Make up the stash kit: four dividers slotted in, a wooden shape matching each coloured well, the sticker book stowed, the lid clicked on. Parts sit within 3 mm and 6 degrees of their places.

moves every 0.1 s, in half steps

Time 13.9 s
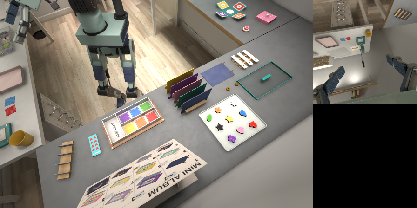C562 R363582372435558451561501421138e402517490

hold
hold
B501503500
B501507500
B502511500
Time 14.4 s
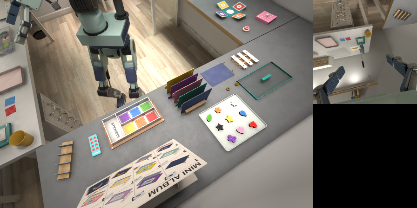C562 R364582371435558451561501421138e403517490

B503515500
B503518500
B504520499
B505523499
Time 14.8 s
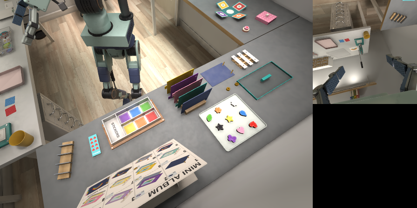C562 R372582369435558451561501421138e410517487

B505526500
B505529500
B506531500
B506532499
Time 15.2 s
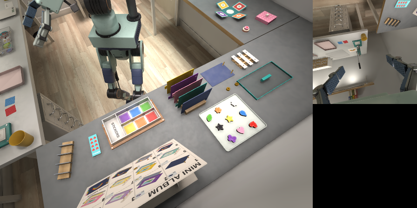C562 R385582365435558451561501421138e422517484

B506534499
B507535500
B507536500
B507538499
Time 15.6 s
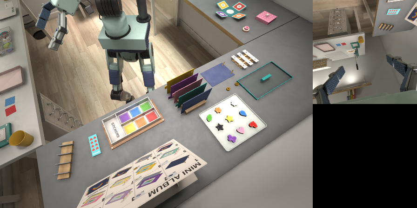C562 R400582360435558451561501421138e438517479

B507539499
B508539500
B508538500
B507538499
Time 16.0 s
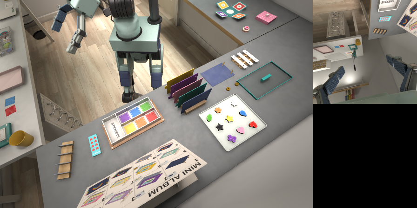C562 R417582355435558451561501420138e454517474

B507537499
B507536500
B507534500
B506533499
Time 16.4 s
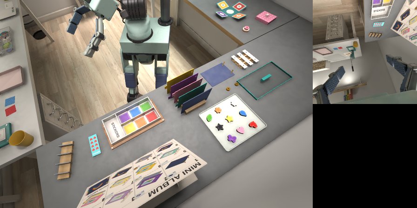C562 R432582351435558451560501420138e470517469

B506531499
B505529500
B505526500
B505524500
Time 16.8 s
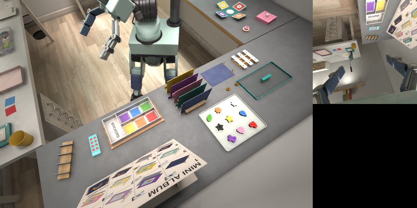C562 R444582347435558451560501420138e483517465

B504521499
B503518499
B503514500
B502511500
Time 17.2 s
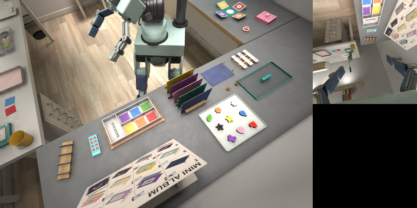C562 R451582345435558451560501420138e491517463

B501508500
B501505500
hold
hold
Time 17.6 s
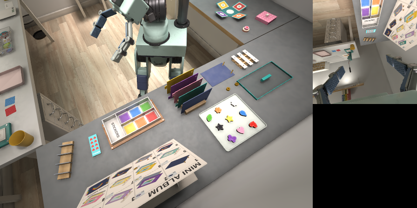C562 R453582344435558451560501420138e493517462

hold
hold
hold
R500480500498502498460
R498464500497506495460
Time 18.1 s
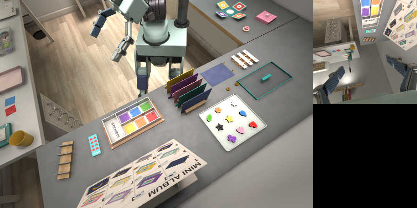C562 R453580344435558451560500420138e493517463

R492472498489518485460
R485494493479532475460
R477524483472544469460
R471550471466550468460
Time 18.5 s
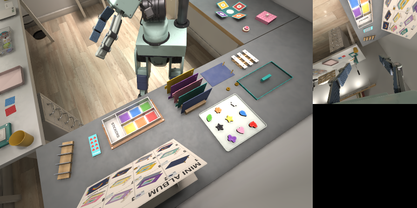C562 R450579343435563458538479410093e495515457

R465564462464550470460e498474418
R462566459461550471460e483476410
R459566454461550473464e487480401
R458566448461550473500
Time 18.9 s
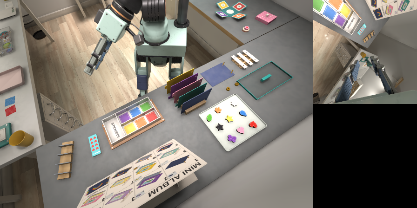C562 R441593333435567464495449414035e493509437

R453568443458552475500
R451566442458552476500
R452562440458552478500
R451560436457552480500
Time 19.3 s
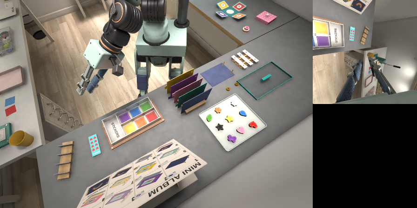C562 R431608321434569470454431444028e491509412

R449558434457552480500
R449558432457552482500
R449554432457552482500
R447552431454552484500
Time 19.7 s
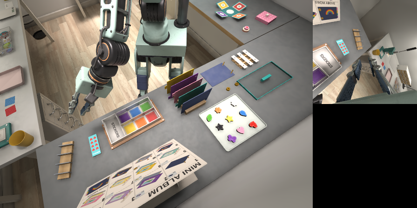C562 R419621306433570475430429491028e487516388

R447552431454552486500
R449550432454552486500
R448548429454552486500
R449546432454552488500
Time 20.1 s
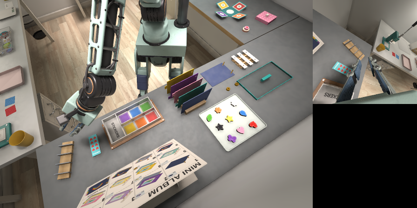C562 R408632291431570480430443543028e482529368

R449548434454554488500
R451546434454554488500
R452546438453552490500
R457544444455550490500
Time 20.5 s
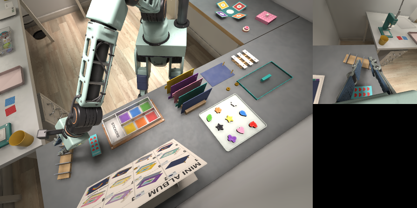C562 R397643277430570485453471583028e477545353

R463540453461546491500
R471534465466540495500
R483526476474530496500
R489518483484520497500
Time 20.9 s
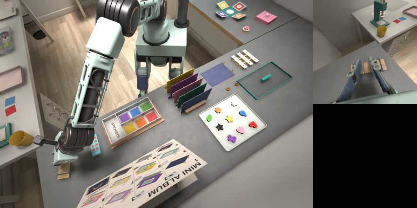C562 R390651269430571489481496598028e473559346

R495510495492510498500
R498504498
hold
hold
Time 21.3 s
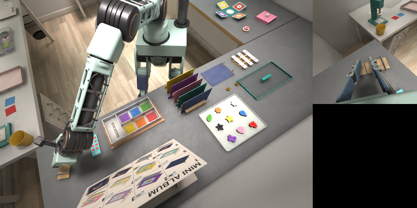C562 R389652268430571490485500599028e473561345

R501508494500498500500
R503516488500496502500
R503522488
R502522490
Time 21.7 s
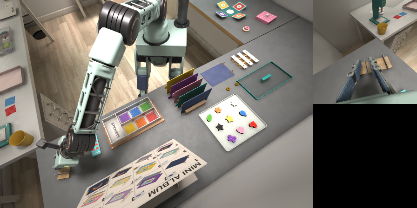C562 R390655266430570488483500599028e473564343

R499524494
R500526498
R500522500
R500520500
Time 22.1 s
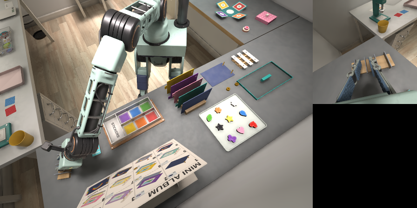C562 R390660266430570488483500599028e473568342

R500516500
R500512500
hold
R500502500
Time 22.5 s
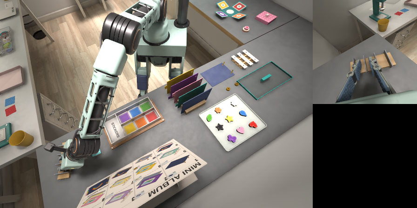C562 R390663266430570488483500599028e473569341

R500500500500500500472
hold
hold
hold
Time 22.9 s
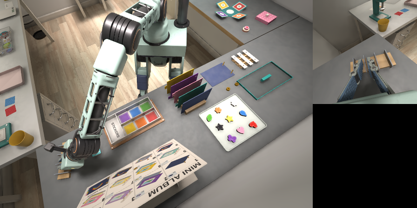C562 R390663266430570488483500599009e473569341

hold
hold
hold
hold
R500482500
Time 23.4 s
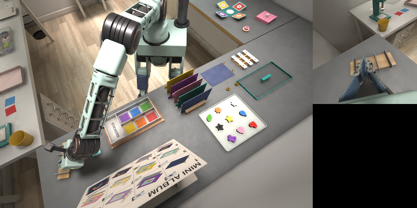C562 R390663266430570488483500599002e473569341

R502464500500498500500
R507452506502496498500
R516448512503492495500
R536450530506480491500e498412545
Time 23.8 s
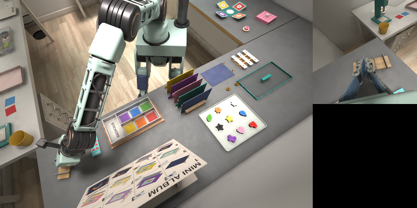C562 R392652267432572485478499597002e474561345

R557458549509466486500e500392564
R571466560510458484500e504390577
R576476566509454486500e500400584
R577482568509450488500
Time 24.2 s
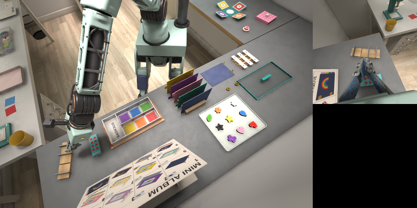C562 R408645281447579470447496584002e475537361

R578486566506450489500
R578490564504450491500
R576496564502450492500
R577498562499448494500
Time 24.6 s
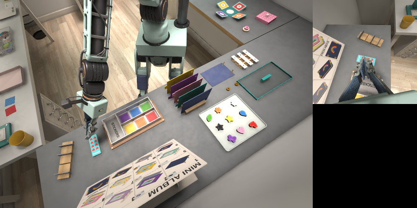C562 R425643295466582454419499558002e476523378

R575500557497448495500
R574504553497448497500
R573508549494448499500
R570512546492448498500
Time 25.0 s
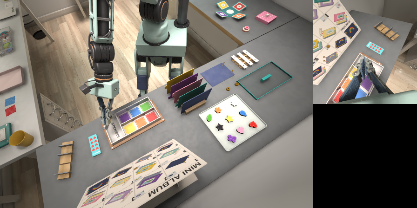C562 R441643307487580442403501523002e476516391

R567512539492448498500
R565514533490448500500
R562516524490448500500
R555518512490450500500
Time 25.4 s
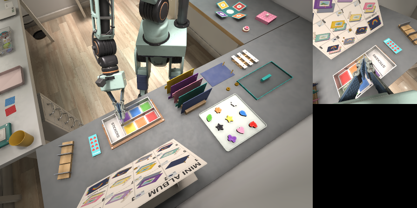C562 R455646313511576436401500484002e473516393

R548520504488452499500
R538518494490458498500
R529516488493466496500
R518512485497476497500
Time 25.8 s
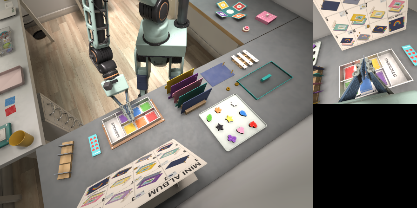C562 R463650312531571437410500456002e466521387

R509508488498484500500
R504504493498492500500
hold
R500500500
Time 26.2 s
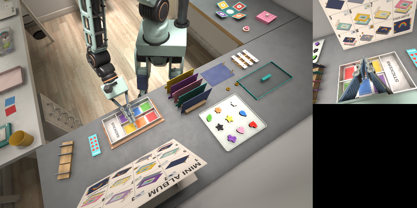C562 R464651310535570438413500451002e464523384

hold
R500502500
R500508500
R500516500500500502500
R500518500
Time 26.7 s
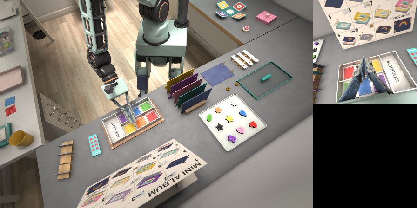C562 R464653310534571438413499451002e463524383

R500518500
R500514500
R500512500
R500508500
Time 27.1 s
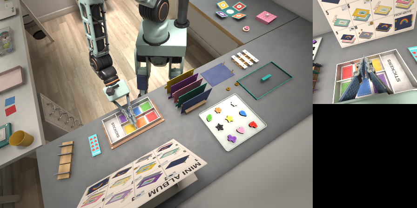C562 R464656310534571438413499451002e461526381

R500508500
R500506498
R503504497
R502508498
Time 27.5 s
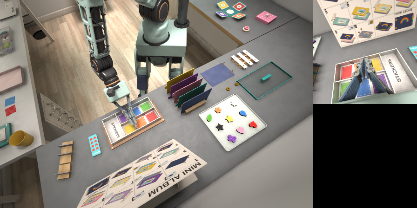C562 R464657310534571438413499451002e461527380

R500512500
R498508500
hold
hold
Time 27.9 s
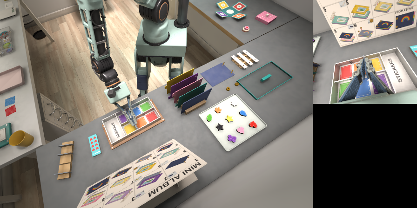C562 R464659310534571438413499451002e460528379

R500510500
R500520502
R500522500
R500518500
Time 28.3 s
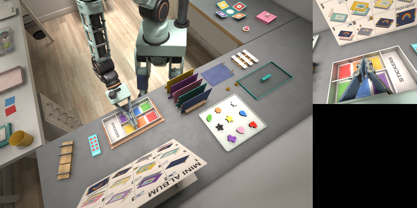C562 R464662310534571438413499451002e458530376

R500514500
R500508500500498500510
R500504500500498500509
hold
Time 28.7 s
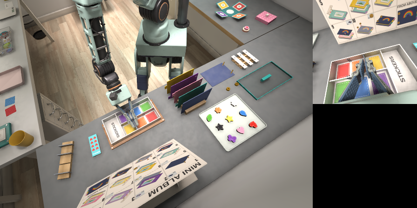C562 R464664310535571438413499450011e457532375

hold
R500496500
R500482500
R500466502502502500500
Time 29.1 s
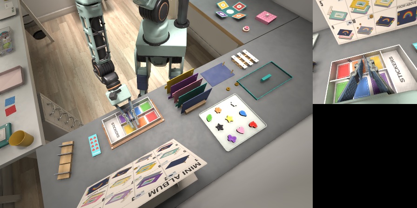C562 R464663310534571438413499451015e458531376

R493454505502508500500
R485450505502516500500
R469458503504530501500
R453470500506542501513
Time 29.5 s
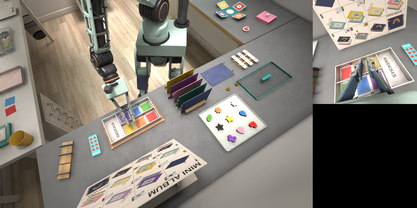C562 R460653311525572435407499463015e465523385

R442478493509548498500
R434484485511550496500
R427488478513554497500
R424490471511556494500
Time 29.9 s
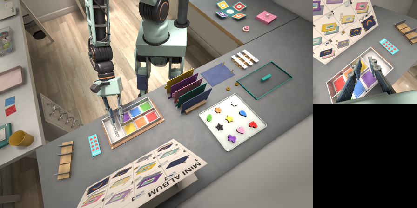C562 R446649308502577436400503500028e470519388

R424492465511556494500
R420494462511556496500
R419494458509556498500
R419498458507556497500
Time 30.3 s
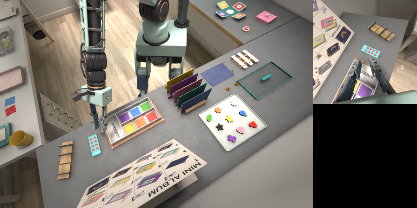C562 R429647300480582446410505542028e468521385

R418498453507556497500
R417500451506556499500
R420504452505554503500e493544437
R419504448503554505500
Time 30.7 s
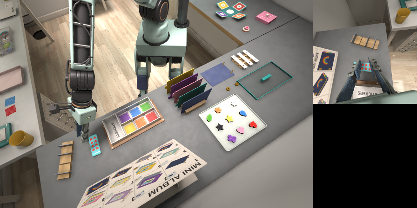C562 R411648290461585463435504576028e463529375

R419508450503552507500
R422512452502550509500
R432514456500546510500
R443516463498538510500
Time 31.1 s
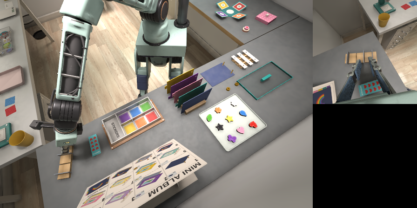C562 R394650279447583483469500595028e461545359

R457518474498526510500
R473518484498516508500
R487508493499508504500
hold
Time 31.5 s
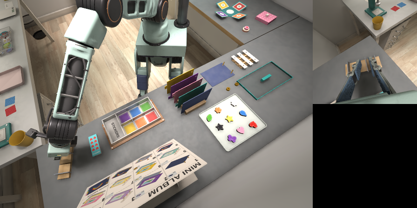C562 R388653275442581491483500599028e461555352

R498500500
hold
R500502500
R500510502
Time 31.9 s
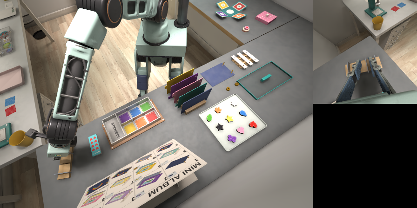C562 R388653275442581490483500599028e461555352

R500518500
R500524500
R500526500
R500526502
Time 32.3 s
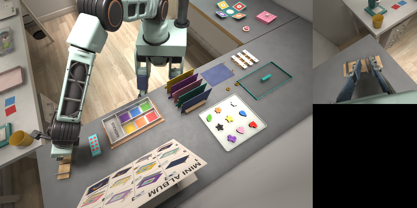C562 R388658275442581490483500599028e461558350

R500524500
R500520500
R500516498
hold
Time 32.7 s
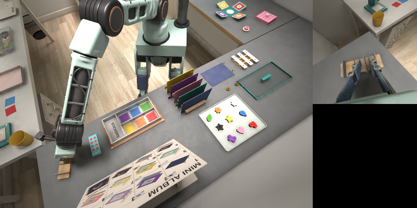C562 R388663275442581490483500599028e461560349

hold
R500500500500500502472
hold
hold
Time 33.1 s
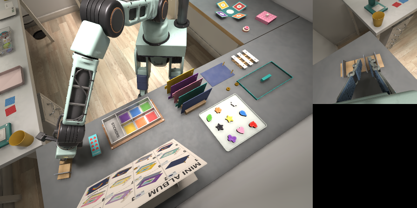C562 R388663275441580490483500599019e462560349

hold
R500498502
hold
hold
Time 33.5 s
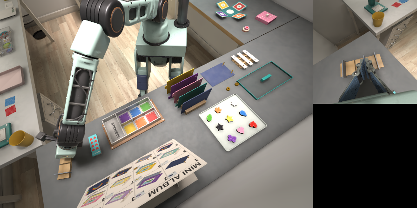C562 R388663275441580490483500599002e462560349

hold
R500482500
R500464500
R504454499501494496500
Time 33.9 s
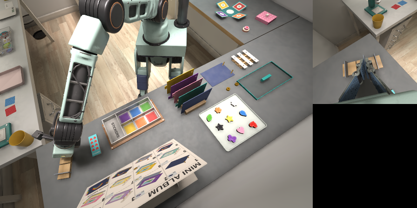C562 R388658275441580490483500598002e462558350

R510454500503486495500
R525466508503470495500
R539480517504454493500e484434554
R553488528501446494500e485428566
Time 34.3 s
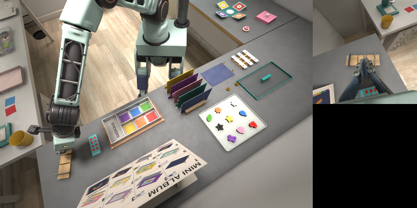C562 R394651278449583477457499590002e460546358

R560490536499444496500e493430568
R568492544498442498500
R572492553498442500500
R575494559497442503500
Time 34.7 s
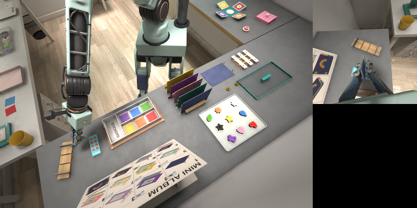C562 R409649288464582456423500564002e462531373

R580496563497440505500
R585498568497440505500
R585500570496442507500
R583502569498442508500
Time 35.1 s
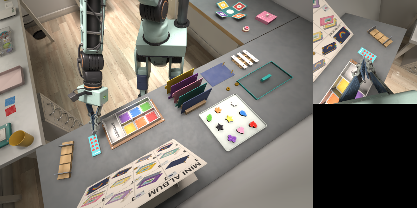C562 R428648303482579441403496524002e472522381

R584502567499442506500
R582506567499442504500
R577510562500444502500
R568514554502446500500
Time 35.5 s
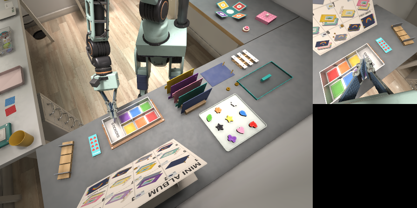C562 R445649317506578438402492481002e473518389

R560516546505452497500
R546518533507460495500
R532518521508468493500
R518516510507478495500
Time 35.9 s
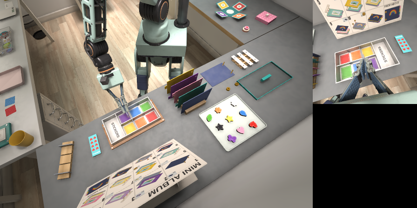C562 R455653324525580445411497455002e470519388

R511512506505486497500
hold
hold
R498500500500500500500
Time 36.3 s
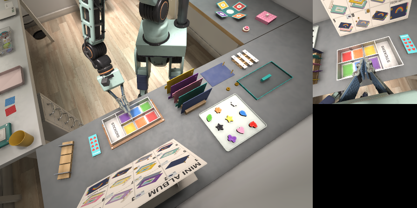C562 R456654324528581448413499451002e469520386

hold
hold
R500504498
R503508497
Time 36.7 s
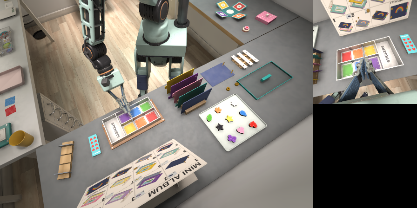C562 R456654324528581448413499451002e468521386

R502510498
R500510500
R500510500
R500508500
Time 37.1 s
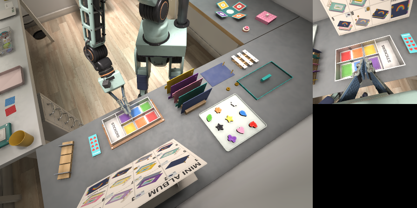C562 R456657324528581448413499451002e467522384

R500504502
R499504504
R500508502
R500512500
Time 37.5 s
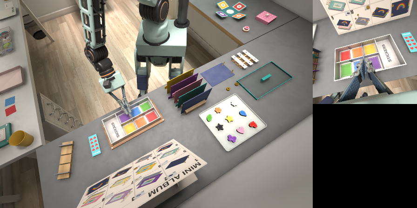C562 R456658324528580448413499451002e466522383

R498510500
hold
R500500500
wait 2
R500510500
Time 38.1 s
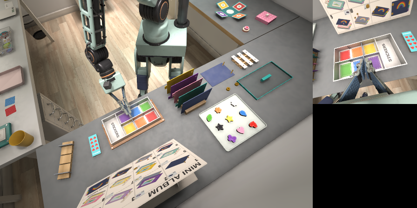C562 R456659324528581448413499451002e466523383

R500518500500500498500
R500520498
R500518500
R500514500
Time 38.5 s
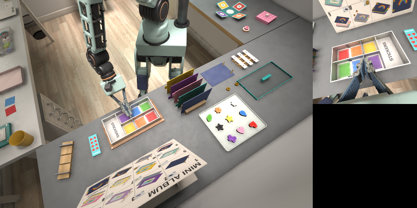C562 R456663324529580448413499451002e463526380

R500510500500500500510
R500504500500500500509
hold
hold
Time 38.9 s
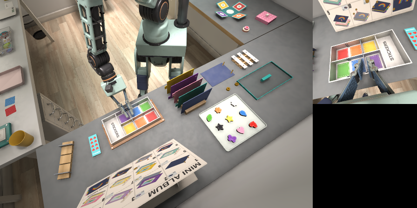C562 R456664324529580448413499451015e463527379

R500498500
R500482500
R500464500500502502500
R494454499500508502500
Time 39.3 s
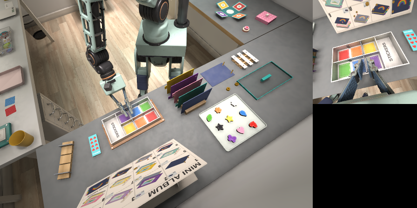C562 R456660324528580448413499451015e465524382

R485452495500514502500
R468466487497528503500
R452484477497540503513
R440494466496548501500
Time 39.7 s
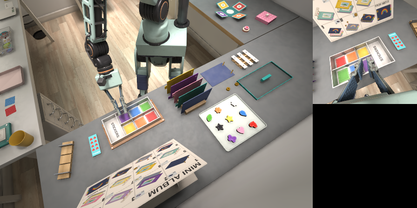C562 R449653321515580442405496470015e470519388

R429496458496552501500
R422494454496554499500
R417492447495558497500
R412490442495560495500
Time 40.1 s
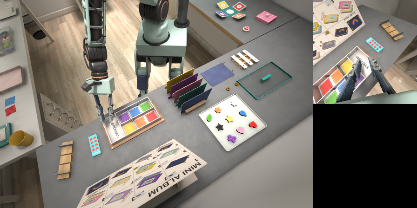C562 R432651311491578438401498511028e470521384

R409486439495560495500
R409484439495560493500
R409486439498560491500
R408488441500560490500
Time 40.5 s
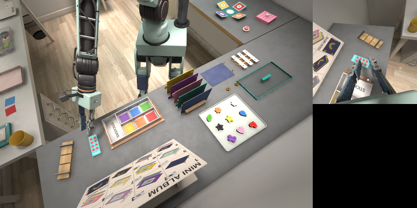C562 R413648298469578445416504553028e469525377

R410488445501562488500
R418492453503560488500
R427500459506556489500e475548454
R439508468510552490500e476556450
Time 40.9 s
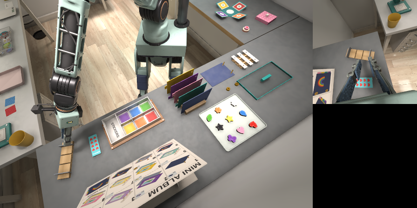C562 R395647287457583465448509585028e462534369

R451514481512548492500e482558449
R465518490511540494500
R474520496511532496500
R484520500509522498500
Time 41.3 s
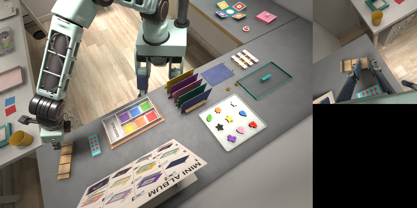C562 R387651285454588487477503597028e458546359

R493518503507514497500
R497510503
R498504502
hold
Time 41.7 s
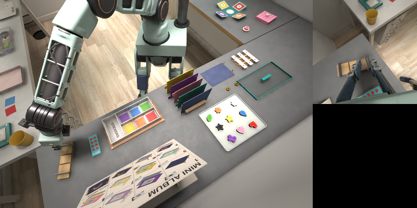C562 R386653285455589493484500599028e457550357

hold
R500510500
R500518502
R500524502
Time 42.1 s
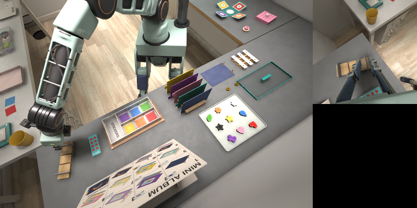C562 R385655285455589492484500599028e457551356

R500526500
R502528500
R502524500
R500520500
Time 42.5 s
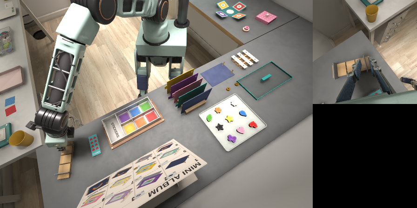C562 R386661285455589492484500599028e457554355

R500514500
R500508500
hold
hold
R500500500500500500472
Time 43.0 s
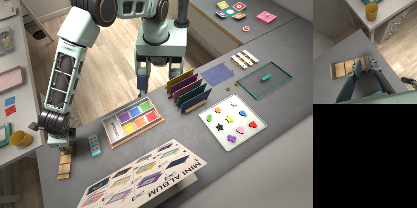C562 R385663286455589492483500599028e457555354

hold
hold
hold
hold
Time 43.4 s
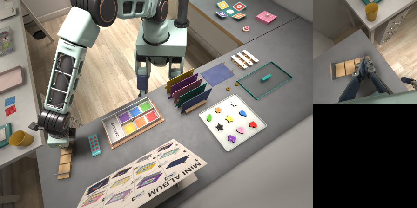C562 R385663286455589492483500599002e457555354

hold
hold
hold
hold
hold
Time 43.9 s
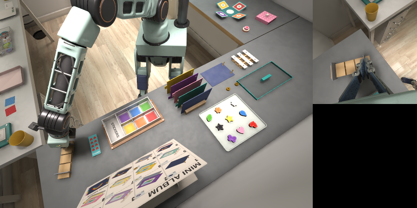C562 R385663286455589492483500599002e457555354

R500480498
R502460498
R507448504500496498500
R519446508502490498500
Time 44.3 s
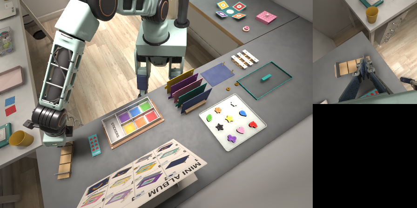C562 R386656286455589492482500598002e458551356

R548448517503474495500
R576456525506456491500
R594464531508444490500
R604474531513440488500
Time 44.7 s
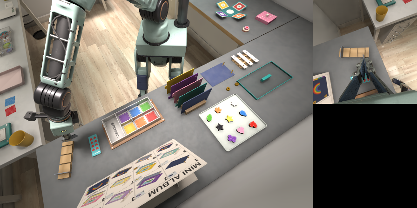C562 R401646290463591483454498589002e461535368

R606482529513436488500e492452566
R607488527511434488500
R608494530509432486500
R610498530507432487500
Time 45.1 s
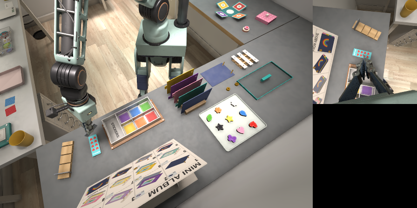C562 R425643297480595476417497556002e460526382

R608504530503432488500
R608508530501430488500
R605512533496434489500
R605518535492436492500
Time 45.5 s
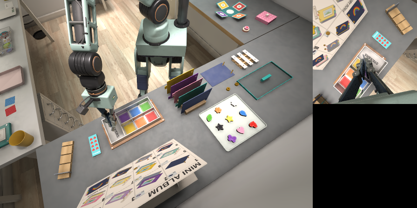C562 R448644304500596472400503508002e457522392

R603522537487438493500
R600526538483440494500
R586528537482450496500
R574528535482460498500
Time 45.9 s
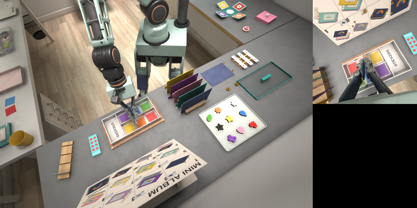C562 R469650313516592464406503465002e451523398

R552522526486472499500
R533518517490482500500
R516510510494492501500
hold
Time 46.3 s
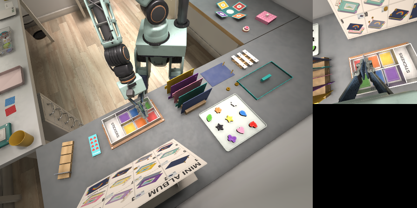C562 R477654317522589459413499451002e448524399

hold
hold
hold
R500506502
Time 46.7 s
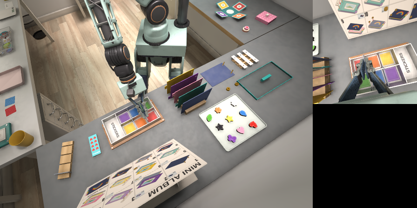C562 R477654317522589459413499451002e448524399

R498510502502500500500
R498512502
R500510500
R500508500
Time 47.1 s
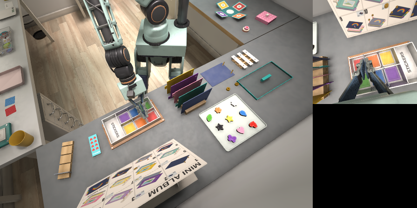C562 R477656317522589460413499451002e448525398

R500506500
R500506498
R502506498
R500508498
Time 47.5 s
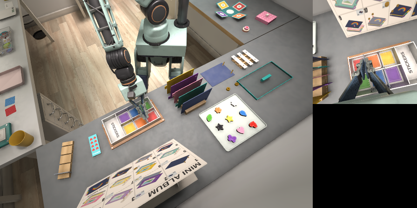C562 R477658317522589460413499451002e448525396

R500512500
hold
hold
hold
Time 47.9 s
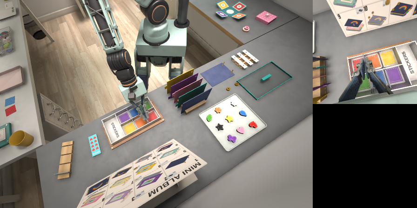C562 R477659317522589460413499451002e448526395

R500510502
R500520502
R500522500
R500518500
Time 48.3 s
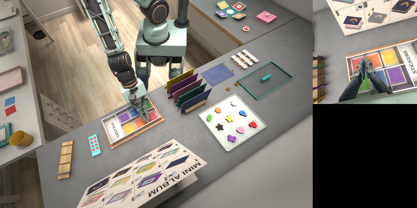C562 R477663317522589460413499451002e447528392

R500512500
R500508500500500500510
R500504500500500500509
hold
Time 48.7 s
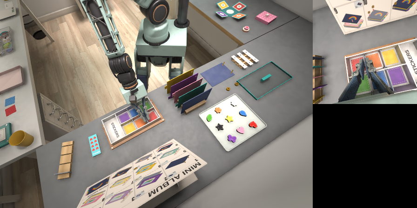C562 R477664317522589460413499451011e447528390

R500502500
R500498500
R500482500
R497466497502502500500
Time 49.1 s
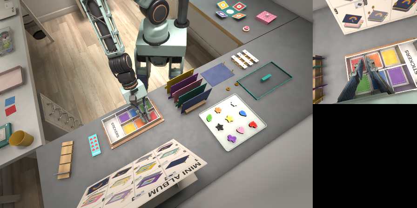C562 R477663317522589460413499451015e447528392

R486460489508508500500
R473458476515514499500
R453460461522526501500e515494495
R435460449528538502513e526498473
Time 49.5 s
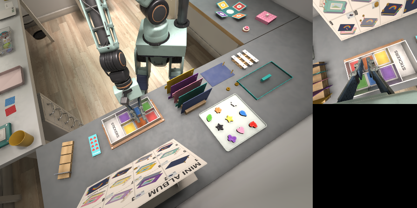C562 R471654312517593467408504462015e450525394

R426464445530548504500e537502455
R422468444527554510500e537508445
R416476445523558515500
R412484446519562518500
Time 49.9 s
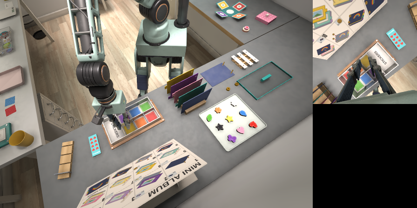C562 R454646300502599484400502502028e457527383

R412492446511562523500
R409498447504564528500
R409504447498564528500
R410508445492562529500
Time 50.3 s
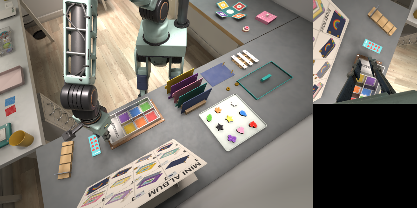C562 R434645288479598493414485548028e463535368

R410514443485558532500
R412516444481554533500
R412518442477550532500
R411520440472548533500
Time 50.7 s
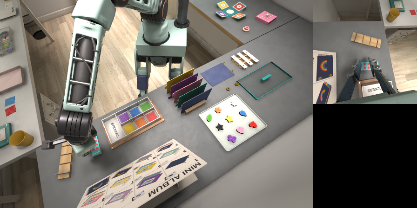C562 R415647275456590495446478581028e469547354

R415522438468542532500e515572448
R420520437467536530500
R429520441468528524500
R442518446471520520500
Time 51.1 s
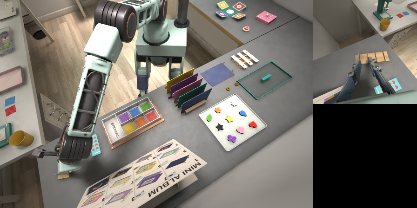C562 R398651262437577492476490597028e471564344

R457514462478514516500
R471514475488508510500
R485510486493502505500
R495504495497500503500
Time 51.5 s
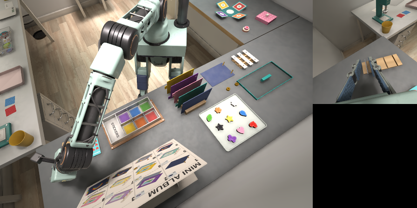C562 R391654256431571489484500599028e470574340

R500500500
hold
hold
R500510500
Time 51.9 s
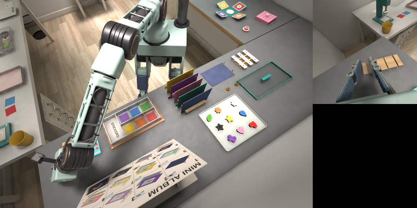C562 R391654256430570489484500599028e471574340

R500518500
R500524500
R500526500
R500526500
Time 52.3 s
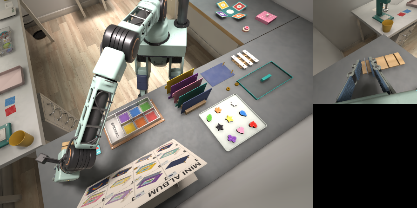C562 R391658256430571489484500599028e471577339

R500524500
R500520500
R500514500
R500508500
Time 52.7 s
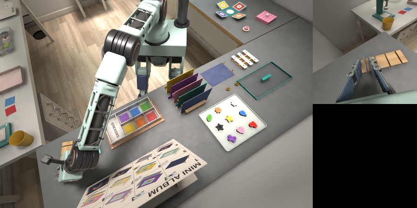C562 R391663256430570489484500599028e471580339

hold
hold
R500500500500500500472
hold
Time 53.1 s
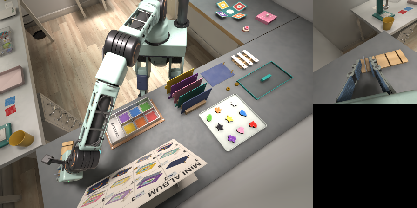C562 R391663256430570489484500599027e471580339

hold
hold
hold
hold
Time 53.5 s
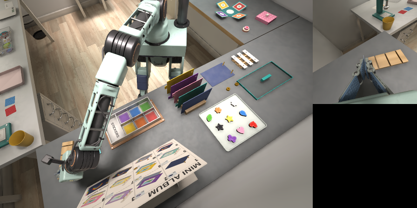C562 R391663256430570489484500599002e471580339

hold
hold
R500482500
R500462502
R507450508500502500500
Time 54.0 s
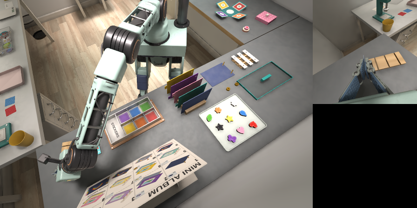C562 R391658256430570488484500599002e471577339

R517450518498506498500
R537458539499512496500
R556470561497520493500
R570478573498526491500
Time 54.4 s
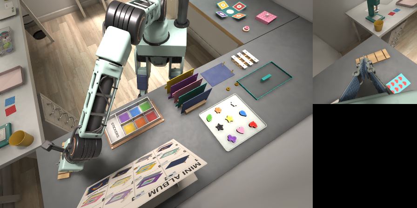C562 R401650266432573494494503600002e477563343

R574482575500530490500
R577486578502532490500e528452521
R579488577504536491500
R580490575504538491500
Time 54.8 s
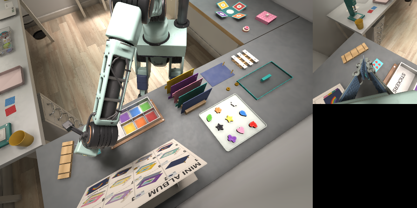C562 R417647283438577510519502598002e485551348

R582490573506540491500
R582490573508542493500
R583494571507542495500
R583498569509542498500
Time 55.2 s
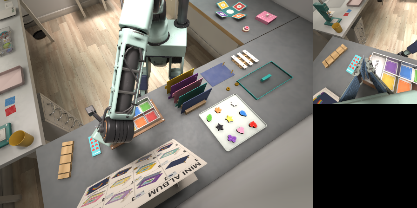C562 R436645299447579530547498588002e492546351

R585502572510544500500
R585506570509544504500
R583510569509542506500
R583518569508540508500
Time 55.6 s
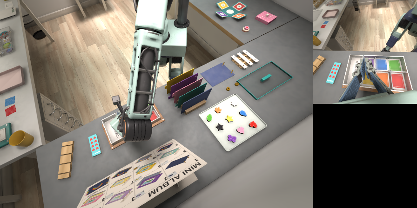C562 R454646314457575550572495569002e498546351

R580524567508538510500
R571528560506532510500e521508496
R558530552502526509500
R539524535501516506500
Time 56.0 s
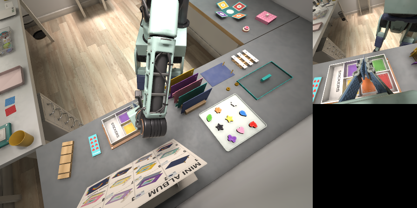C562 R468653327464571561586499552002e504547351

R527520524499510504500
R512510511500506502500
R503504503
hold
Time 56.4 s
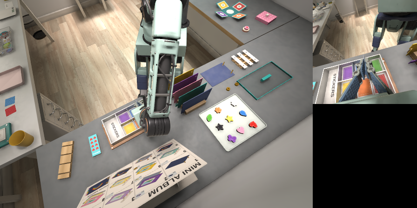C562 R471655329465570562587500549002e506548351

hold
R500500500498500500500
R502502500497500497500
R502506500
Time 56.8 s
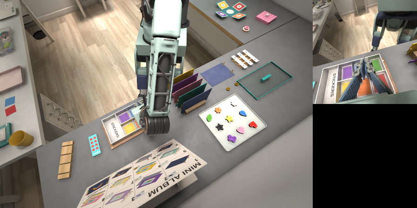C562 R471655329466572561587500549002e505547351

R500508500
R500510500
R500508498
R500506500
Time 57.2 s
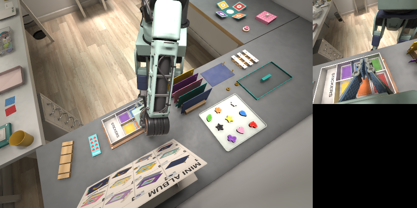C562 R471657329466572561587500549002e506548350

R498504502
R498508502
R500512502
R502510500
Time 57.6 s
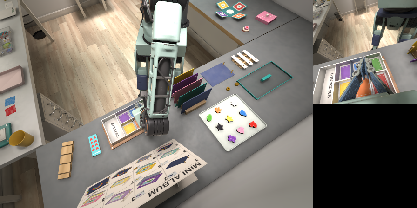C562 R471659329466572561587500549002e506549350

hold
R500500500
hold
hold
R500508500
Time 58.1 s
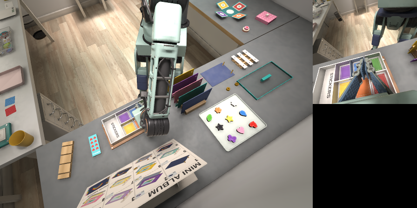C562 R471659329466572561587500549002e506549350

R500518500
R500522500
R500518498
R500514500
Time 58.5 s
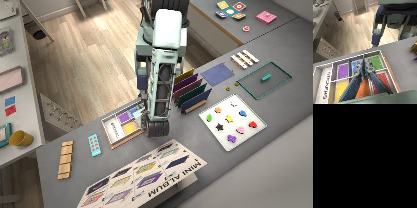C562 R471663329466572561587500549002e506552348

R500510500500500500510
R500504500500500500509
hold
hold
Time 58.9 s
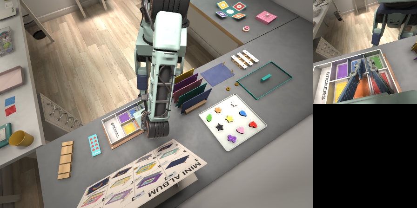C562 R471664329466572561587500549015e506553348

R500498500
R500482500
R500464498
R508452493497496497500
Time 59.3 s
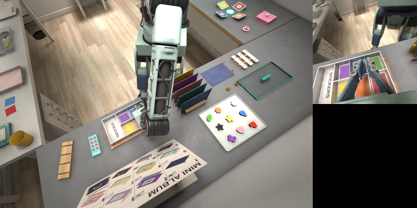C562 R471659329466572560587500549015e506550349

R516444485495494495500
R535440469490488488500
R555446453484480480516
R572454444483474476500e498456538
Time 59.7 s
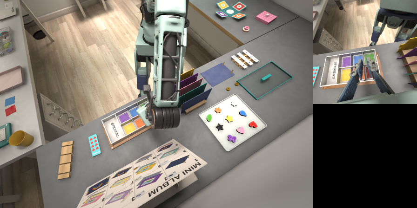C562 R480646321468581549580496559019e507540357

R579464446483472476500
R586474445483468474500
R591484450485466474500
R594490455487464477500
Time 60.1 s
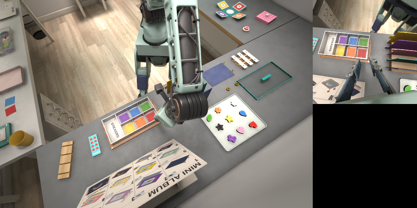C562 R500641309475592531561490578031e508534362

R597496460489460477500
R599504466490460479500
R603508469490458479500
R603512478492458480500
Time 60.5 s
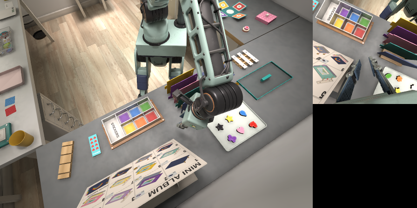C562 R522642302481597517532489594031e512534364

R603516486494456480500
R602522492494454482500
R603524496494454482500e513510495
R599526505495454485500e514512493
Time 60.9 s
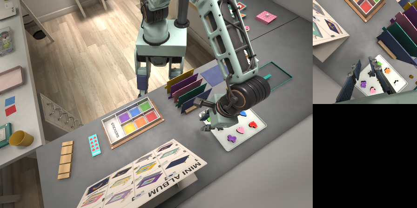C562 R545647301489599508496491600031e516536363

R599530514497452485500
R599532524497452487500
R592530528494454489500
R581528534494456489500
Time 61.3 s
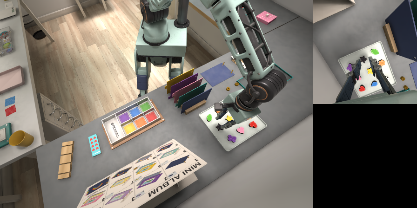C562 R566654306496600503460496592031e521539363

R564524534496462491500
R543518530497474493500
R526512522497484495500
R512506513498490498500
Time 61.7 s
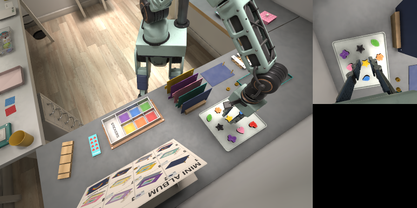C562 R574657312500600500444500583031e524539364

hold
R500500500
hold
R500502500
R502508498
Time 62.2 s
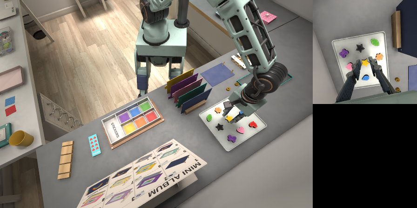C562 R574658312500600500443500582031e524539364

R506516499500502500500
R506522499
R504524499
R502524500
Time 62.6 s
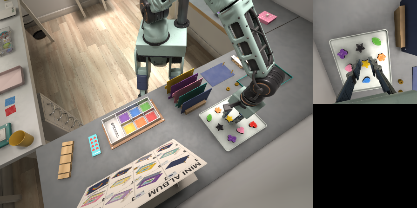C562 R576662312500600500444500583031e526541363

R500522500
R500518500
R500514500
hold
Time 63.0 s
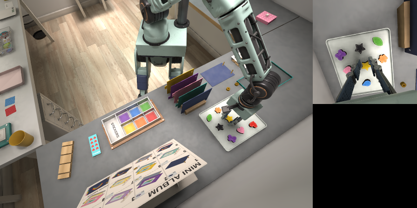C562 R576666312500600500444500583031e527543361

R500502500
R500500500500500498483
hold
R500500500500500500500
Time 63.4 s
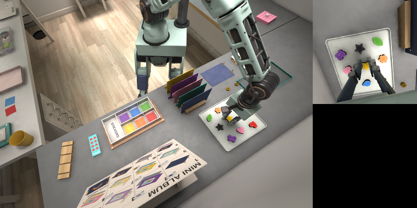C562 R576666312501600500444500583022e526543361

hold
R500500500
hold
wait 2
R500482500
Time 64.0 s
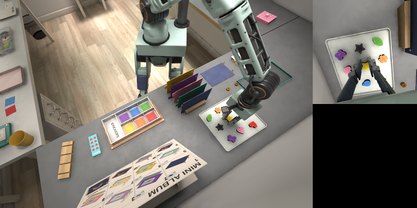C562 R576666312500600500444500583022e527543361

R495464497498502500500
R475456484494512499500
R449462470493524496500e464468513
R427470461493534496500e454468513
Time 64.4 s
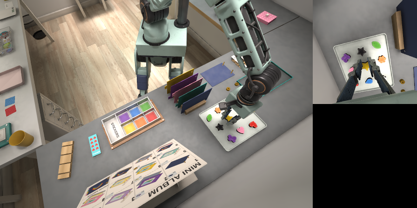C562 R570658308502600496452504588022e522537365

R408476461491540496500
R403482466491540494500
R400484472493540494500
R396486477497542497500
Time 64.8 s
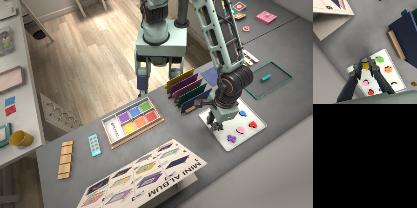C562 R549653301504599489481511598022e512530368

R396486481497542497500
R397486486497540495500
R393488491499540496500
R393490495501540496500
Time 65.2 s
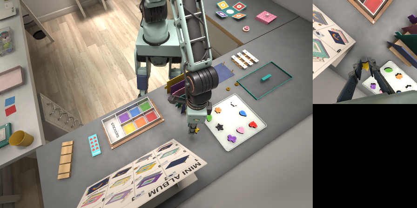C562 R526650298504599486513513598022e503526372

R394490499503540497500
R395492502502540498500
R394494506502540498500e461492508
R395496510505538497500e460494506
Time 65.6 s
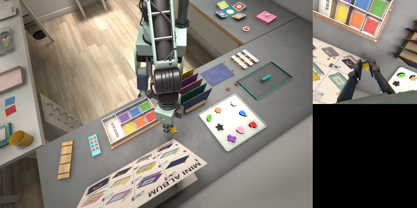C562 R502649298502599487542511590022e495523374

R395498512507538497500e465498503
R398504517507538497500e469502499
R398506519506538499500
R397510522508538500500
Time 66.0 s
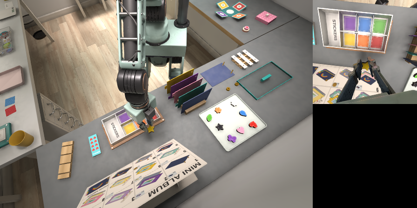C562 R479649302502600491567506574022e488523375

R400514525508536500500
R413518524508532500500
R429520523508528502500
R449522519508520502500
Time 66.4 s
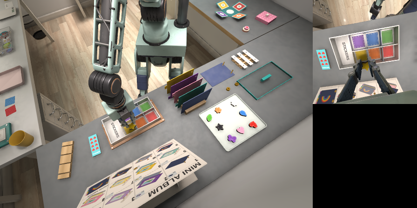C562 R460653307501600497583501555022e482526372

R469520512504512501500
R484512507502506500500
hold
hold
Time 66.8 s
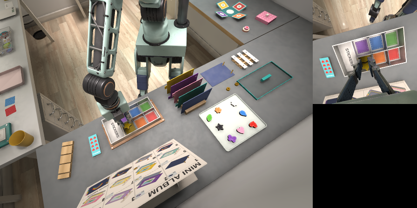C562 R455655309501600499587500550022e481528370

hold
R502506500
R502514500
R502518498
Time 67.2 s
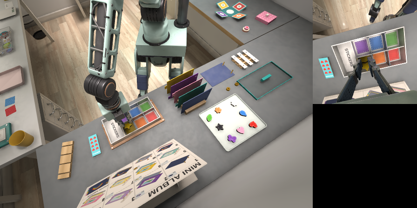C562 R456657309500600499586500550022e481528369

R500520498
R500520500
R500518500500502502500
R500518500
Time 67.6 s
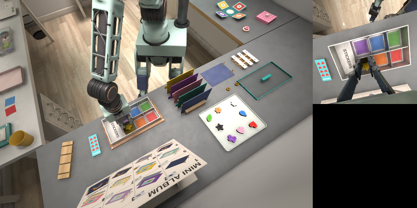C562 R456661309500600499587500550022e480530367

R500518500
R500514500
R500508500
R500504500
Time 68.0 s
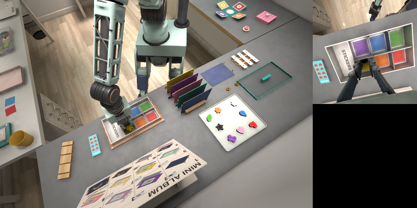C562 R456664309500600499587501550022e480531365

R500502500500500500510
hold
hold
hold
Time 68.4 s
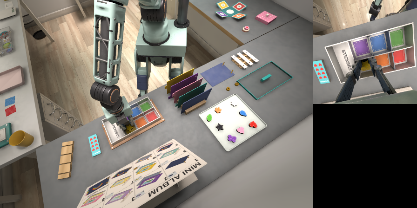C562 R456664309500600499587501550031e480532365

hold
R500500500500500500493
hold
hold
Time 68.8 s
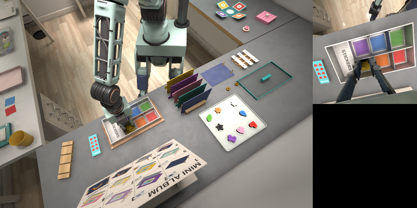C562 R456664309499600499587501550025e480532365

hold
hold
hold
hold
R498498500
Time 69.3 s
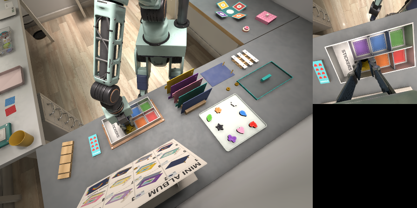C562 R456664309500600499587501550025e480532365

R500498498500498498488
R504498491
R509502486502500500500
R509504488
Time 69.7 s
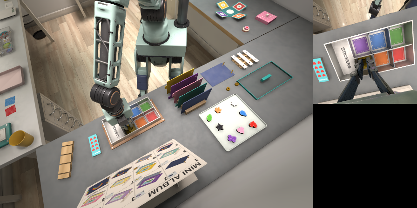C562 R457664307500600500586500550013e480532364

R503504495
R500504498
R500506500
R502506498500498500500
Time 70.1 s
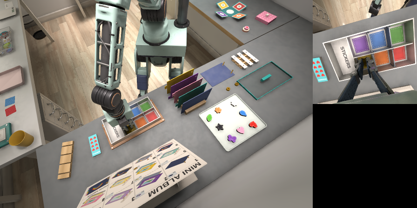C562 R457665306500600500586500550013e481533363

R505504497500496500500
hold
hold
R502496500
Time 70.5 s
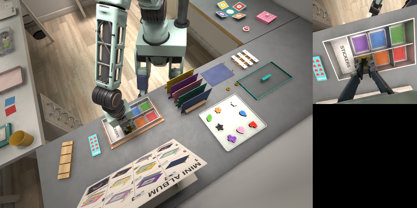C562 R458665306500600500586500552013e481533363

R502486500500500498507
R500474500
R500468500500500500533
R500472500
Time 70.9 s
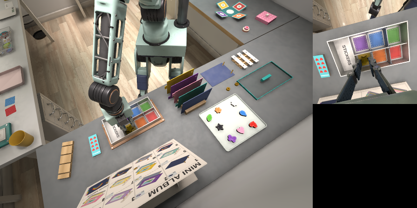C562 R458659306500600500586500552032e481531366

R500480500
R498488500
hold
R500500500
hold
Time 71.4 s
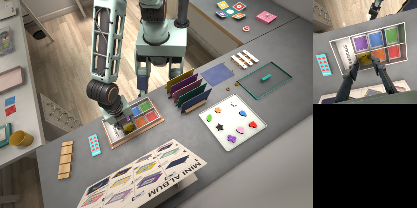C562 R458657306500600500586500552046e482530367

R502498498500498500491
R511490488496492501500e496494507
R522478476494482501500
R538468465489468502500
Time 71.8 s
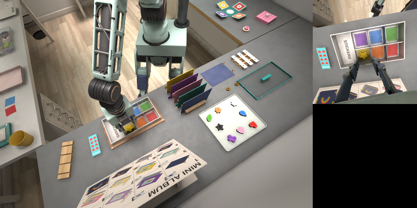C562 R461654302500600497580502560046e482529368

R556460457487454501500
R573456457487442505500
R587454460486430507500
R595462470490426508500
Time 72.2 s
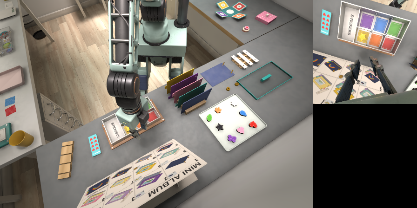C562 R478644293499599487544512589037e486525373

R592468481492426508500
R594474492495424511500
R596480502497424512500
R596490511500424510500
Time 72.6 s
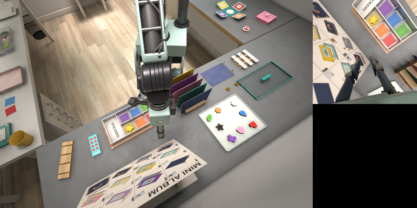C562 R499639292499599483486517598037e491522376

R593494516502426511500
R593498524504426511500
R594502529506426510500
R593508535506426510500e510506492
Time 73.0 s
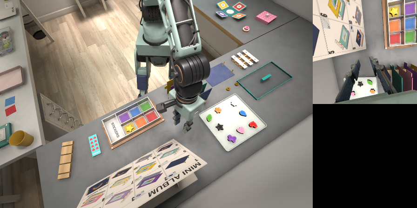C562 R520639298499599486434510574037e496522377

R592512539507426508500
R591516544508426508500
R594522549509424506500
R593528551509424504500
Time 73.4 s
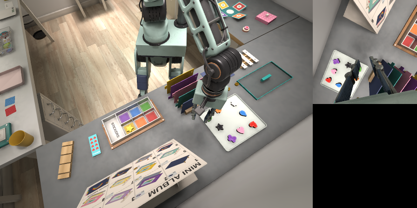C562 R540644308500600492403502525037e499524374

R588530554509426504500
R586534556508426502500
R584536555508428502500
R573538549506436501500
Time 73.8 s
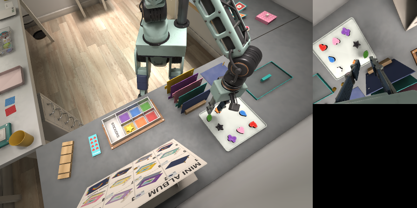C562 R559651320499600498404499470037e505529368

R564538543506444499500
R545530530504460499500
R527522518502476498500
R512512509500488498500
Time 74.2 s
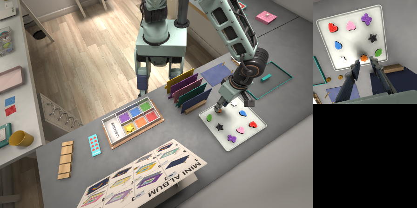C562 R568657326500600500416500446037e510534364

R503504503
hold
R500500500500500500500
hold
R500508500
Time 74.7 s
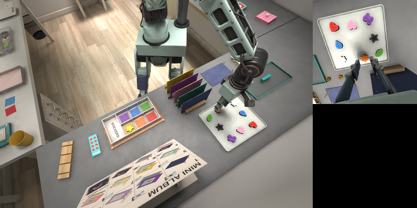C562 R568658326500600500416500445037e510534364

R500516500
R500522500
R500524500
R500524500
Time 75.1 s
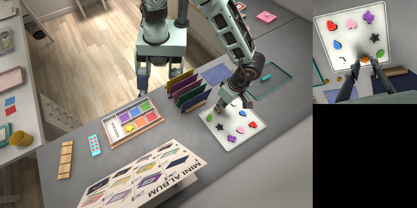C562 R568662326500600500416500445037e511536362

R500520500
R500516500
R500514500
hold
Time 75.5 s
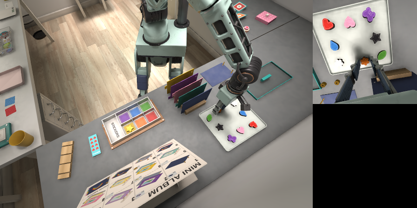C562 R568666326500600500416500445037e513538360

hold
R500500500500498500483
R500500500
hold
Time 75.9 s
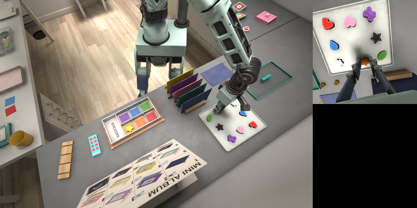C562 R568666326500600500417500444028e513538360

hold
hold
hold
R498484498498502500500e489494504
R493468492498506500500e483484511
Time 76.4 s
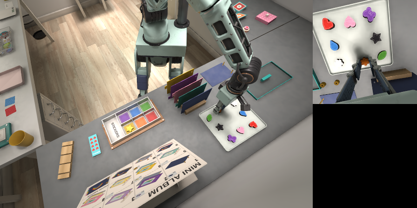C562 R568665326500600500416500445028e512537361

R475460474494516499500
R457462454489526495500
R441460444483536492500
R429458441481540492500
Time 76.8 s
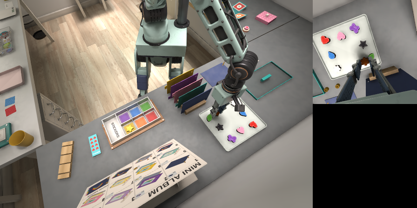C562 R560656317503600491408499461028e506530366

R421458442481544492500
R416462445483544492500
R412466452484544490500
R407470455484546488500
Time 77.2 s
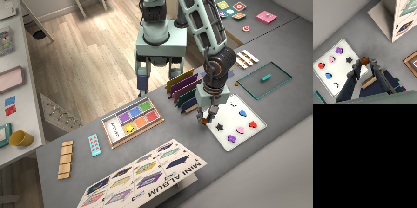C562 R541647305505597477400503494028e499523376

R406474463488546489500
R401478468490546488500
R400486478495544487500
R396492488497546487500
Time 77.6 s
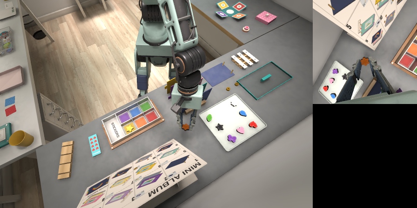C562 R519643298505595468405514528028e492519382

R395498495503546488500
R397504504507544487500
R397514514513544488500e457504499
R400522525518544492500e459508493
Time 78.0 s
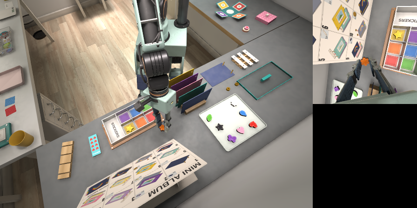C562 R496644299504596472422521560028e484518384

R407528533522542495500e468512485
R413534540526538495500
R427536543527532498500
R442534541527524500500
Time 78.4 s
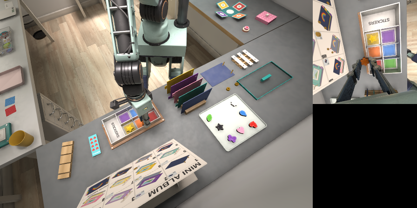C562 R477651308502599489444510582028e477522380

R463528531520516502500
R477520520514510503500
R492512510
R497504503
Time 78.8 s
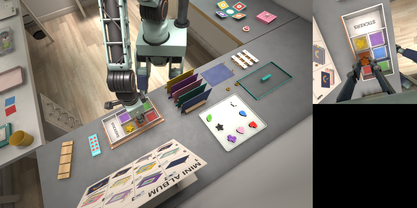C562 R471655313500600500451500587028e475525375

R500500500500500500500
hold
hold
R500508500
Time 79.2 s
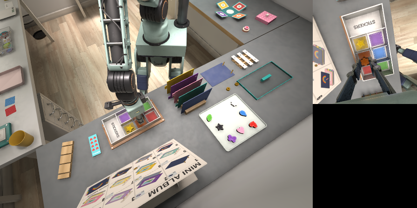C562 R471656313500600500451500587028e476525375

R498516500
R498522500500500502500
R500522500
R500522500
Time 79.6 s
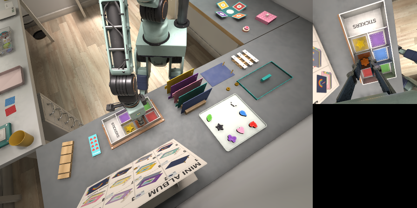C562 R471660312500600500451500587028e475526373

R500520500
R500516500
R500512500
hold
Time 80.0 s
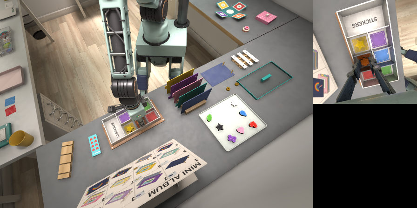C562 R471664312500600500451500587028e475528371

R500502500500500500510
R502500500500500500503
hold
hold
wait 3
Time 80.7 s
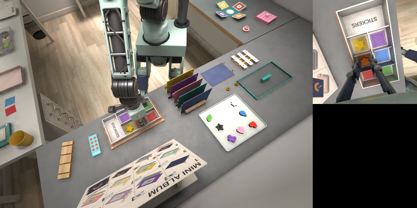C562 R471664312500600500451500587031e475528371

R500502500500500498490
R500504500500500498490
R500506502500500500490
R500506500500500500489
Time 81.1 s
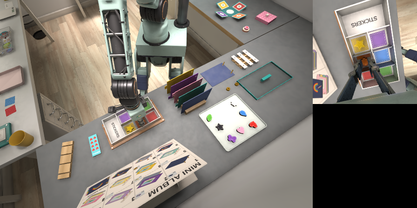C562 R471665313500600500451500587018e474529370

R500506500
R498506500
R498504500
R497504497
hold
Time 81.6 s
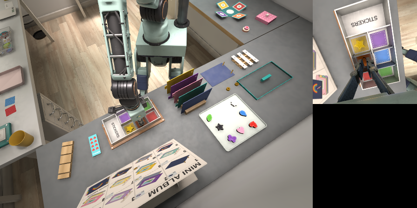C562 R471665312500600500451500587013e474529370

hold
R498496500
R498486500500500500507
R500474500
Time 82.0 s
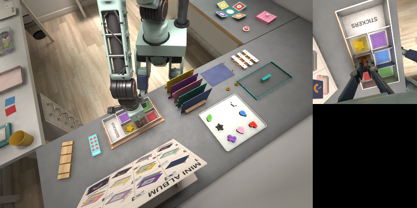C562 R471664312501600500451500587013e474529370

R500468500500500500533
R500472500
R498478500
R498488498
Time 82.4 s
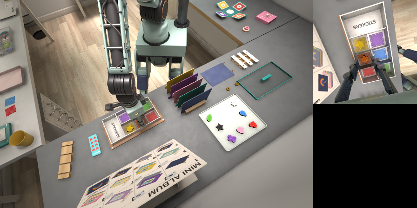C562 R471658312500600500451500587046e475526374

hold
hold
hold
R505482497498498502488
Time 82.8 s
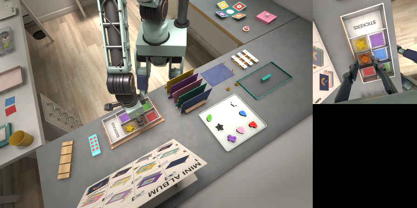C562 R471657312500600500451500587046e475526374

R512464490494496501500
R531458478484490499500
R552466466474482496500
R572478460468474495500
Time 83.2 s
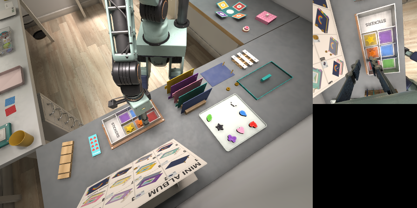C562 R479649306502599485442513580034e478521380

R587486460466468497500
R596494462467466499500
R603498467467464503500
R604502476470462506500
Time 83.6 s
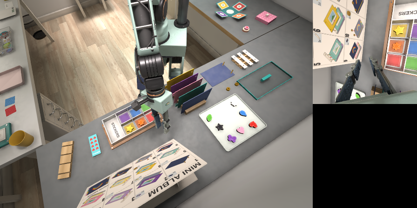C562 R501648299508592463423530557034e483519383

R606502482474462507500
R607504489478462507500
R606504494481462510500
R608504503487462513500
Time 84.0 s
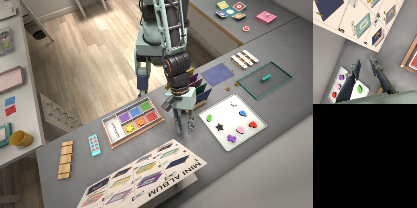C562 R525649297515587452408530527034e496519381

R607504509490462516500
R606502513492462517500
R607502517496462518500
R606502523500460520500
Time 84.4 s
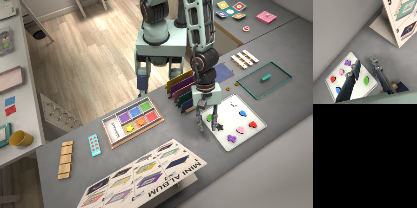C562 R548649300517587453402518497034e512521383

R604504529505460522500e534512495
R599504534510460521500e516516481
R599506536512460521500e514520472
R600508540518458520500e516528463
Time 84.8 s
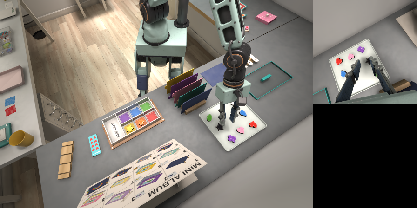C562 R571650307514593465405502468034e519524380

R599510544522458521500e520538453
R591512544526460520500e526548448
R579514542529462519500e534556448
R563518538527468516500
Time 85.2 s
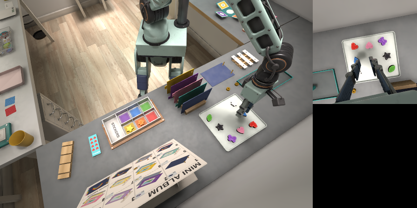C562 R590653317506599488419498441034e525534369

R548520531524474513500
R532520521517482508500
R518520512511490505500
R508512508
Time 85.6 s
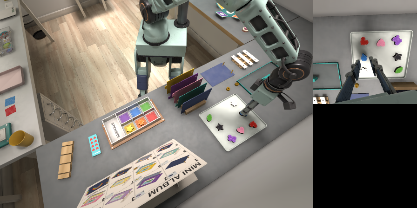C562 R596657321500600500427500432034e532544363

hold
R500500500500500500500
hold
hold
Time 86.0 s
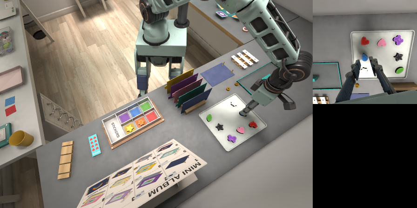C562 R596658321500600500427500432034e532545363

R500508498
R500516498498502500500
R502522498
R502522500
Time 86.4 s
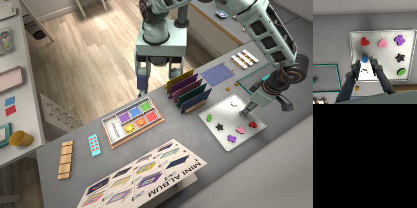C562 R597661321500600500426500432034e533546362

R500522500
R498522500
R500518500
R500514500
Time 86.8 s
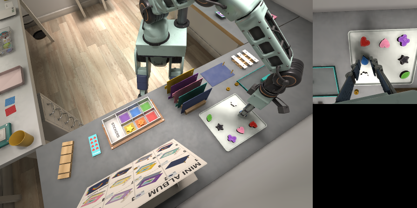C562 R597665321500600500426500432034e534548361

hold
hold
R500500500500500500483
hold
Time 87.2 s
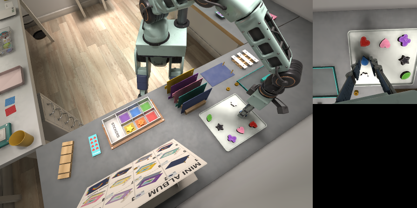C562 R597666321500600500426500432029e534549361

hold
hold
hold
hold
R498484500500500500490
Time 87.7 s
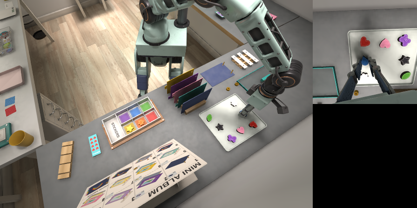C562 R597666321500600500426500432024e534549361

R493468496
R470462485496502499500
R447466472492504498500
R426468463490506498500
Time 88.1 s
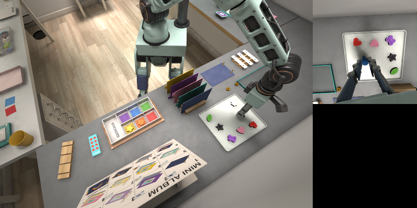C562 R588658317501600495425498434024e529542363

R412470460488506497500
R408472461486504497500
R406474463484506497500
R406476469486506499500
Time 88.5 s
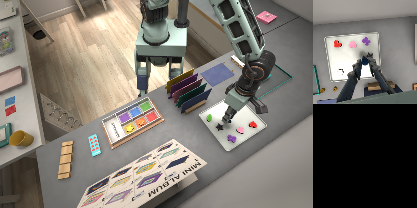C562 R568652308504599484422493438024e517532368

R404478473488506499500
R401482474488506499500
R400484478490504500500
R399486484492506498500
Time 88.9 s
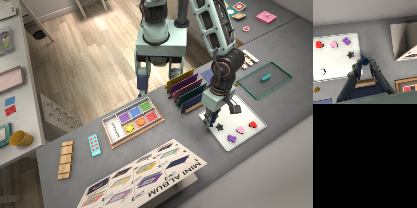C562 R546648303504597476420489442024e506524374

R400486488492506498500
R399490492494506499500
R398492498496506499500
R397494504498506500500
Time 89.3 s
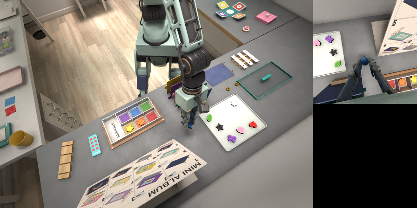C562 R523646302504596472417488446024e496520380

R398496508
R397500512502504500500
R400504519504506501500
R400506525506506501500
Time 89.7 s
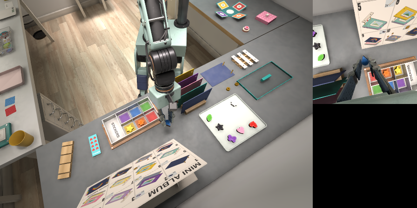C562 R501646306503596473415488449024e486517385

R401510532510506502500
R404512536512504501500e452502512
R409516543514504501500
R411520550518504502500
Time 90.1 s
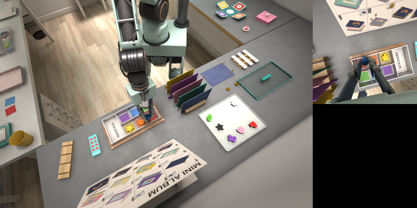C562 R480649315502598482413493451024e476518388

R417522551520504502500
R428522550520504502500
R443522547518504502500
R459520536514502503500
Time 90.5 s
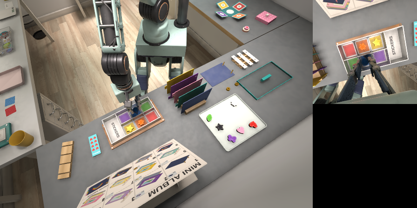C562 R465654325501600496412499452024e470519387

R474516525510500502500
R489510512506500501500
hold
hold
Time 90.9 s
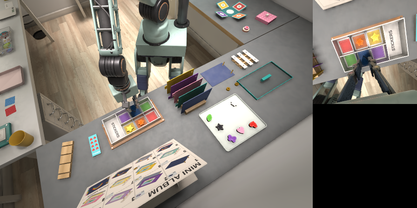C562 R463656328500600500412500452024e468521386

hold
R500506498500500502500
R502514498
R502520500
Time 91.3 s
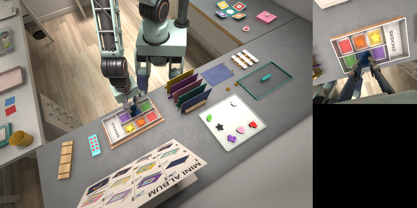C562 R463658327499600500412499452024e469521385

R500522500
R500522500
R500520500
R500516500
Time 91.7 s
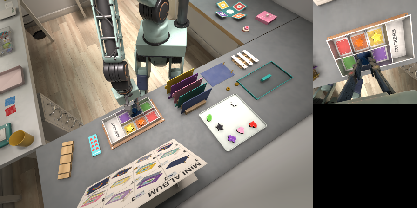C562 R463662327500600499412499452024e468523382

R500512500
R500506500
R500502500500500500510
R500500500500500500503
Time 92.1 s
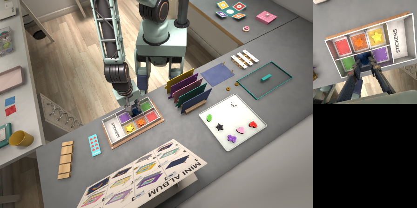C562 R463664327500600499412499452031e467524381

R500500500
hold
hold
hold
hold
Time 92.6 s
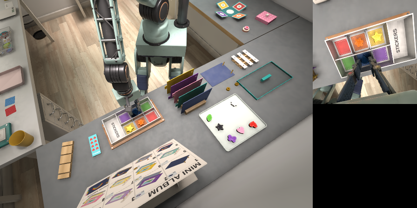C562 R463664327500600499412499452028e467524381

R500502498500500500485
R503504497
R503506497
R500506498
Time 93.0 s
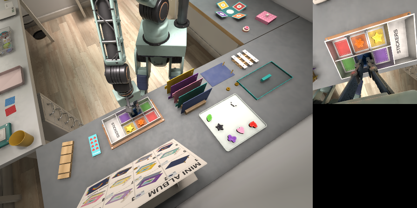C562 R463665327500600499412499452013e467524380

R500506500
R500506500
R500504502502502500500
R497504503
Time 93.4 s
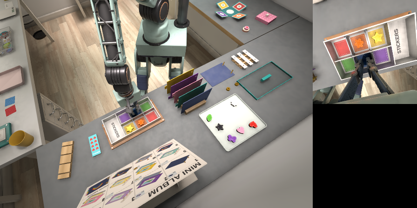C562 R463665327499600500412499453013e467525379

R497504503500502498500
R497502503
R500494502
R502486500500500500507
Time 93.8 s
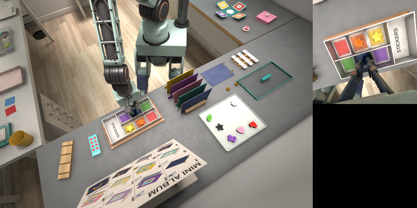C562 R463664327500600500411500454013e467525380

R500474500
R500470500500500500532
R500472500
R500478500
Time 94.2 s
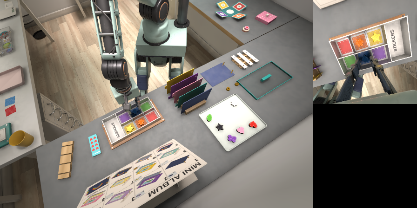C562 R463658327500600500411500454043e468522384

R500488500
hold
R500500500
hold
R500498500500500500492
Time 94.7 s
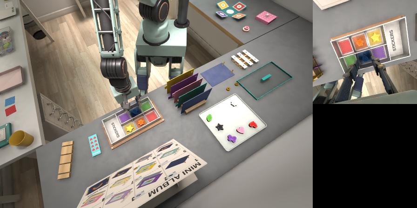C562 R463657327500600500411500454046e469521385

R503484495498500500500
R512470484494498501500
R528464467486496499500
R548466451478494497500
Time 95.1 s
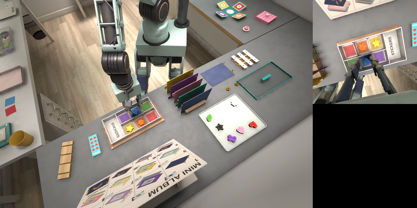C562 R468651322501600492412497452038e471519388

R562472440474492496500
R575478437471488494500
R581484438468486495500
R584488443470488496500
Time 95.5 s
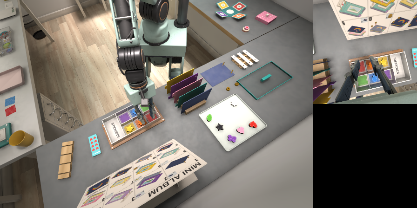C562 R484647309505595471417488446038e475517390

R591488448472488496500
R596490453474486496500
R596490462476484497500
R597492468480484498500
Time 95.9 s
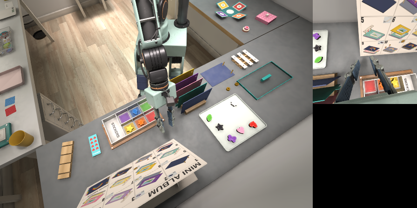C562 R505644299512588454423479440038e483517387

R600492475484484500500
R603492479485486503500
R601492487489486504500
R602492494493484505500
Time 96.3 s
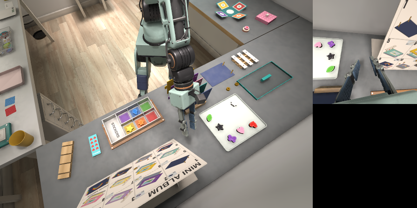C562 R528642295516584448430472434038e498517386

R605494498495484505500
R606496503499484506500
R607498509503484507500
R602500512507484508500
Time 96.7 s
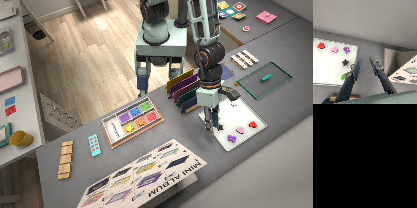C562 R551642296518585450440469426038e512519386

R603502516510484508500
R604504519512482511500
R602510520516482512500
R602514522520482513500
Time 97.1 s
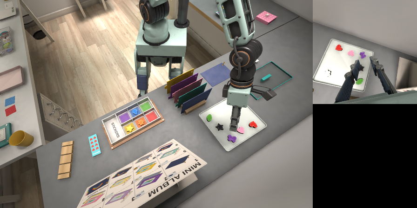C562 R573643300516591462453473416038e521524382

R597520523524484513500
R597524525528484514500
R589530522530484515500
R580534518528486514500
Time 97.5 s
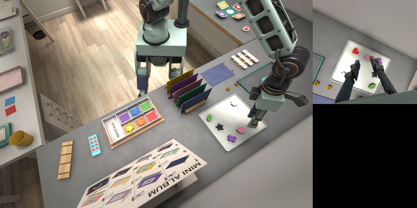C562 R594649305507598484466487407038e532536372

R567536513526488512500
R552534507523490509500
R532532503515494507500
R520528502509496504500
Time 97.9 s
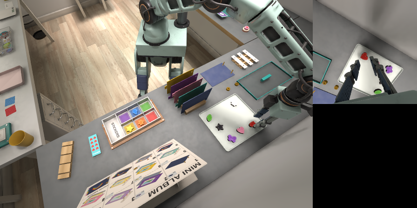C562 R604656307500600499473499404038e542554363

R510516500
hold
hold
hold
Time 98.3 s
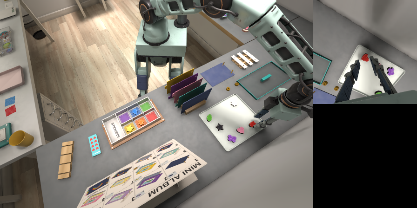C562 R605657307500600500473500404038e543557362

R500508498
R502516498500502500500
R502522500
R500522500
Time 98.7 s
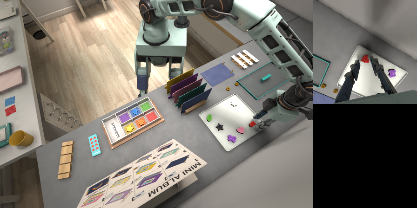C562 R605661307500600500472500404038e544559361

R500522500
R500522500
R500518500
R500512500
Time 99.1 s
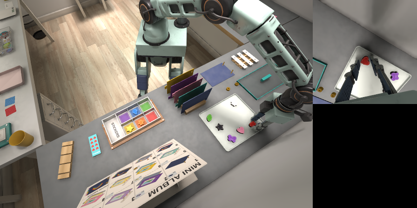C562 R605665307500600500472500404038e545561360

R500506500
hold
hold
R500500500500500500484
hold
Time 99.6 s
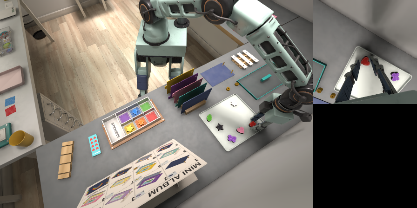C562 R605666307500600500472500404038e545561360

hold
hold
hold
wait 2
R500500500500500500490
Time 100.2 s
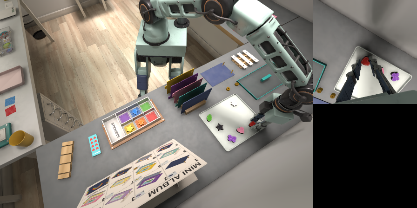C562 R605666307500600500472500404030e545561360

hold
hold
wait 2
R498482500
R494462499
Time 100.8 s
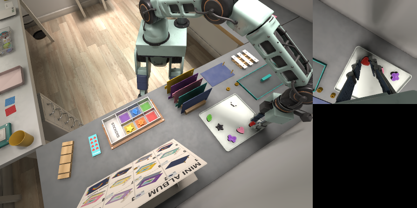C562 R605665307500600500472500404030e544561360

R475448494502494502500
R450446487505488503500
R423454479507484504500
R405466475509480504500
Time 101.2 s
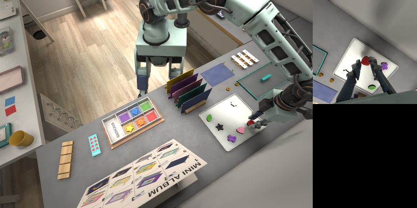C562 R594654304498600503480502402030e537553360

R399474476508478502500
R396480477506478501500
R396484481504478501500
R393488485504478501500
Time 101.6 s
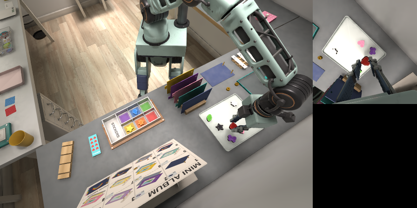C562 R571649299497600506497506400030e523545358

R394492489504480501500
R392494491502480500500
R394496497502480498500
R393498503500480498500
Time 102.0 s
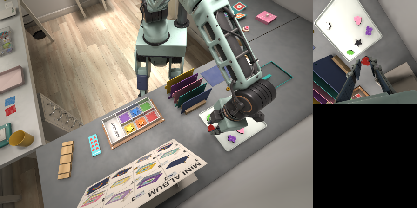C562 R547647297496600508513508401030e509539359

R392500509500480498500
R395502514498480498500
R395506520498480498500
R396508526498482498500
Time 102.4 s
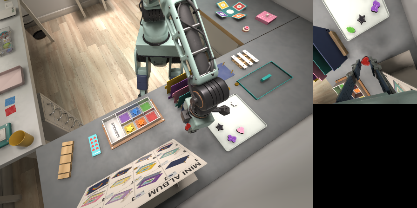C562 R524648300497600506528507404030e496532364

R399508533497482497500
R399510539496482499500
R404514545496484499500
R408518547496486499500
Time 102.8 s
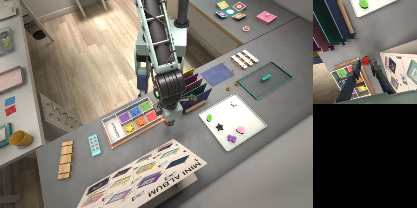C562 R502651309499600503541503409030e485525372

R418518550496488499500
R432516547498490500500
R453516535498492500500
R473514523
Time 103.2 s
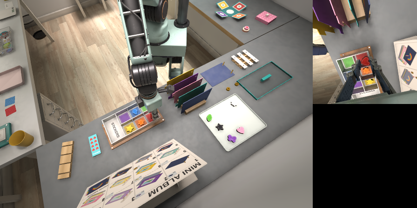C562 R487655318500600500548500412030e478522379

R487508512500498502500
hold
R500500500500500500500
R500500500
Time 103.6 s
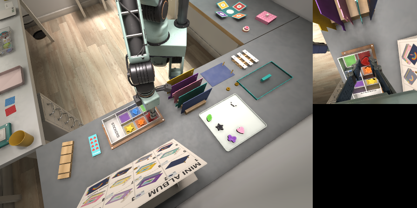C562 R485656320499600500549500413030e478522379

hold
R502508500
R502514502
R500518502
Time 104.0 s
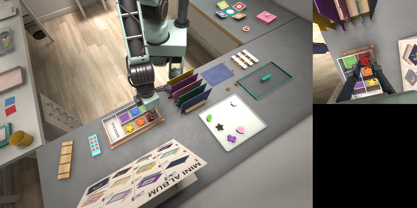C562 R485657320500600500549500413030e477522378

R498518500
R500518500
R500518500
R500516500
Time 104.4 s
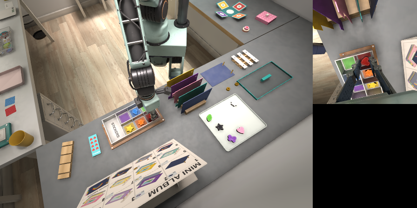C562 R485661320499600500549500413030e477524376

R500512500
hold
R500500500500500500510
R500500500500500500503
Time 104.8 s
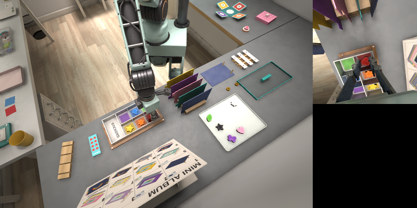C562 R485663320499600500549500413030e477525375

hold
hold
hold
hold
hold
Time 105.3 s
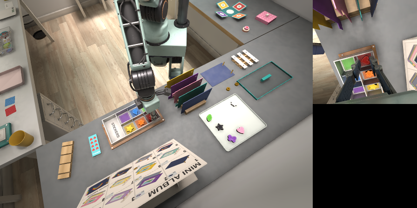C562 R485663320500600500549500413033e477525375

R500482500
R503464497
R518456483497504497500
R536460467495510497500
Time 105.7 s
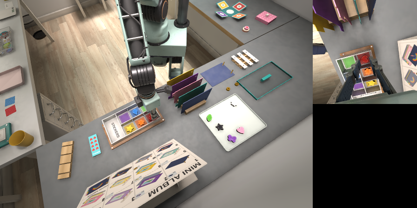C562 R486657319500600498548498412033e478522378

R558470451492514498500
R576478441488518497503
R587486439489522495500
R590492442491524494500
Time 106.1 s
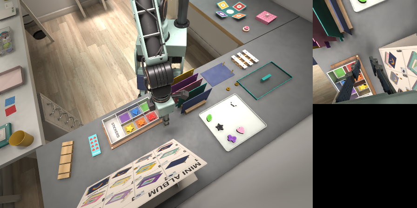C562 R502651307502600491535491407036e485523376

R594498447491524494500
R595500451493524494500
R598502456495524495500
R599506460495526493500
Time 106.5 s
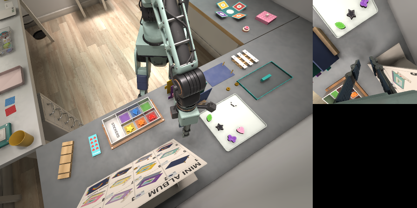C562 R523651296504599486517486402036e495527369

R599508466497528493500
R601510471499528494500
R603514478503528497500
R604514484505530497500
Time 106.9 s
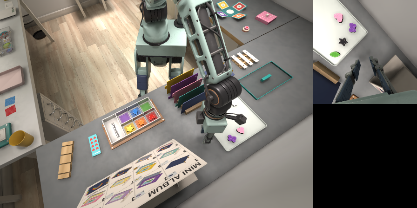C562 R545653289504599486495486401036e508534362

R605514490507530497500
R603514496511530498500
R591514504512528501500
R580512509514526503500
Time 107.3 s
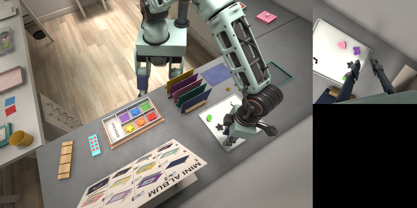C562 R568656288502600493473494404036e523546357

R557508510512520503500
R535504508510512502500
R518500504504506501500
hold
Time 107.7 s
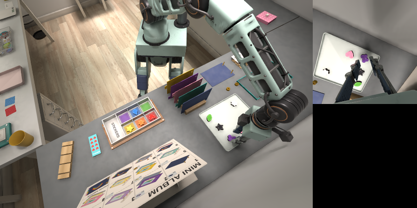C562 R577657290500600500463500407036e530553355

hold
hold
hold
hold
R500508500
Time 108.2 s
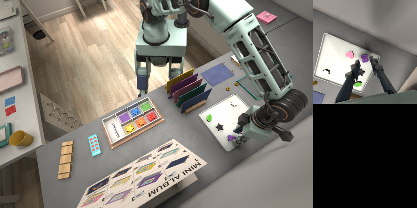C562 R577657290500600500463500407036e529553355

R500518502
R498522502
R500522500
R500524500
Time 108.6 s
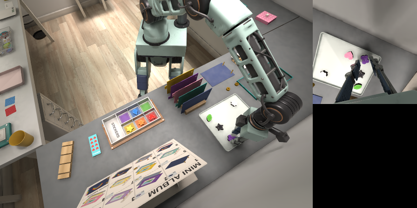C562 R577662290500600500463500407036e530555354

R500522500
R500518500
R500514500
hold
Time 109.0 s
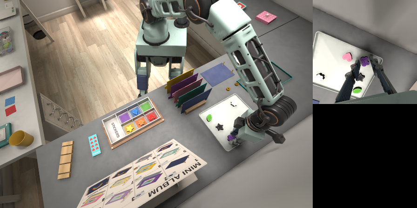C562 R577666290500600500463500407036e530557354

hold
R500500500502502500484
R500500500
R500500500500500500500
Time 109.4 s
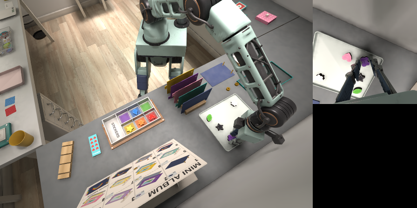C562 R577666290500600501462500408029e531557353

hold
hold
hold
R498482500500500500490
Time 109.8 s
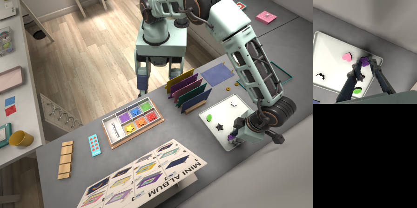C562 R577666290500600500462500407028e530557353

R492464500502504500500
R466458507508518502500
R435462515511532505500
R412468520513544507500
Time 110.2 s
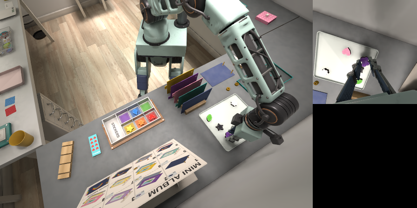C562 R569658292499600505451503413027e526551355

R399474521512552509500
R393480522512554511500e468466514
R391482519510554510500
R393482520506554510500
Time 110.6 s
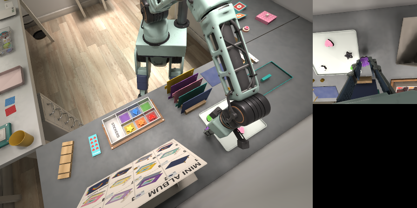C562 R547653296496599513420505440027e518543358

R391484519502554511500
R393486522500554510500
R395488520500552510500
R395490520498552508500
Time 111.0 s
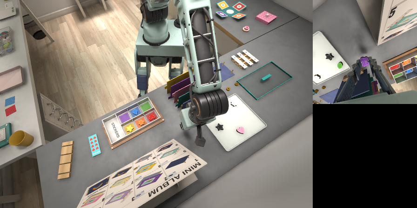C562 R523650301496599515402499478027e510535363

R393492520496552507500
R391494523496554507500
R393496522496556507500
R395498522494554507500
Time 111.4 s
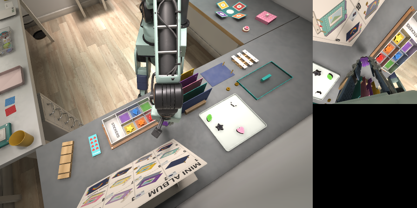C562 R499649306497599514402495520027e503529368

R394500524492552507500
R394504526490552506500
R396508526491554504500
R396512528491554502500
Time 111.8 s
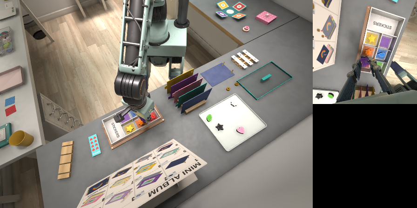C562 R475650311499600508418494558027e496525371

R399516529489552502500
R410518527491546502500
R425520527494538501500
R445520519494528501500
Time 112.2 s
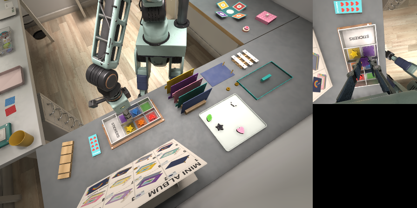C562 R456653317500600502444499583027e488525372

R464516515496518501500
R482508506498510502500
hold
hold
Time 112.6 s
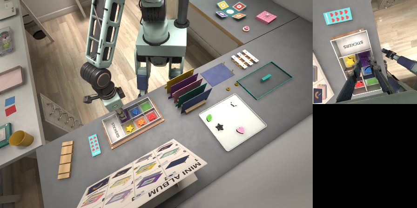C562 R450656319500600499452501588027e486525372

hold
R500508502
R500516502
R500520500
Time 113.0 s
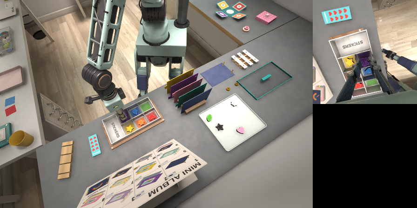C562 R450658319500600499452500587027e486526371

R502522500
R502522500
R500520500
R500516500
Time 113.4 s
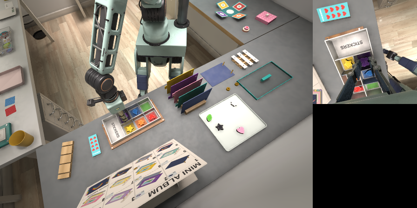C562 R450663319500600499452500587027e485528369

R500514500
hold
R500502498500500500510
R500498500500500500503
hold
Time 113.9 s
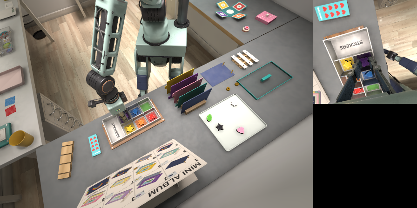C562 R451664319500600500451500587027e485529367

hold
hold
hold
hold
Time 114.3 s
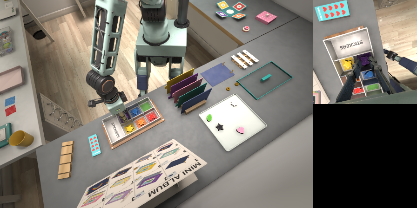C562 R451664319500600499451500587030e485529368

hold
R500482500
R503464497500498500500
R521456490494494501500
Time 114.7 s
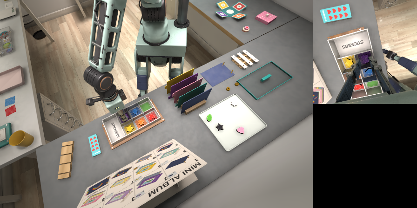C562 R451659319500600499450501587031e486527370

R544460479487490501500
R568462470483486502500
R586466463481480502500
R594472461483478502500
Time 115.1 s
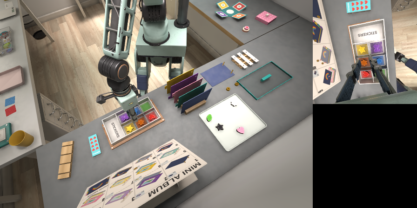C562 R467650312499599485440511579031e491521379

R601476461485478501500
R602480463487478501500
R603484467489478502500
R604488474493478503500
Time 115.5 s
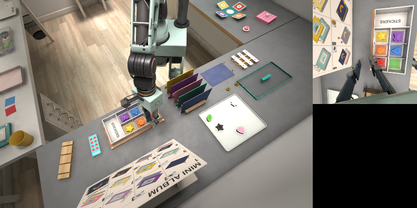C562 R490646304500597477427516567031e498518383

R606492476495476503500
R606496482497476503500e543504499
R607500489500476502500e546508498
R610502493502476502500e542512495
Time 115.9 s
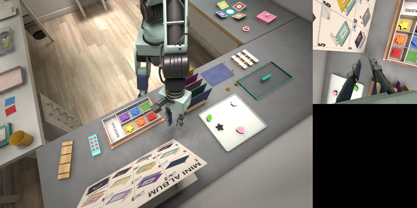C562 R514646301502597476416515552031e508520383

R608506501505476503500
R604512510509476504500
R604518521511474505500
R599524532516474503500
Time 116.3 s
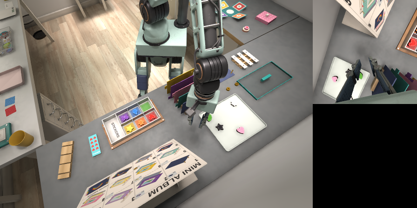C562 R537649304502599484407508536031e517523381

R593526541518476504500
R576528545518480504500
R563530549516484503500
R539526539512488501500
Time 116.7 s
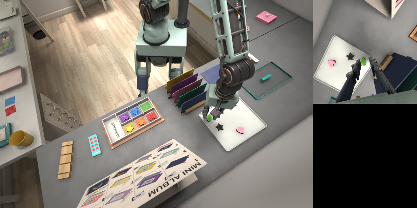C562 R553655314500600497403501523031e526528378

R521522527508492500500
R508512512
R503504505502500500500
hold
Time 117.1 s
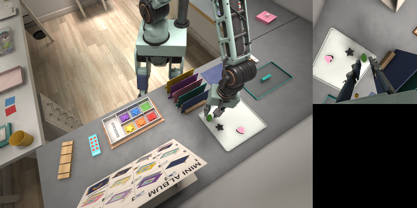C562 R555657317500600500402500520031e527530377

hold
R503508497500510498500
R505516495500518498500
R503522497500516500500
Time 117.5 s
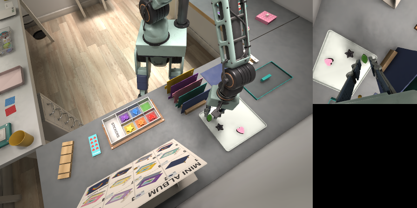C562 R556660316500600500404500528031e528531376

R502522498500510500500
R500524500500506500500
R500522500
R500518500
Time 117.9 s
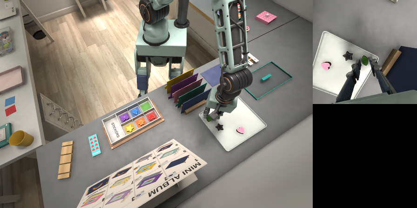C562 R556665316500600500405500532031e530534374

R500514500
hold
R500502500
R500500500500500500484
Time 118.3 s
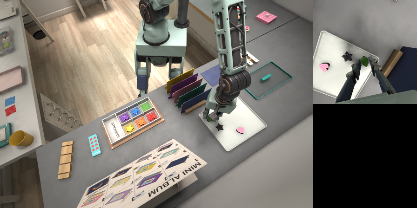C562 R556666316500600500405500532031e530535373

hold
hold
hold
hold
hold
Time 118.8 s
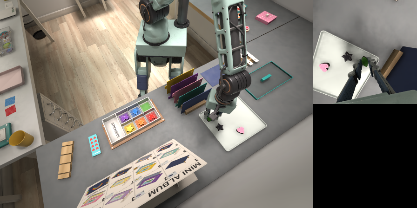C562 R556666316500600500405500532022e530535373

R498484498498500500500
R495470493496498499500
R484464478488492497500
R470462461481486494500
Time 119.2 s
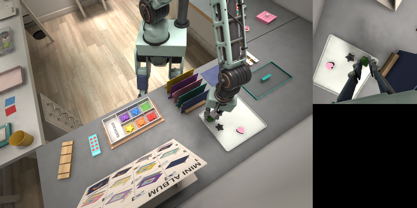C562 R553660312502600494404504528022e528531375

R449458454477480493500
R433454453474474496500
R418454462480472500500
R411460476485470503500
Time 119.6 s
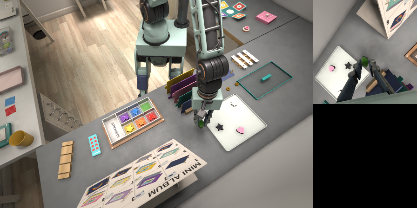C562 R538650303507597478401509507022e516524380

R404470491490470506500
R403478505498472508500
R402484517502472509500
R402492528506474511500
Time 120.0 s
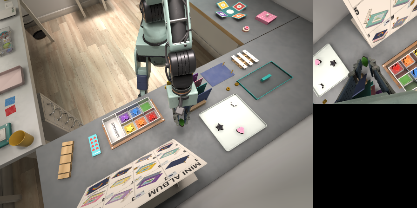C562 R516645305507597478401503485022e502518384

R405500541508474510500
R410506546512476511500
R413512551512478509500
R416518557514478509500
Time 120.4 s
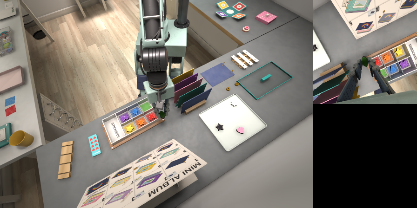C562 R496647316503599487405499468022e494516387

R421524563515480507500
R429526562515482507500
R438526560513484505500
R450526552512486503500
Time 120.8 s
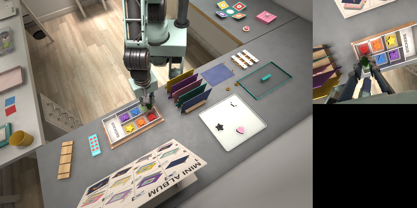C562 R481653329501600497411499455022e489516388

R465522537508490502500
R478516526505494503500
R491508514
hold
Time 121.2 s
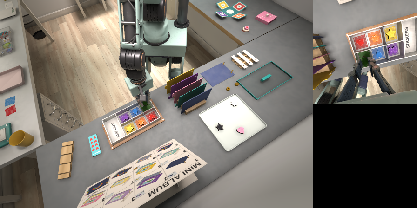C562 R477656334499600500413499451022e487517387

hold
hold
R500506498
R501514496498500498500
R501518496
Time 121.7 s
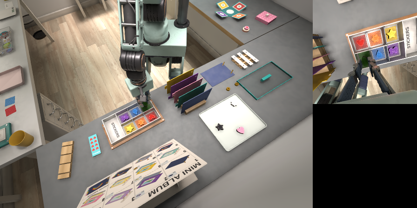C562 R477657334500600500413500451022e487517386

R500520500
R500522502
R500520500
R500518500
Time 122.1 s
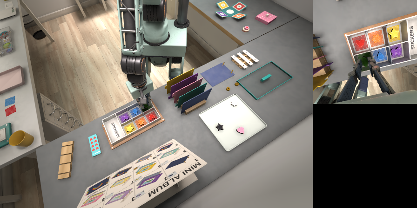C562 R477662334500600500413500451022e486519382

R500518500
R500514498
R500510500
R500506500
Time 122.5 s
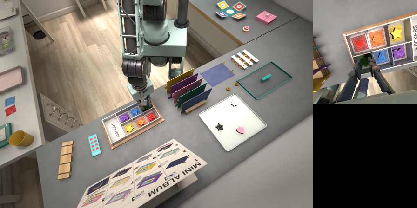C562 R477665334500600500413500451022e485521379

R500502500500500500510
R500500500500500500503
hold
hold
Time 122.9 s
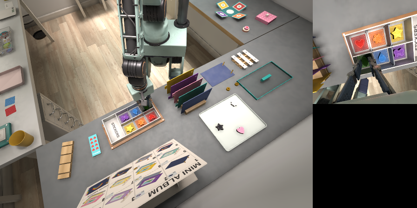C562 R477665334500600500413500451025e485521379

hold
hold
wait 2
R500482500
R498464500
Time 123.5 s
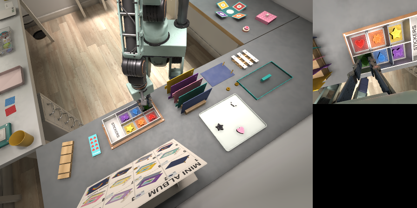C562 R477663334500600500413500451026e486520380

R493454496498500500500
R482452490495502497500
R461452481489502494500
R438454474482502488525
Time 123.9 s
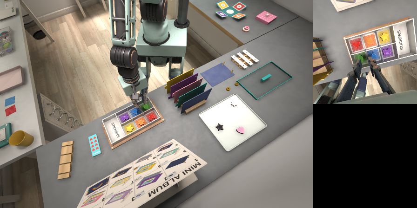C562 R471652331504600493412500452026e484516389

R423460469479504483500
R413466467475504482500
R410476464475504482500e445508508
R409484460473504482500e437516497
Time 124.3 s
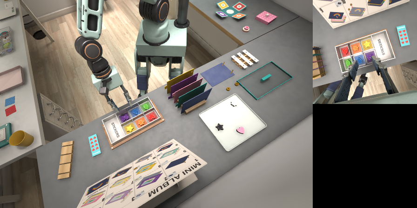C562 R452645323516595475411504455051e473516394

R409496456473504484500e426524494
R408504453470504485500
R413512450470504487500
R415520447472504490500
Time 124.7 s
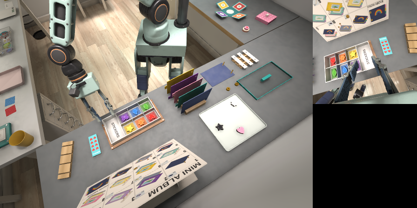C562 R432647313526586455410504457051e455523393

R420526444473504490500
R426532445473506492500
R437532449477506495500
R450530456480504498500
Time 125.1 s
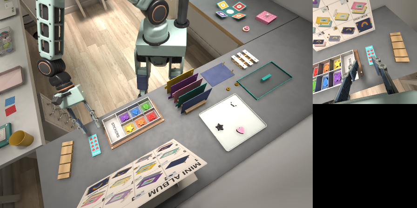C562 R416653301529575440409502459051e436537392

R465526466486502499500
R480520479490502500500
R492510488
hold
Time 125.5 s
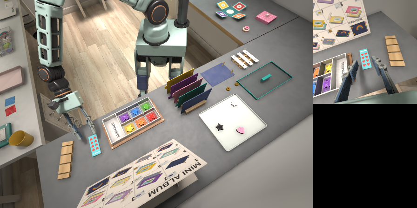C562 R412656297528571435408500460051e429544392

hold
hold
R502510500
R502522500
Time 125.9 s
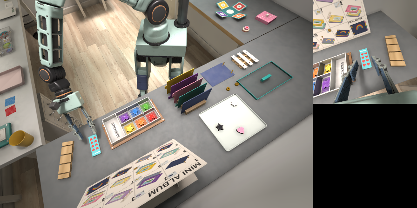C562 R412658297528571435408500460051e428545391

R502528500
R500528500
R500528500
R500526500
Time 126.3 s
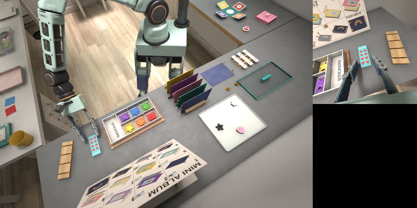C562 R412664297528571435408500460051e426549391

R500520500
R500516500
hold
hold
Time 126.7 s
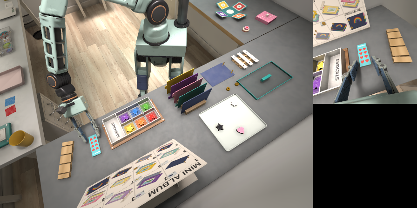C562 R412667297528571435408500460051e424551391

hold
R500500500500498500483
hold
hold
hold
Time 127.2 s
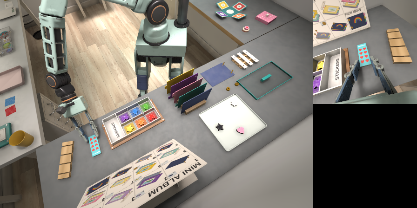C562 R412667297529571435409500459039e424551390

hold
hold
R500500500500500500493
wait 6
R500486500
R502470500
R508454502502500502500
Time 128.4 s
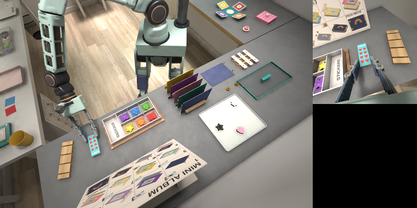C562 R412664297529571435409500459039e425549391

R517444508503500505500
R533438519507498508500
R547440531510496508500
R561458540516494510500
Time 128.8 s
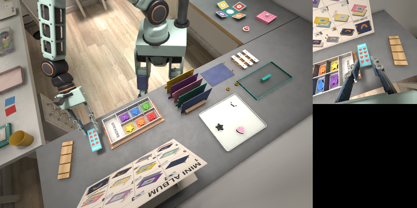C562 R419651301525575439409497458039e436535394

R566478545521492509500
R558494543521492507500
R549502537520492504500
R535506526516494501500
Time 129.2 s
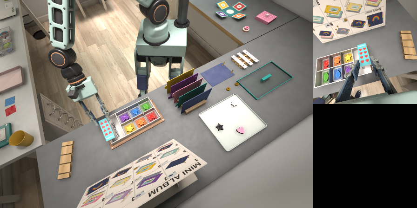C562 R432648311523584452412498453039e450525393

R523506515512496503500
R513504507
R503502503
hold
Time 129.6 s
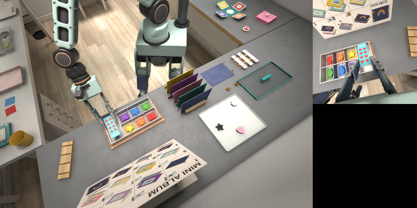C562 R435649313523587457412499452039e453524392

hold
R500508500
R498516500
R498520500500500498500
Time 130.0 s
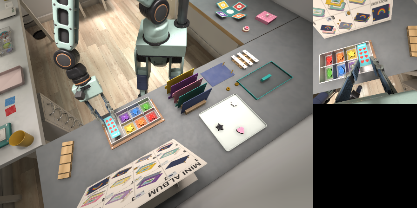C562 R435651313523587457413499452039e452525392

R498522500
R500522500
R500522500
R500522500
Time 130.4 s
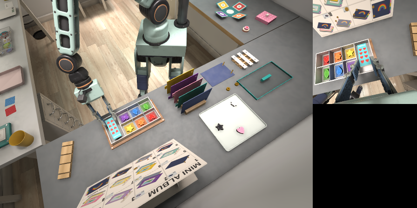C562 R435656313524587457412500452039e449528390

R500522500e494510490
R500516500
R500510500
hold
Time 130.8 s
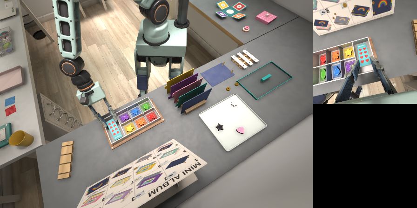C562 R435659313524587457413500452039e447530388

R500502500500500500510
R500502500500500500503
hold
R500500502
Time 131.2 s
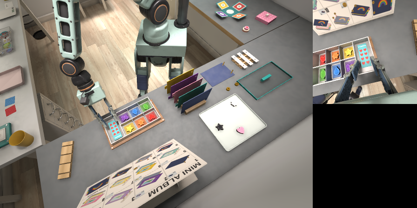C562 R435660313524587457413500452042e447530388

hold
hold
hold
hold
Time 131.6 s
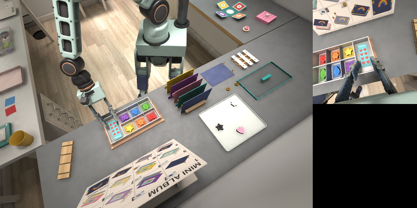C562 R435660313524587457413500452042e447530389

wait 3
R500500498500500500471
R507504487
R511508478
R511510478
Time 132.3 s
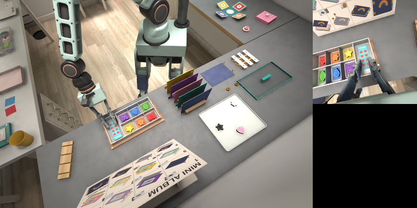C562 R436661310524587457412500452016e447531387

R510508484
R507508487
R507508487
R506510489
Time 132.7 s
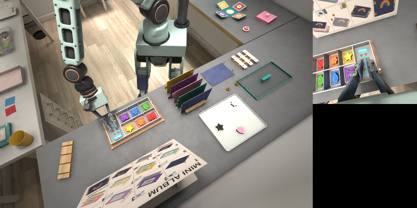C562 R438662307524587457413500451013e447532384

R504510493
R503508497
R500506498
R500504502
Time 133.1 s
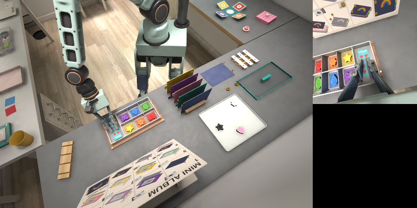C562 R438664306524587457413500451013e446534383

R497504505500498500500
hold
R500502502
R502496500
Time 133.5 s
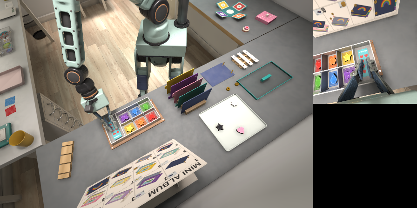C562 R438664306524587457413500451013e445534384

R502486500502500500507
R500474500
R498468500500500500532
R498472502
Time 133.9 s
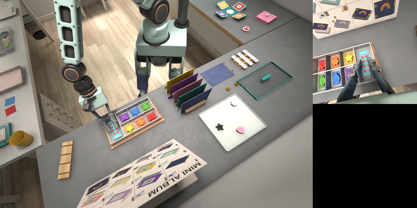C562 R438659306524587457413500451026e449531385

R500478500
hold
hold
R500500500
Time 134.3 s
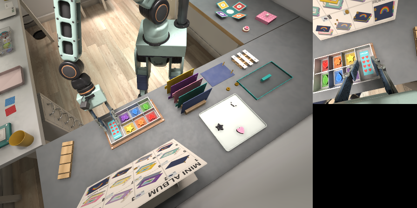C562 R438656306524587457413500451046e450529386

hold
R502498498500500500530
R511488494498500500500
R525476487
R548470478496500499500
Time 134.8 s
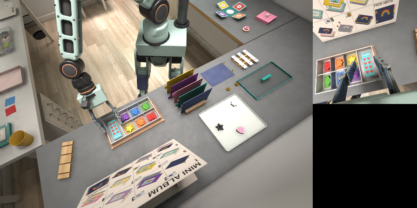C562 R441654305524587456413500451071e452528386

R570470470494500501500
R586472472494502501500
R600474475496502501500
R607480478496500501500
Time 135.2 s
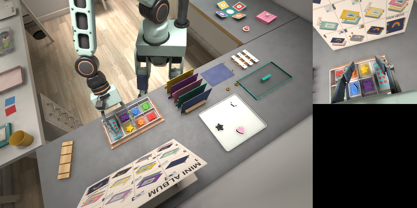C562 R459648299523585453412497452076e461523388

R606486484496500501500
R606488491
R608490495498500502500
R609494499498500502500
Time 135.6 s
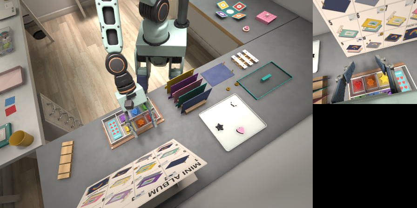C562 R483645296522584450412495452076e470519388

R608496503498500502500
R607498507
R610500510500500502500
R610500514
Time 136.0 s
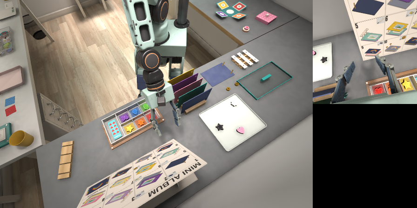C562 R507645298520584449412493453076e479518387

R607500517500500502500
R604502523e566494498
R607502525500500502500e567496500
R607502527
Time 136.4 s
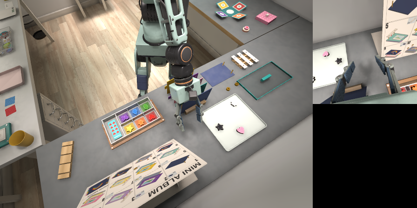C562 R531645303519584449412491453076e494517386

R604502529
R603504533502500500500
R603504537
R604502539
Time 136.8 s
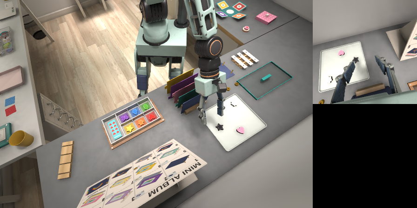C562 R554646310518584449412491453076e506518386

R601502543
R599502544
R600502548
R596500548498500498500
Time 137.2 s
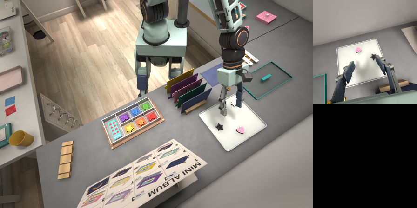C562 R576646320518584449412491454076e515520385

R597500552
R595500553498498498500
R594500557497498497500
R589498560497498495500
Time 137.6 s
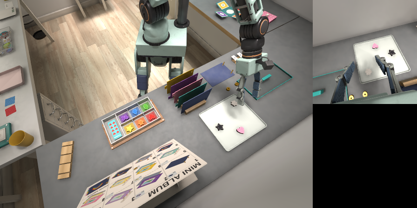C562 R597646331520583448412492453076e526524385

R589496562497498495500
R586496564497498495500
R585496568495498493500
R583494571494498490500
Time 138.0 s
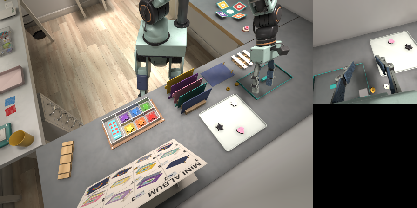C562 R616645346523581446412494453076e536528387

R578494574494498490500
R575498580492498490500
R570502581490498490500
R558516574490496488500
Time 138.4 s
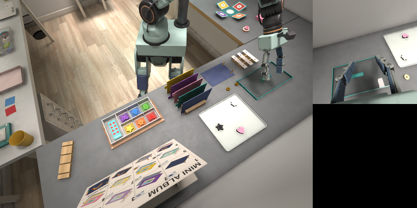C562 R633645363529576442412497452076e548533394

R544532563490496488500
R525540536493498492500
R509540516
R501524504498500498500
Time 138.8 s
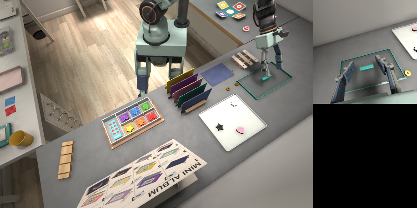C562 R639653372534571439413500451076e557540398

R500508502
hold
hold
hold
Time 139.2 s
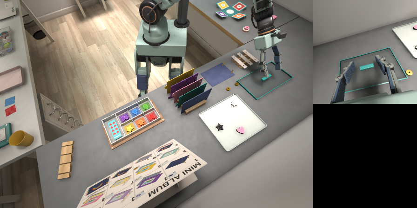C562 R639654373535570438413500451076e557541398

hold
R500508500
R502516500
R502522500
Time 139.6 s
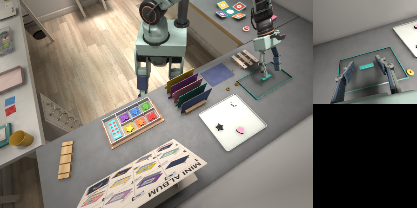C562 R639656373535571438413500451076e558542398

R502524500
R502524500
R502524500
R500522500
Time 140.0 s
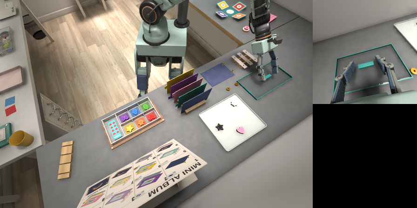C562 R640661373535570438413500451076e561545397

R500520500
R500518500
R500512500
R500506500
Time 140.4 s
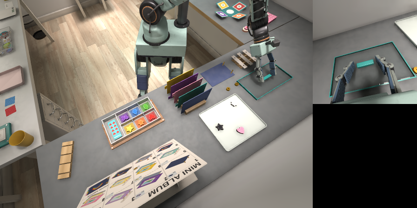C562 R640665373535570438413500451076e563548397

hold
hold
R500500500500500500469
hold
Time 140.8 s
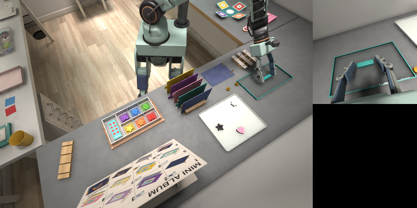C562 R640665373535570438413500451068e563548397

hold
hold
hold
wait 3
R500482500
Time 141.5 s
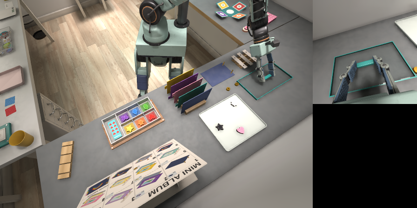C562 R640665373535570438413500451059e563548397

R498462498498500500500
R491442484497498497500
R482432469495498495500
R469426452492500492500
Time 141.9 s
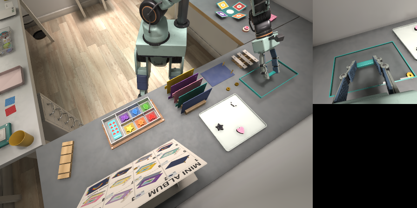C562 R638653369537568437414501450059e556540397

R459424442490500490500
R452428436490500490500
R447434433490500492500
R443440432489500494500
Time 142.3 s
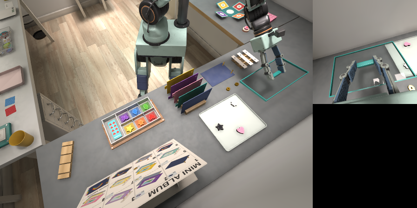C562 R627638356543560433414504449059e542528397

R441444434489500494500
R437448433491500494500
R434452434493502496500
R431454434493502496500
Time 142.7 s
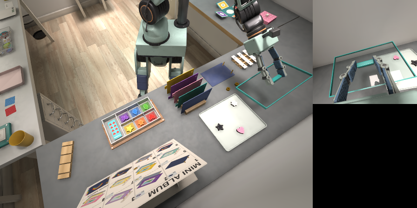C562 R613626341545554429414504449059e528519398

R428458435493502496500
R423462438493502496500
R423464440494502499500
R421466440494502499500
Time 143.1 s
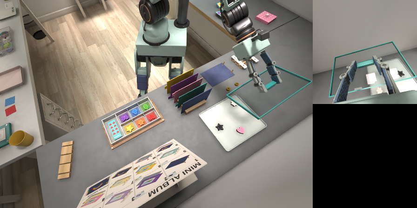C562 R597617327546549426414504449059e515514402

R417468441
R413472446496502499500
R411474450496502501500
R411476450
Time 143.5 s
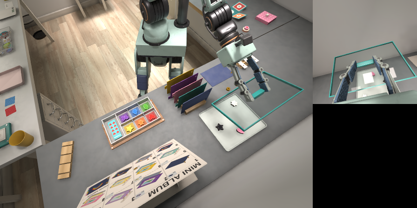C562 R578611315546547424414502450059e505511406

R408480451498502502500
R405484457
R404488463500502502500
R403490466502502502500
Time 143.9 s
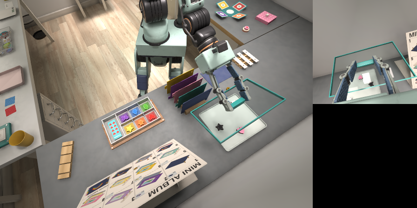C562 R556607305544547424413501450059e498509411

R402494468501502504500
R397496473501502504500
R394500477503502505500
R397504484505502505500
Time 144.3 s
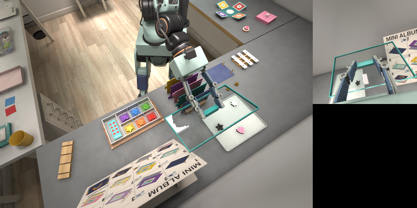C562 R534607299542549424413500451059e494509412

R396508488505502505500
R395514495505502505500
R395518502505502505500
R398522506507502506500
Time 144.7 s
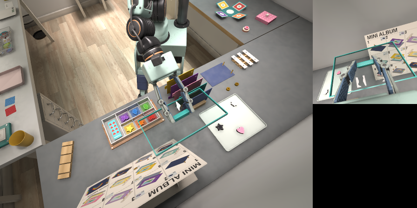C562 R511609298539554426412498452059e491509411

R399528511509500506500
R402534516509500506500
R403538522509502506500
R406544529509502506500
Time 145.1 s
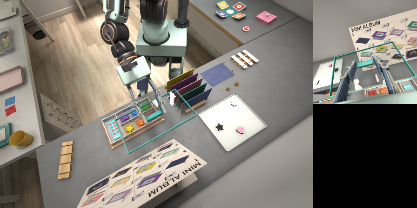C562 R488617301537560429412498452059e487510406

R413550532509500506500
R419556535509500506500
R424562537509500504500
R432570538509500504500
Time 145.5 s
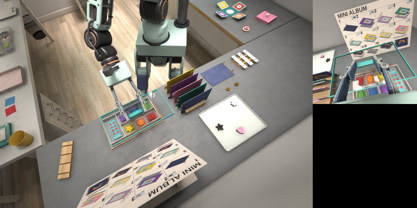C562 R470629309535566434412498452059e479513397

R443578537509500504500
R459578530507502504500e465532443
R470578524505502503500
R484566515
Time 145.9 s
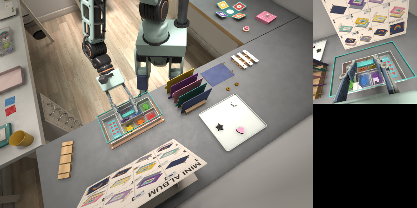C562 R460646316533570437412499452059e471520385

R492548508502500500500
R497526503
hold
hold
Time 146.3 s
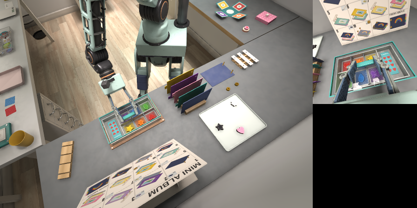C562 R459653317533571438412499452059e467524380

hold
R500504498
R500510498502498500500
R500512498
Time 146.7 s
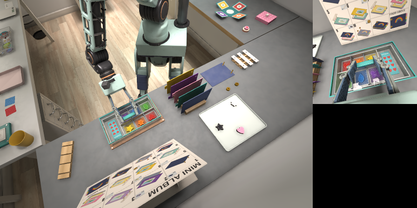C562 R459654317533571438413499452059e467525379

R498512500
R498512500
R500512500
R500510500500500500500
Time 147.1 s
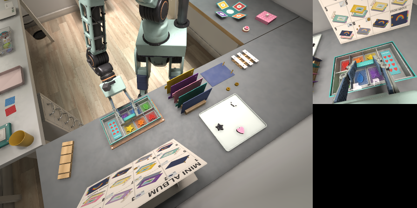C562 R459657316534571439413499452059e465527377

R498506500
R500504500
hold
R500504500
hold
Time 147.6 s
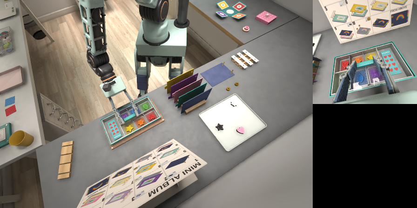C562 R459657316534571438413499451059e465527376

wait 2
R500510500
R500516500
R500522500
R500528500
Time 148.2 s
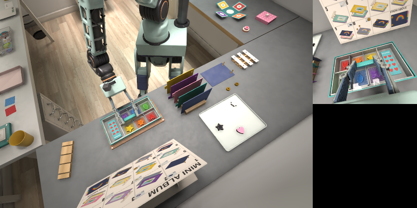C562 R459658316534570437413499451059e464528376

R500532500
R500532500
hold
R500530500
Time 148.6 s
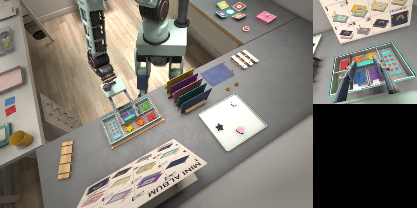C562 R459658317535569437413499451059e463529375

R500524500
R500516500
R500508500
R500500500
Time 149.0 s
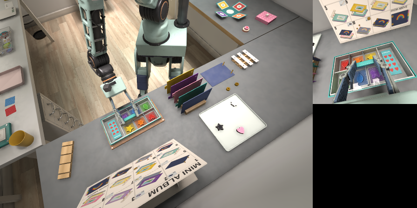C562 R459658316534571438413499451059e464528376

R500494500
R500488500
R500488500
hold
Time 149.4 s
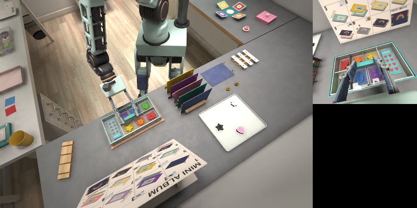C562 R459657316533572439413499451059e466527377

hold
hold
R500502500
R500506500
R498506500
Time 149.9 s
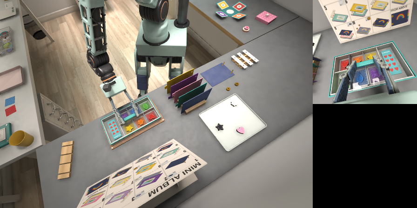C562 R459658316534571439413499451059e465527376

R498504502
R500504502
R500506500500500500517
hold
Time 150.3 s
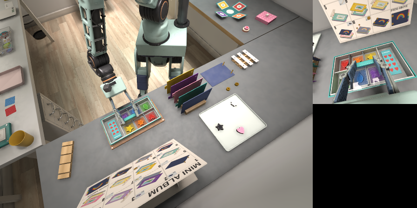C562 R459658316534571438413499451059e464528376

hold
hold
R500502502
R500486502
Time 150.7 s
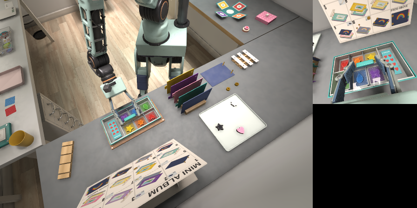C562 R459658316534571438413499451076e464528376

R500468502
R502452500
R500442500
R500426500
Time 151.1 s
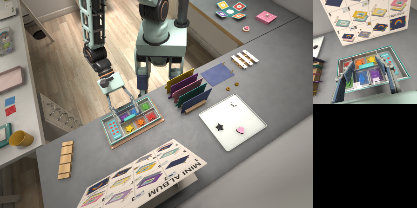C562 R459649316534571438413499451076e469522383

R500414500
R500418500
R500430498
R500448498
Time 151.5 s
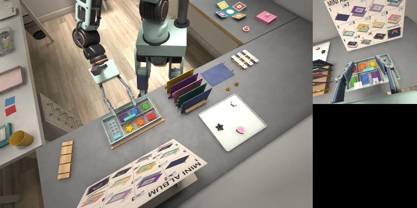C562 R459631317533571438413499452076e477514397

R500464500
R500482498
hold
hold
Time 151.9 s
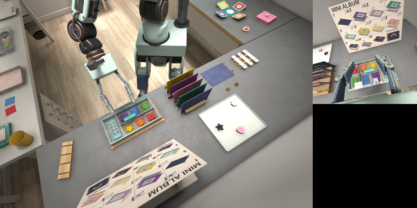C562 R459626316534571438413499451076e479513400

hold
hold
hold
hold
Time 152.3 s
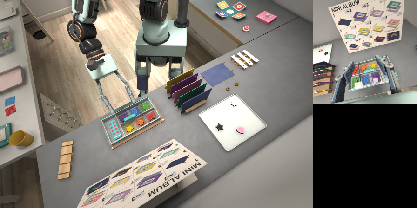C562 R459626316534571438413499451076e479513400

hold
hold
hold
hold
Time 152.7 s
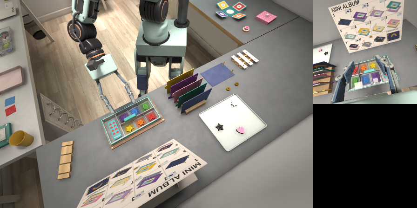C562 R459626316534571438413499451076e479513400

done
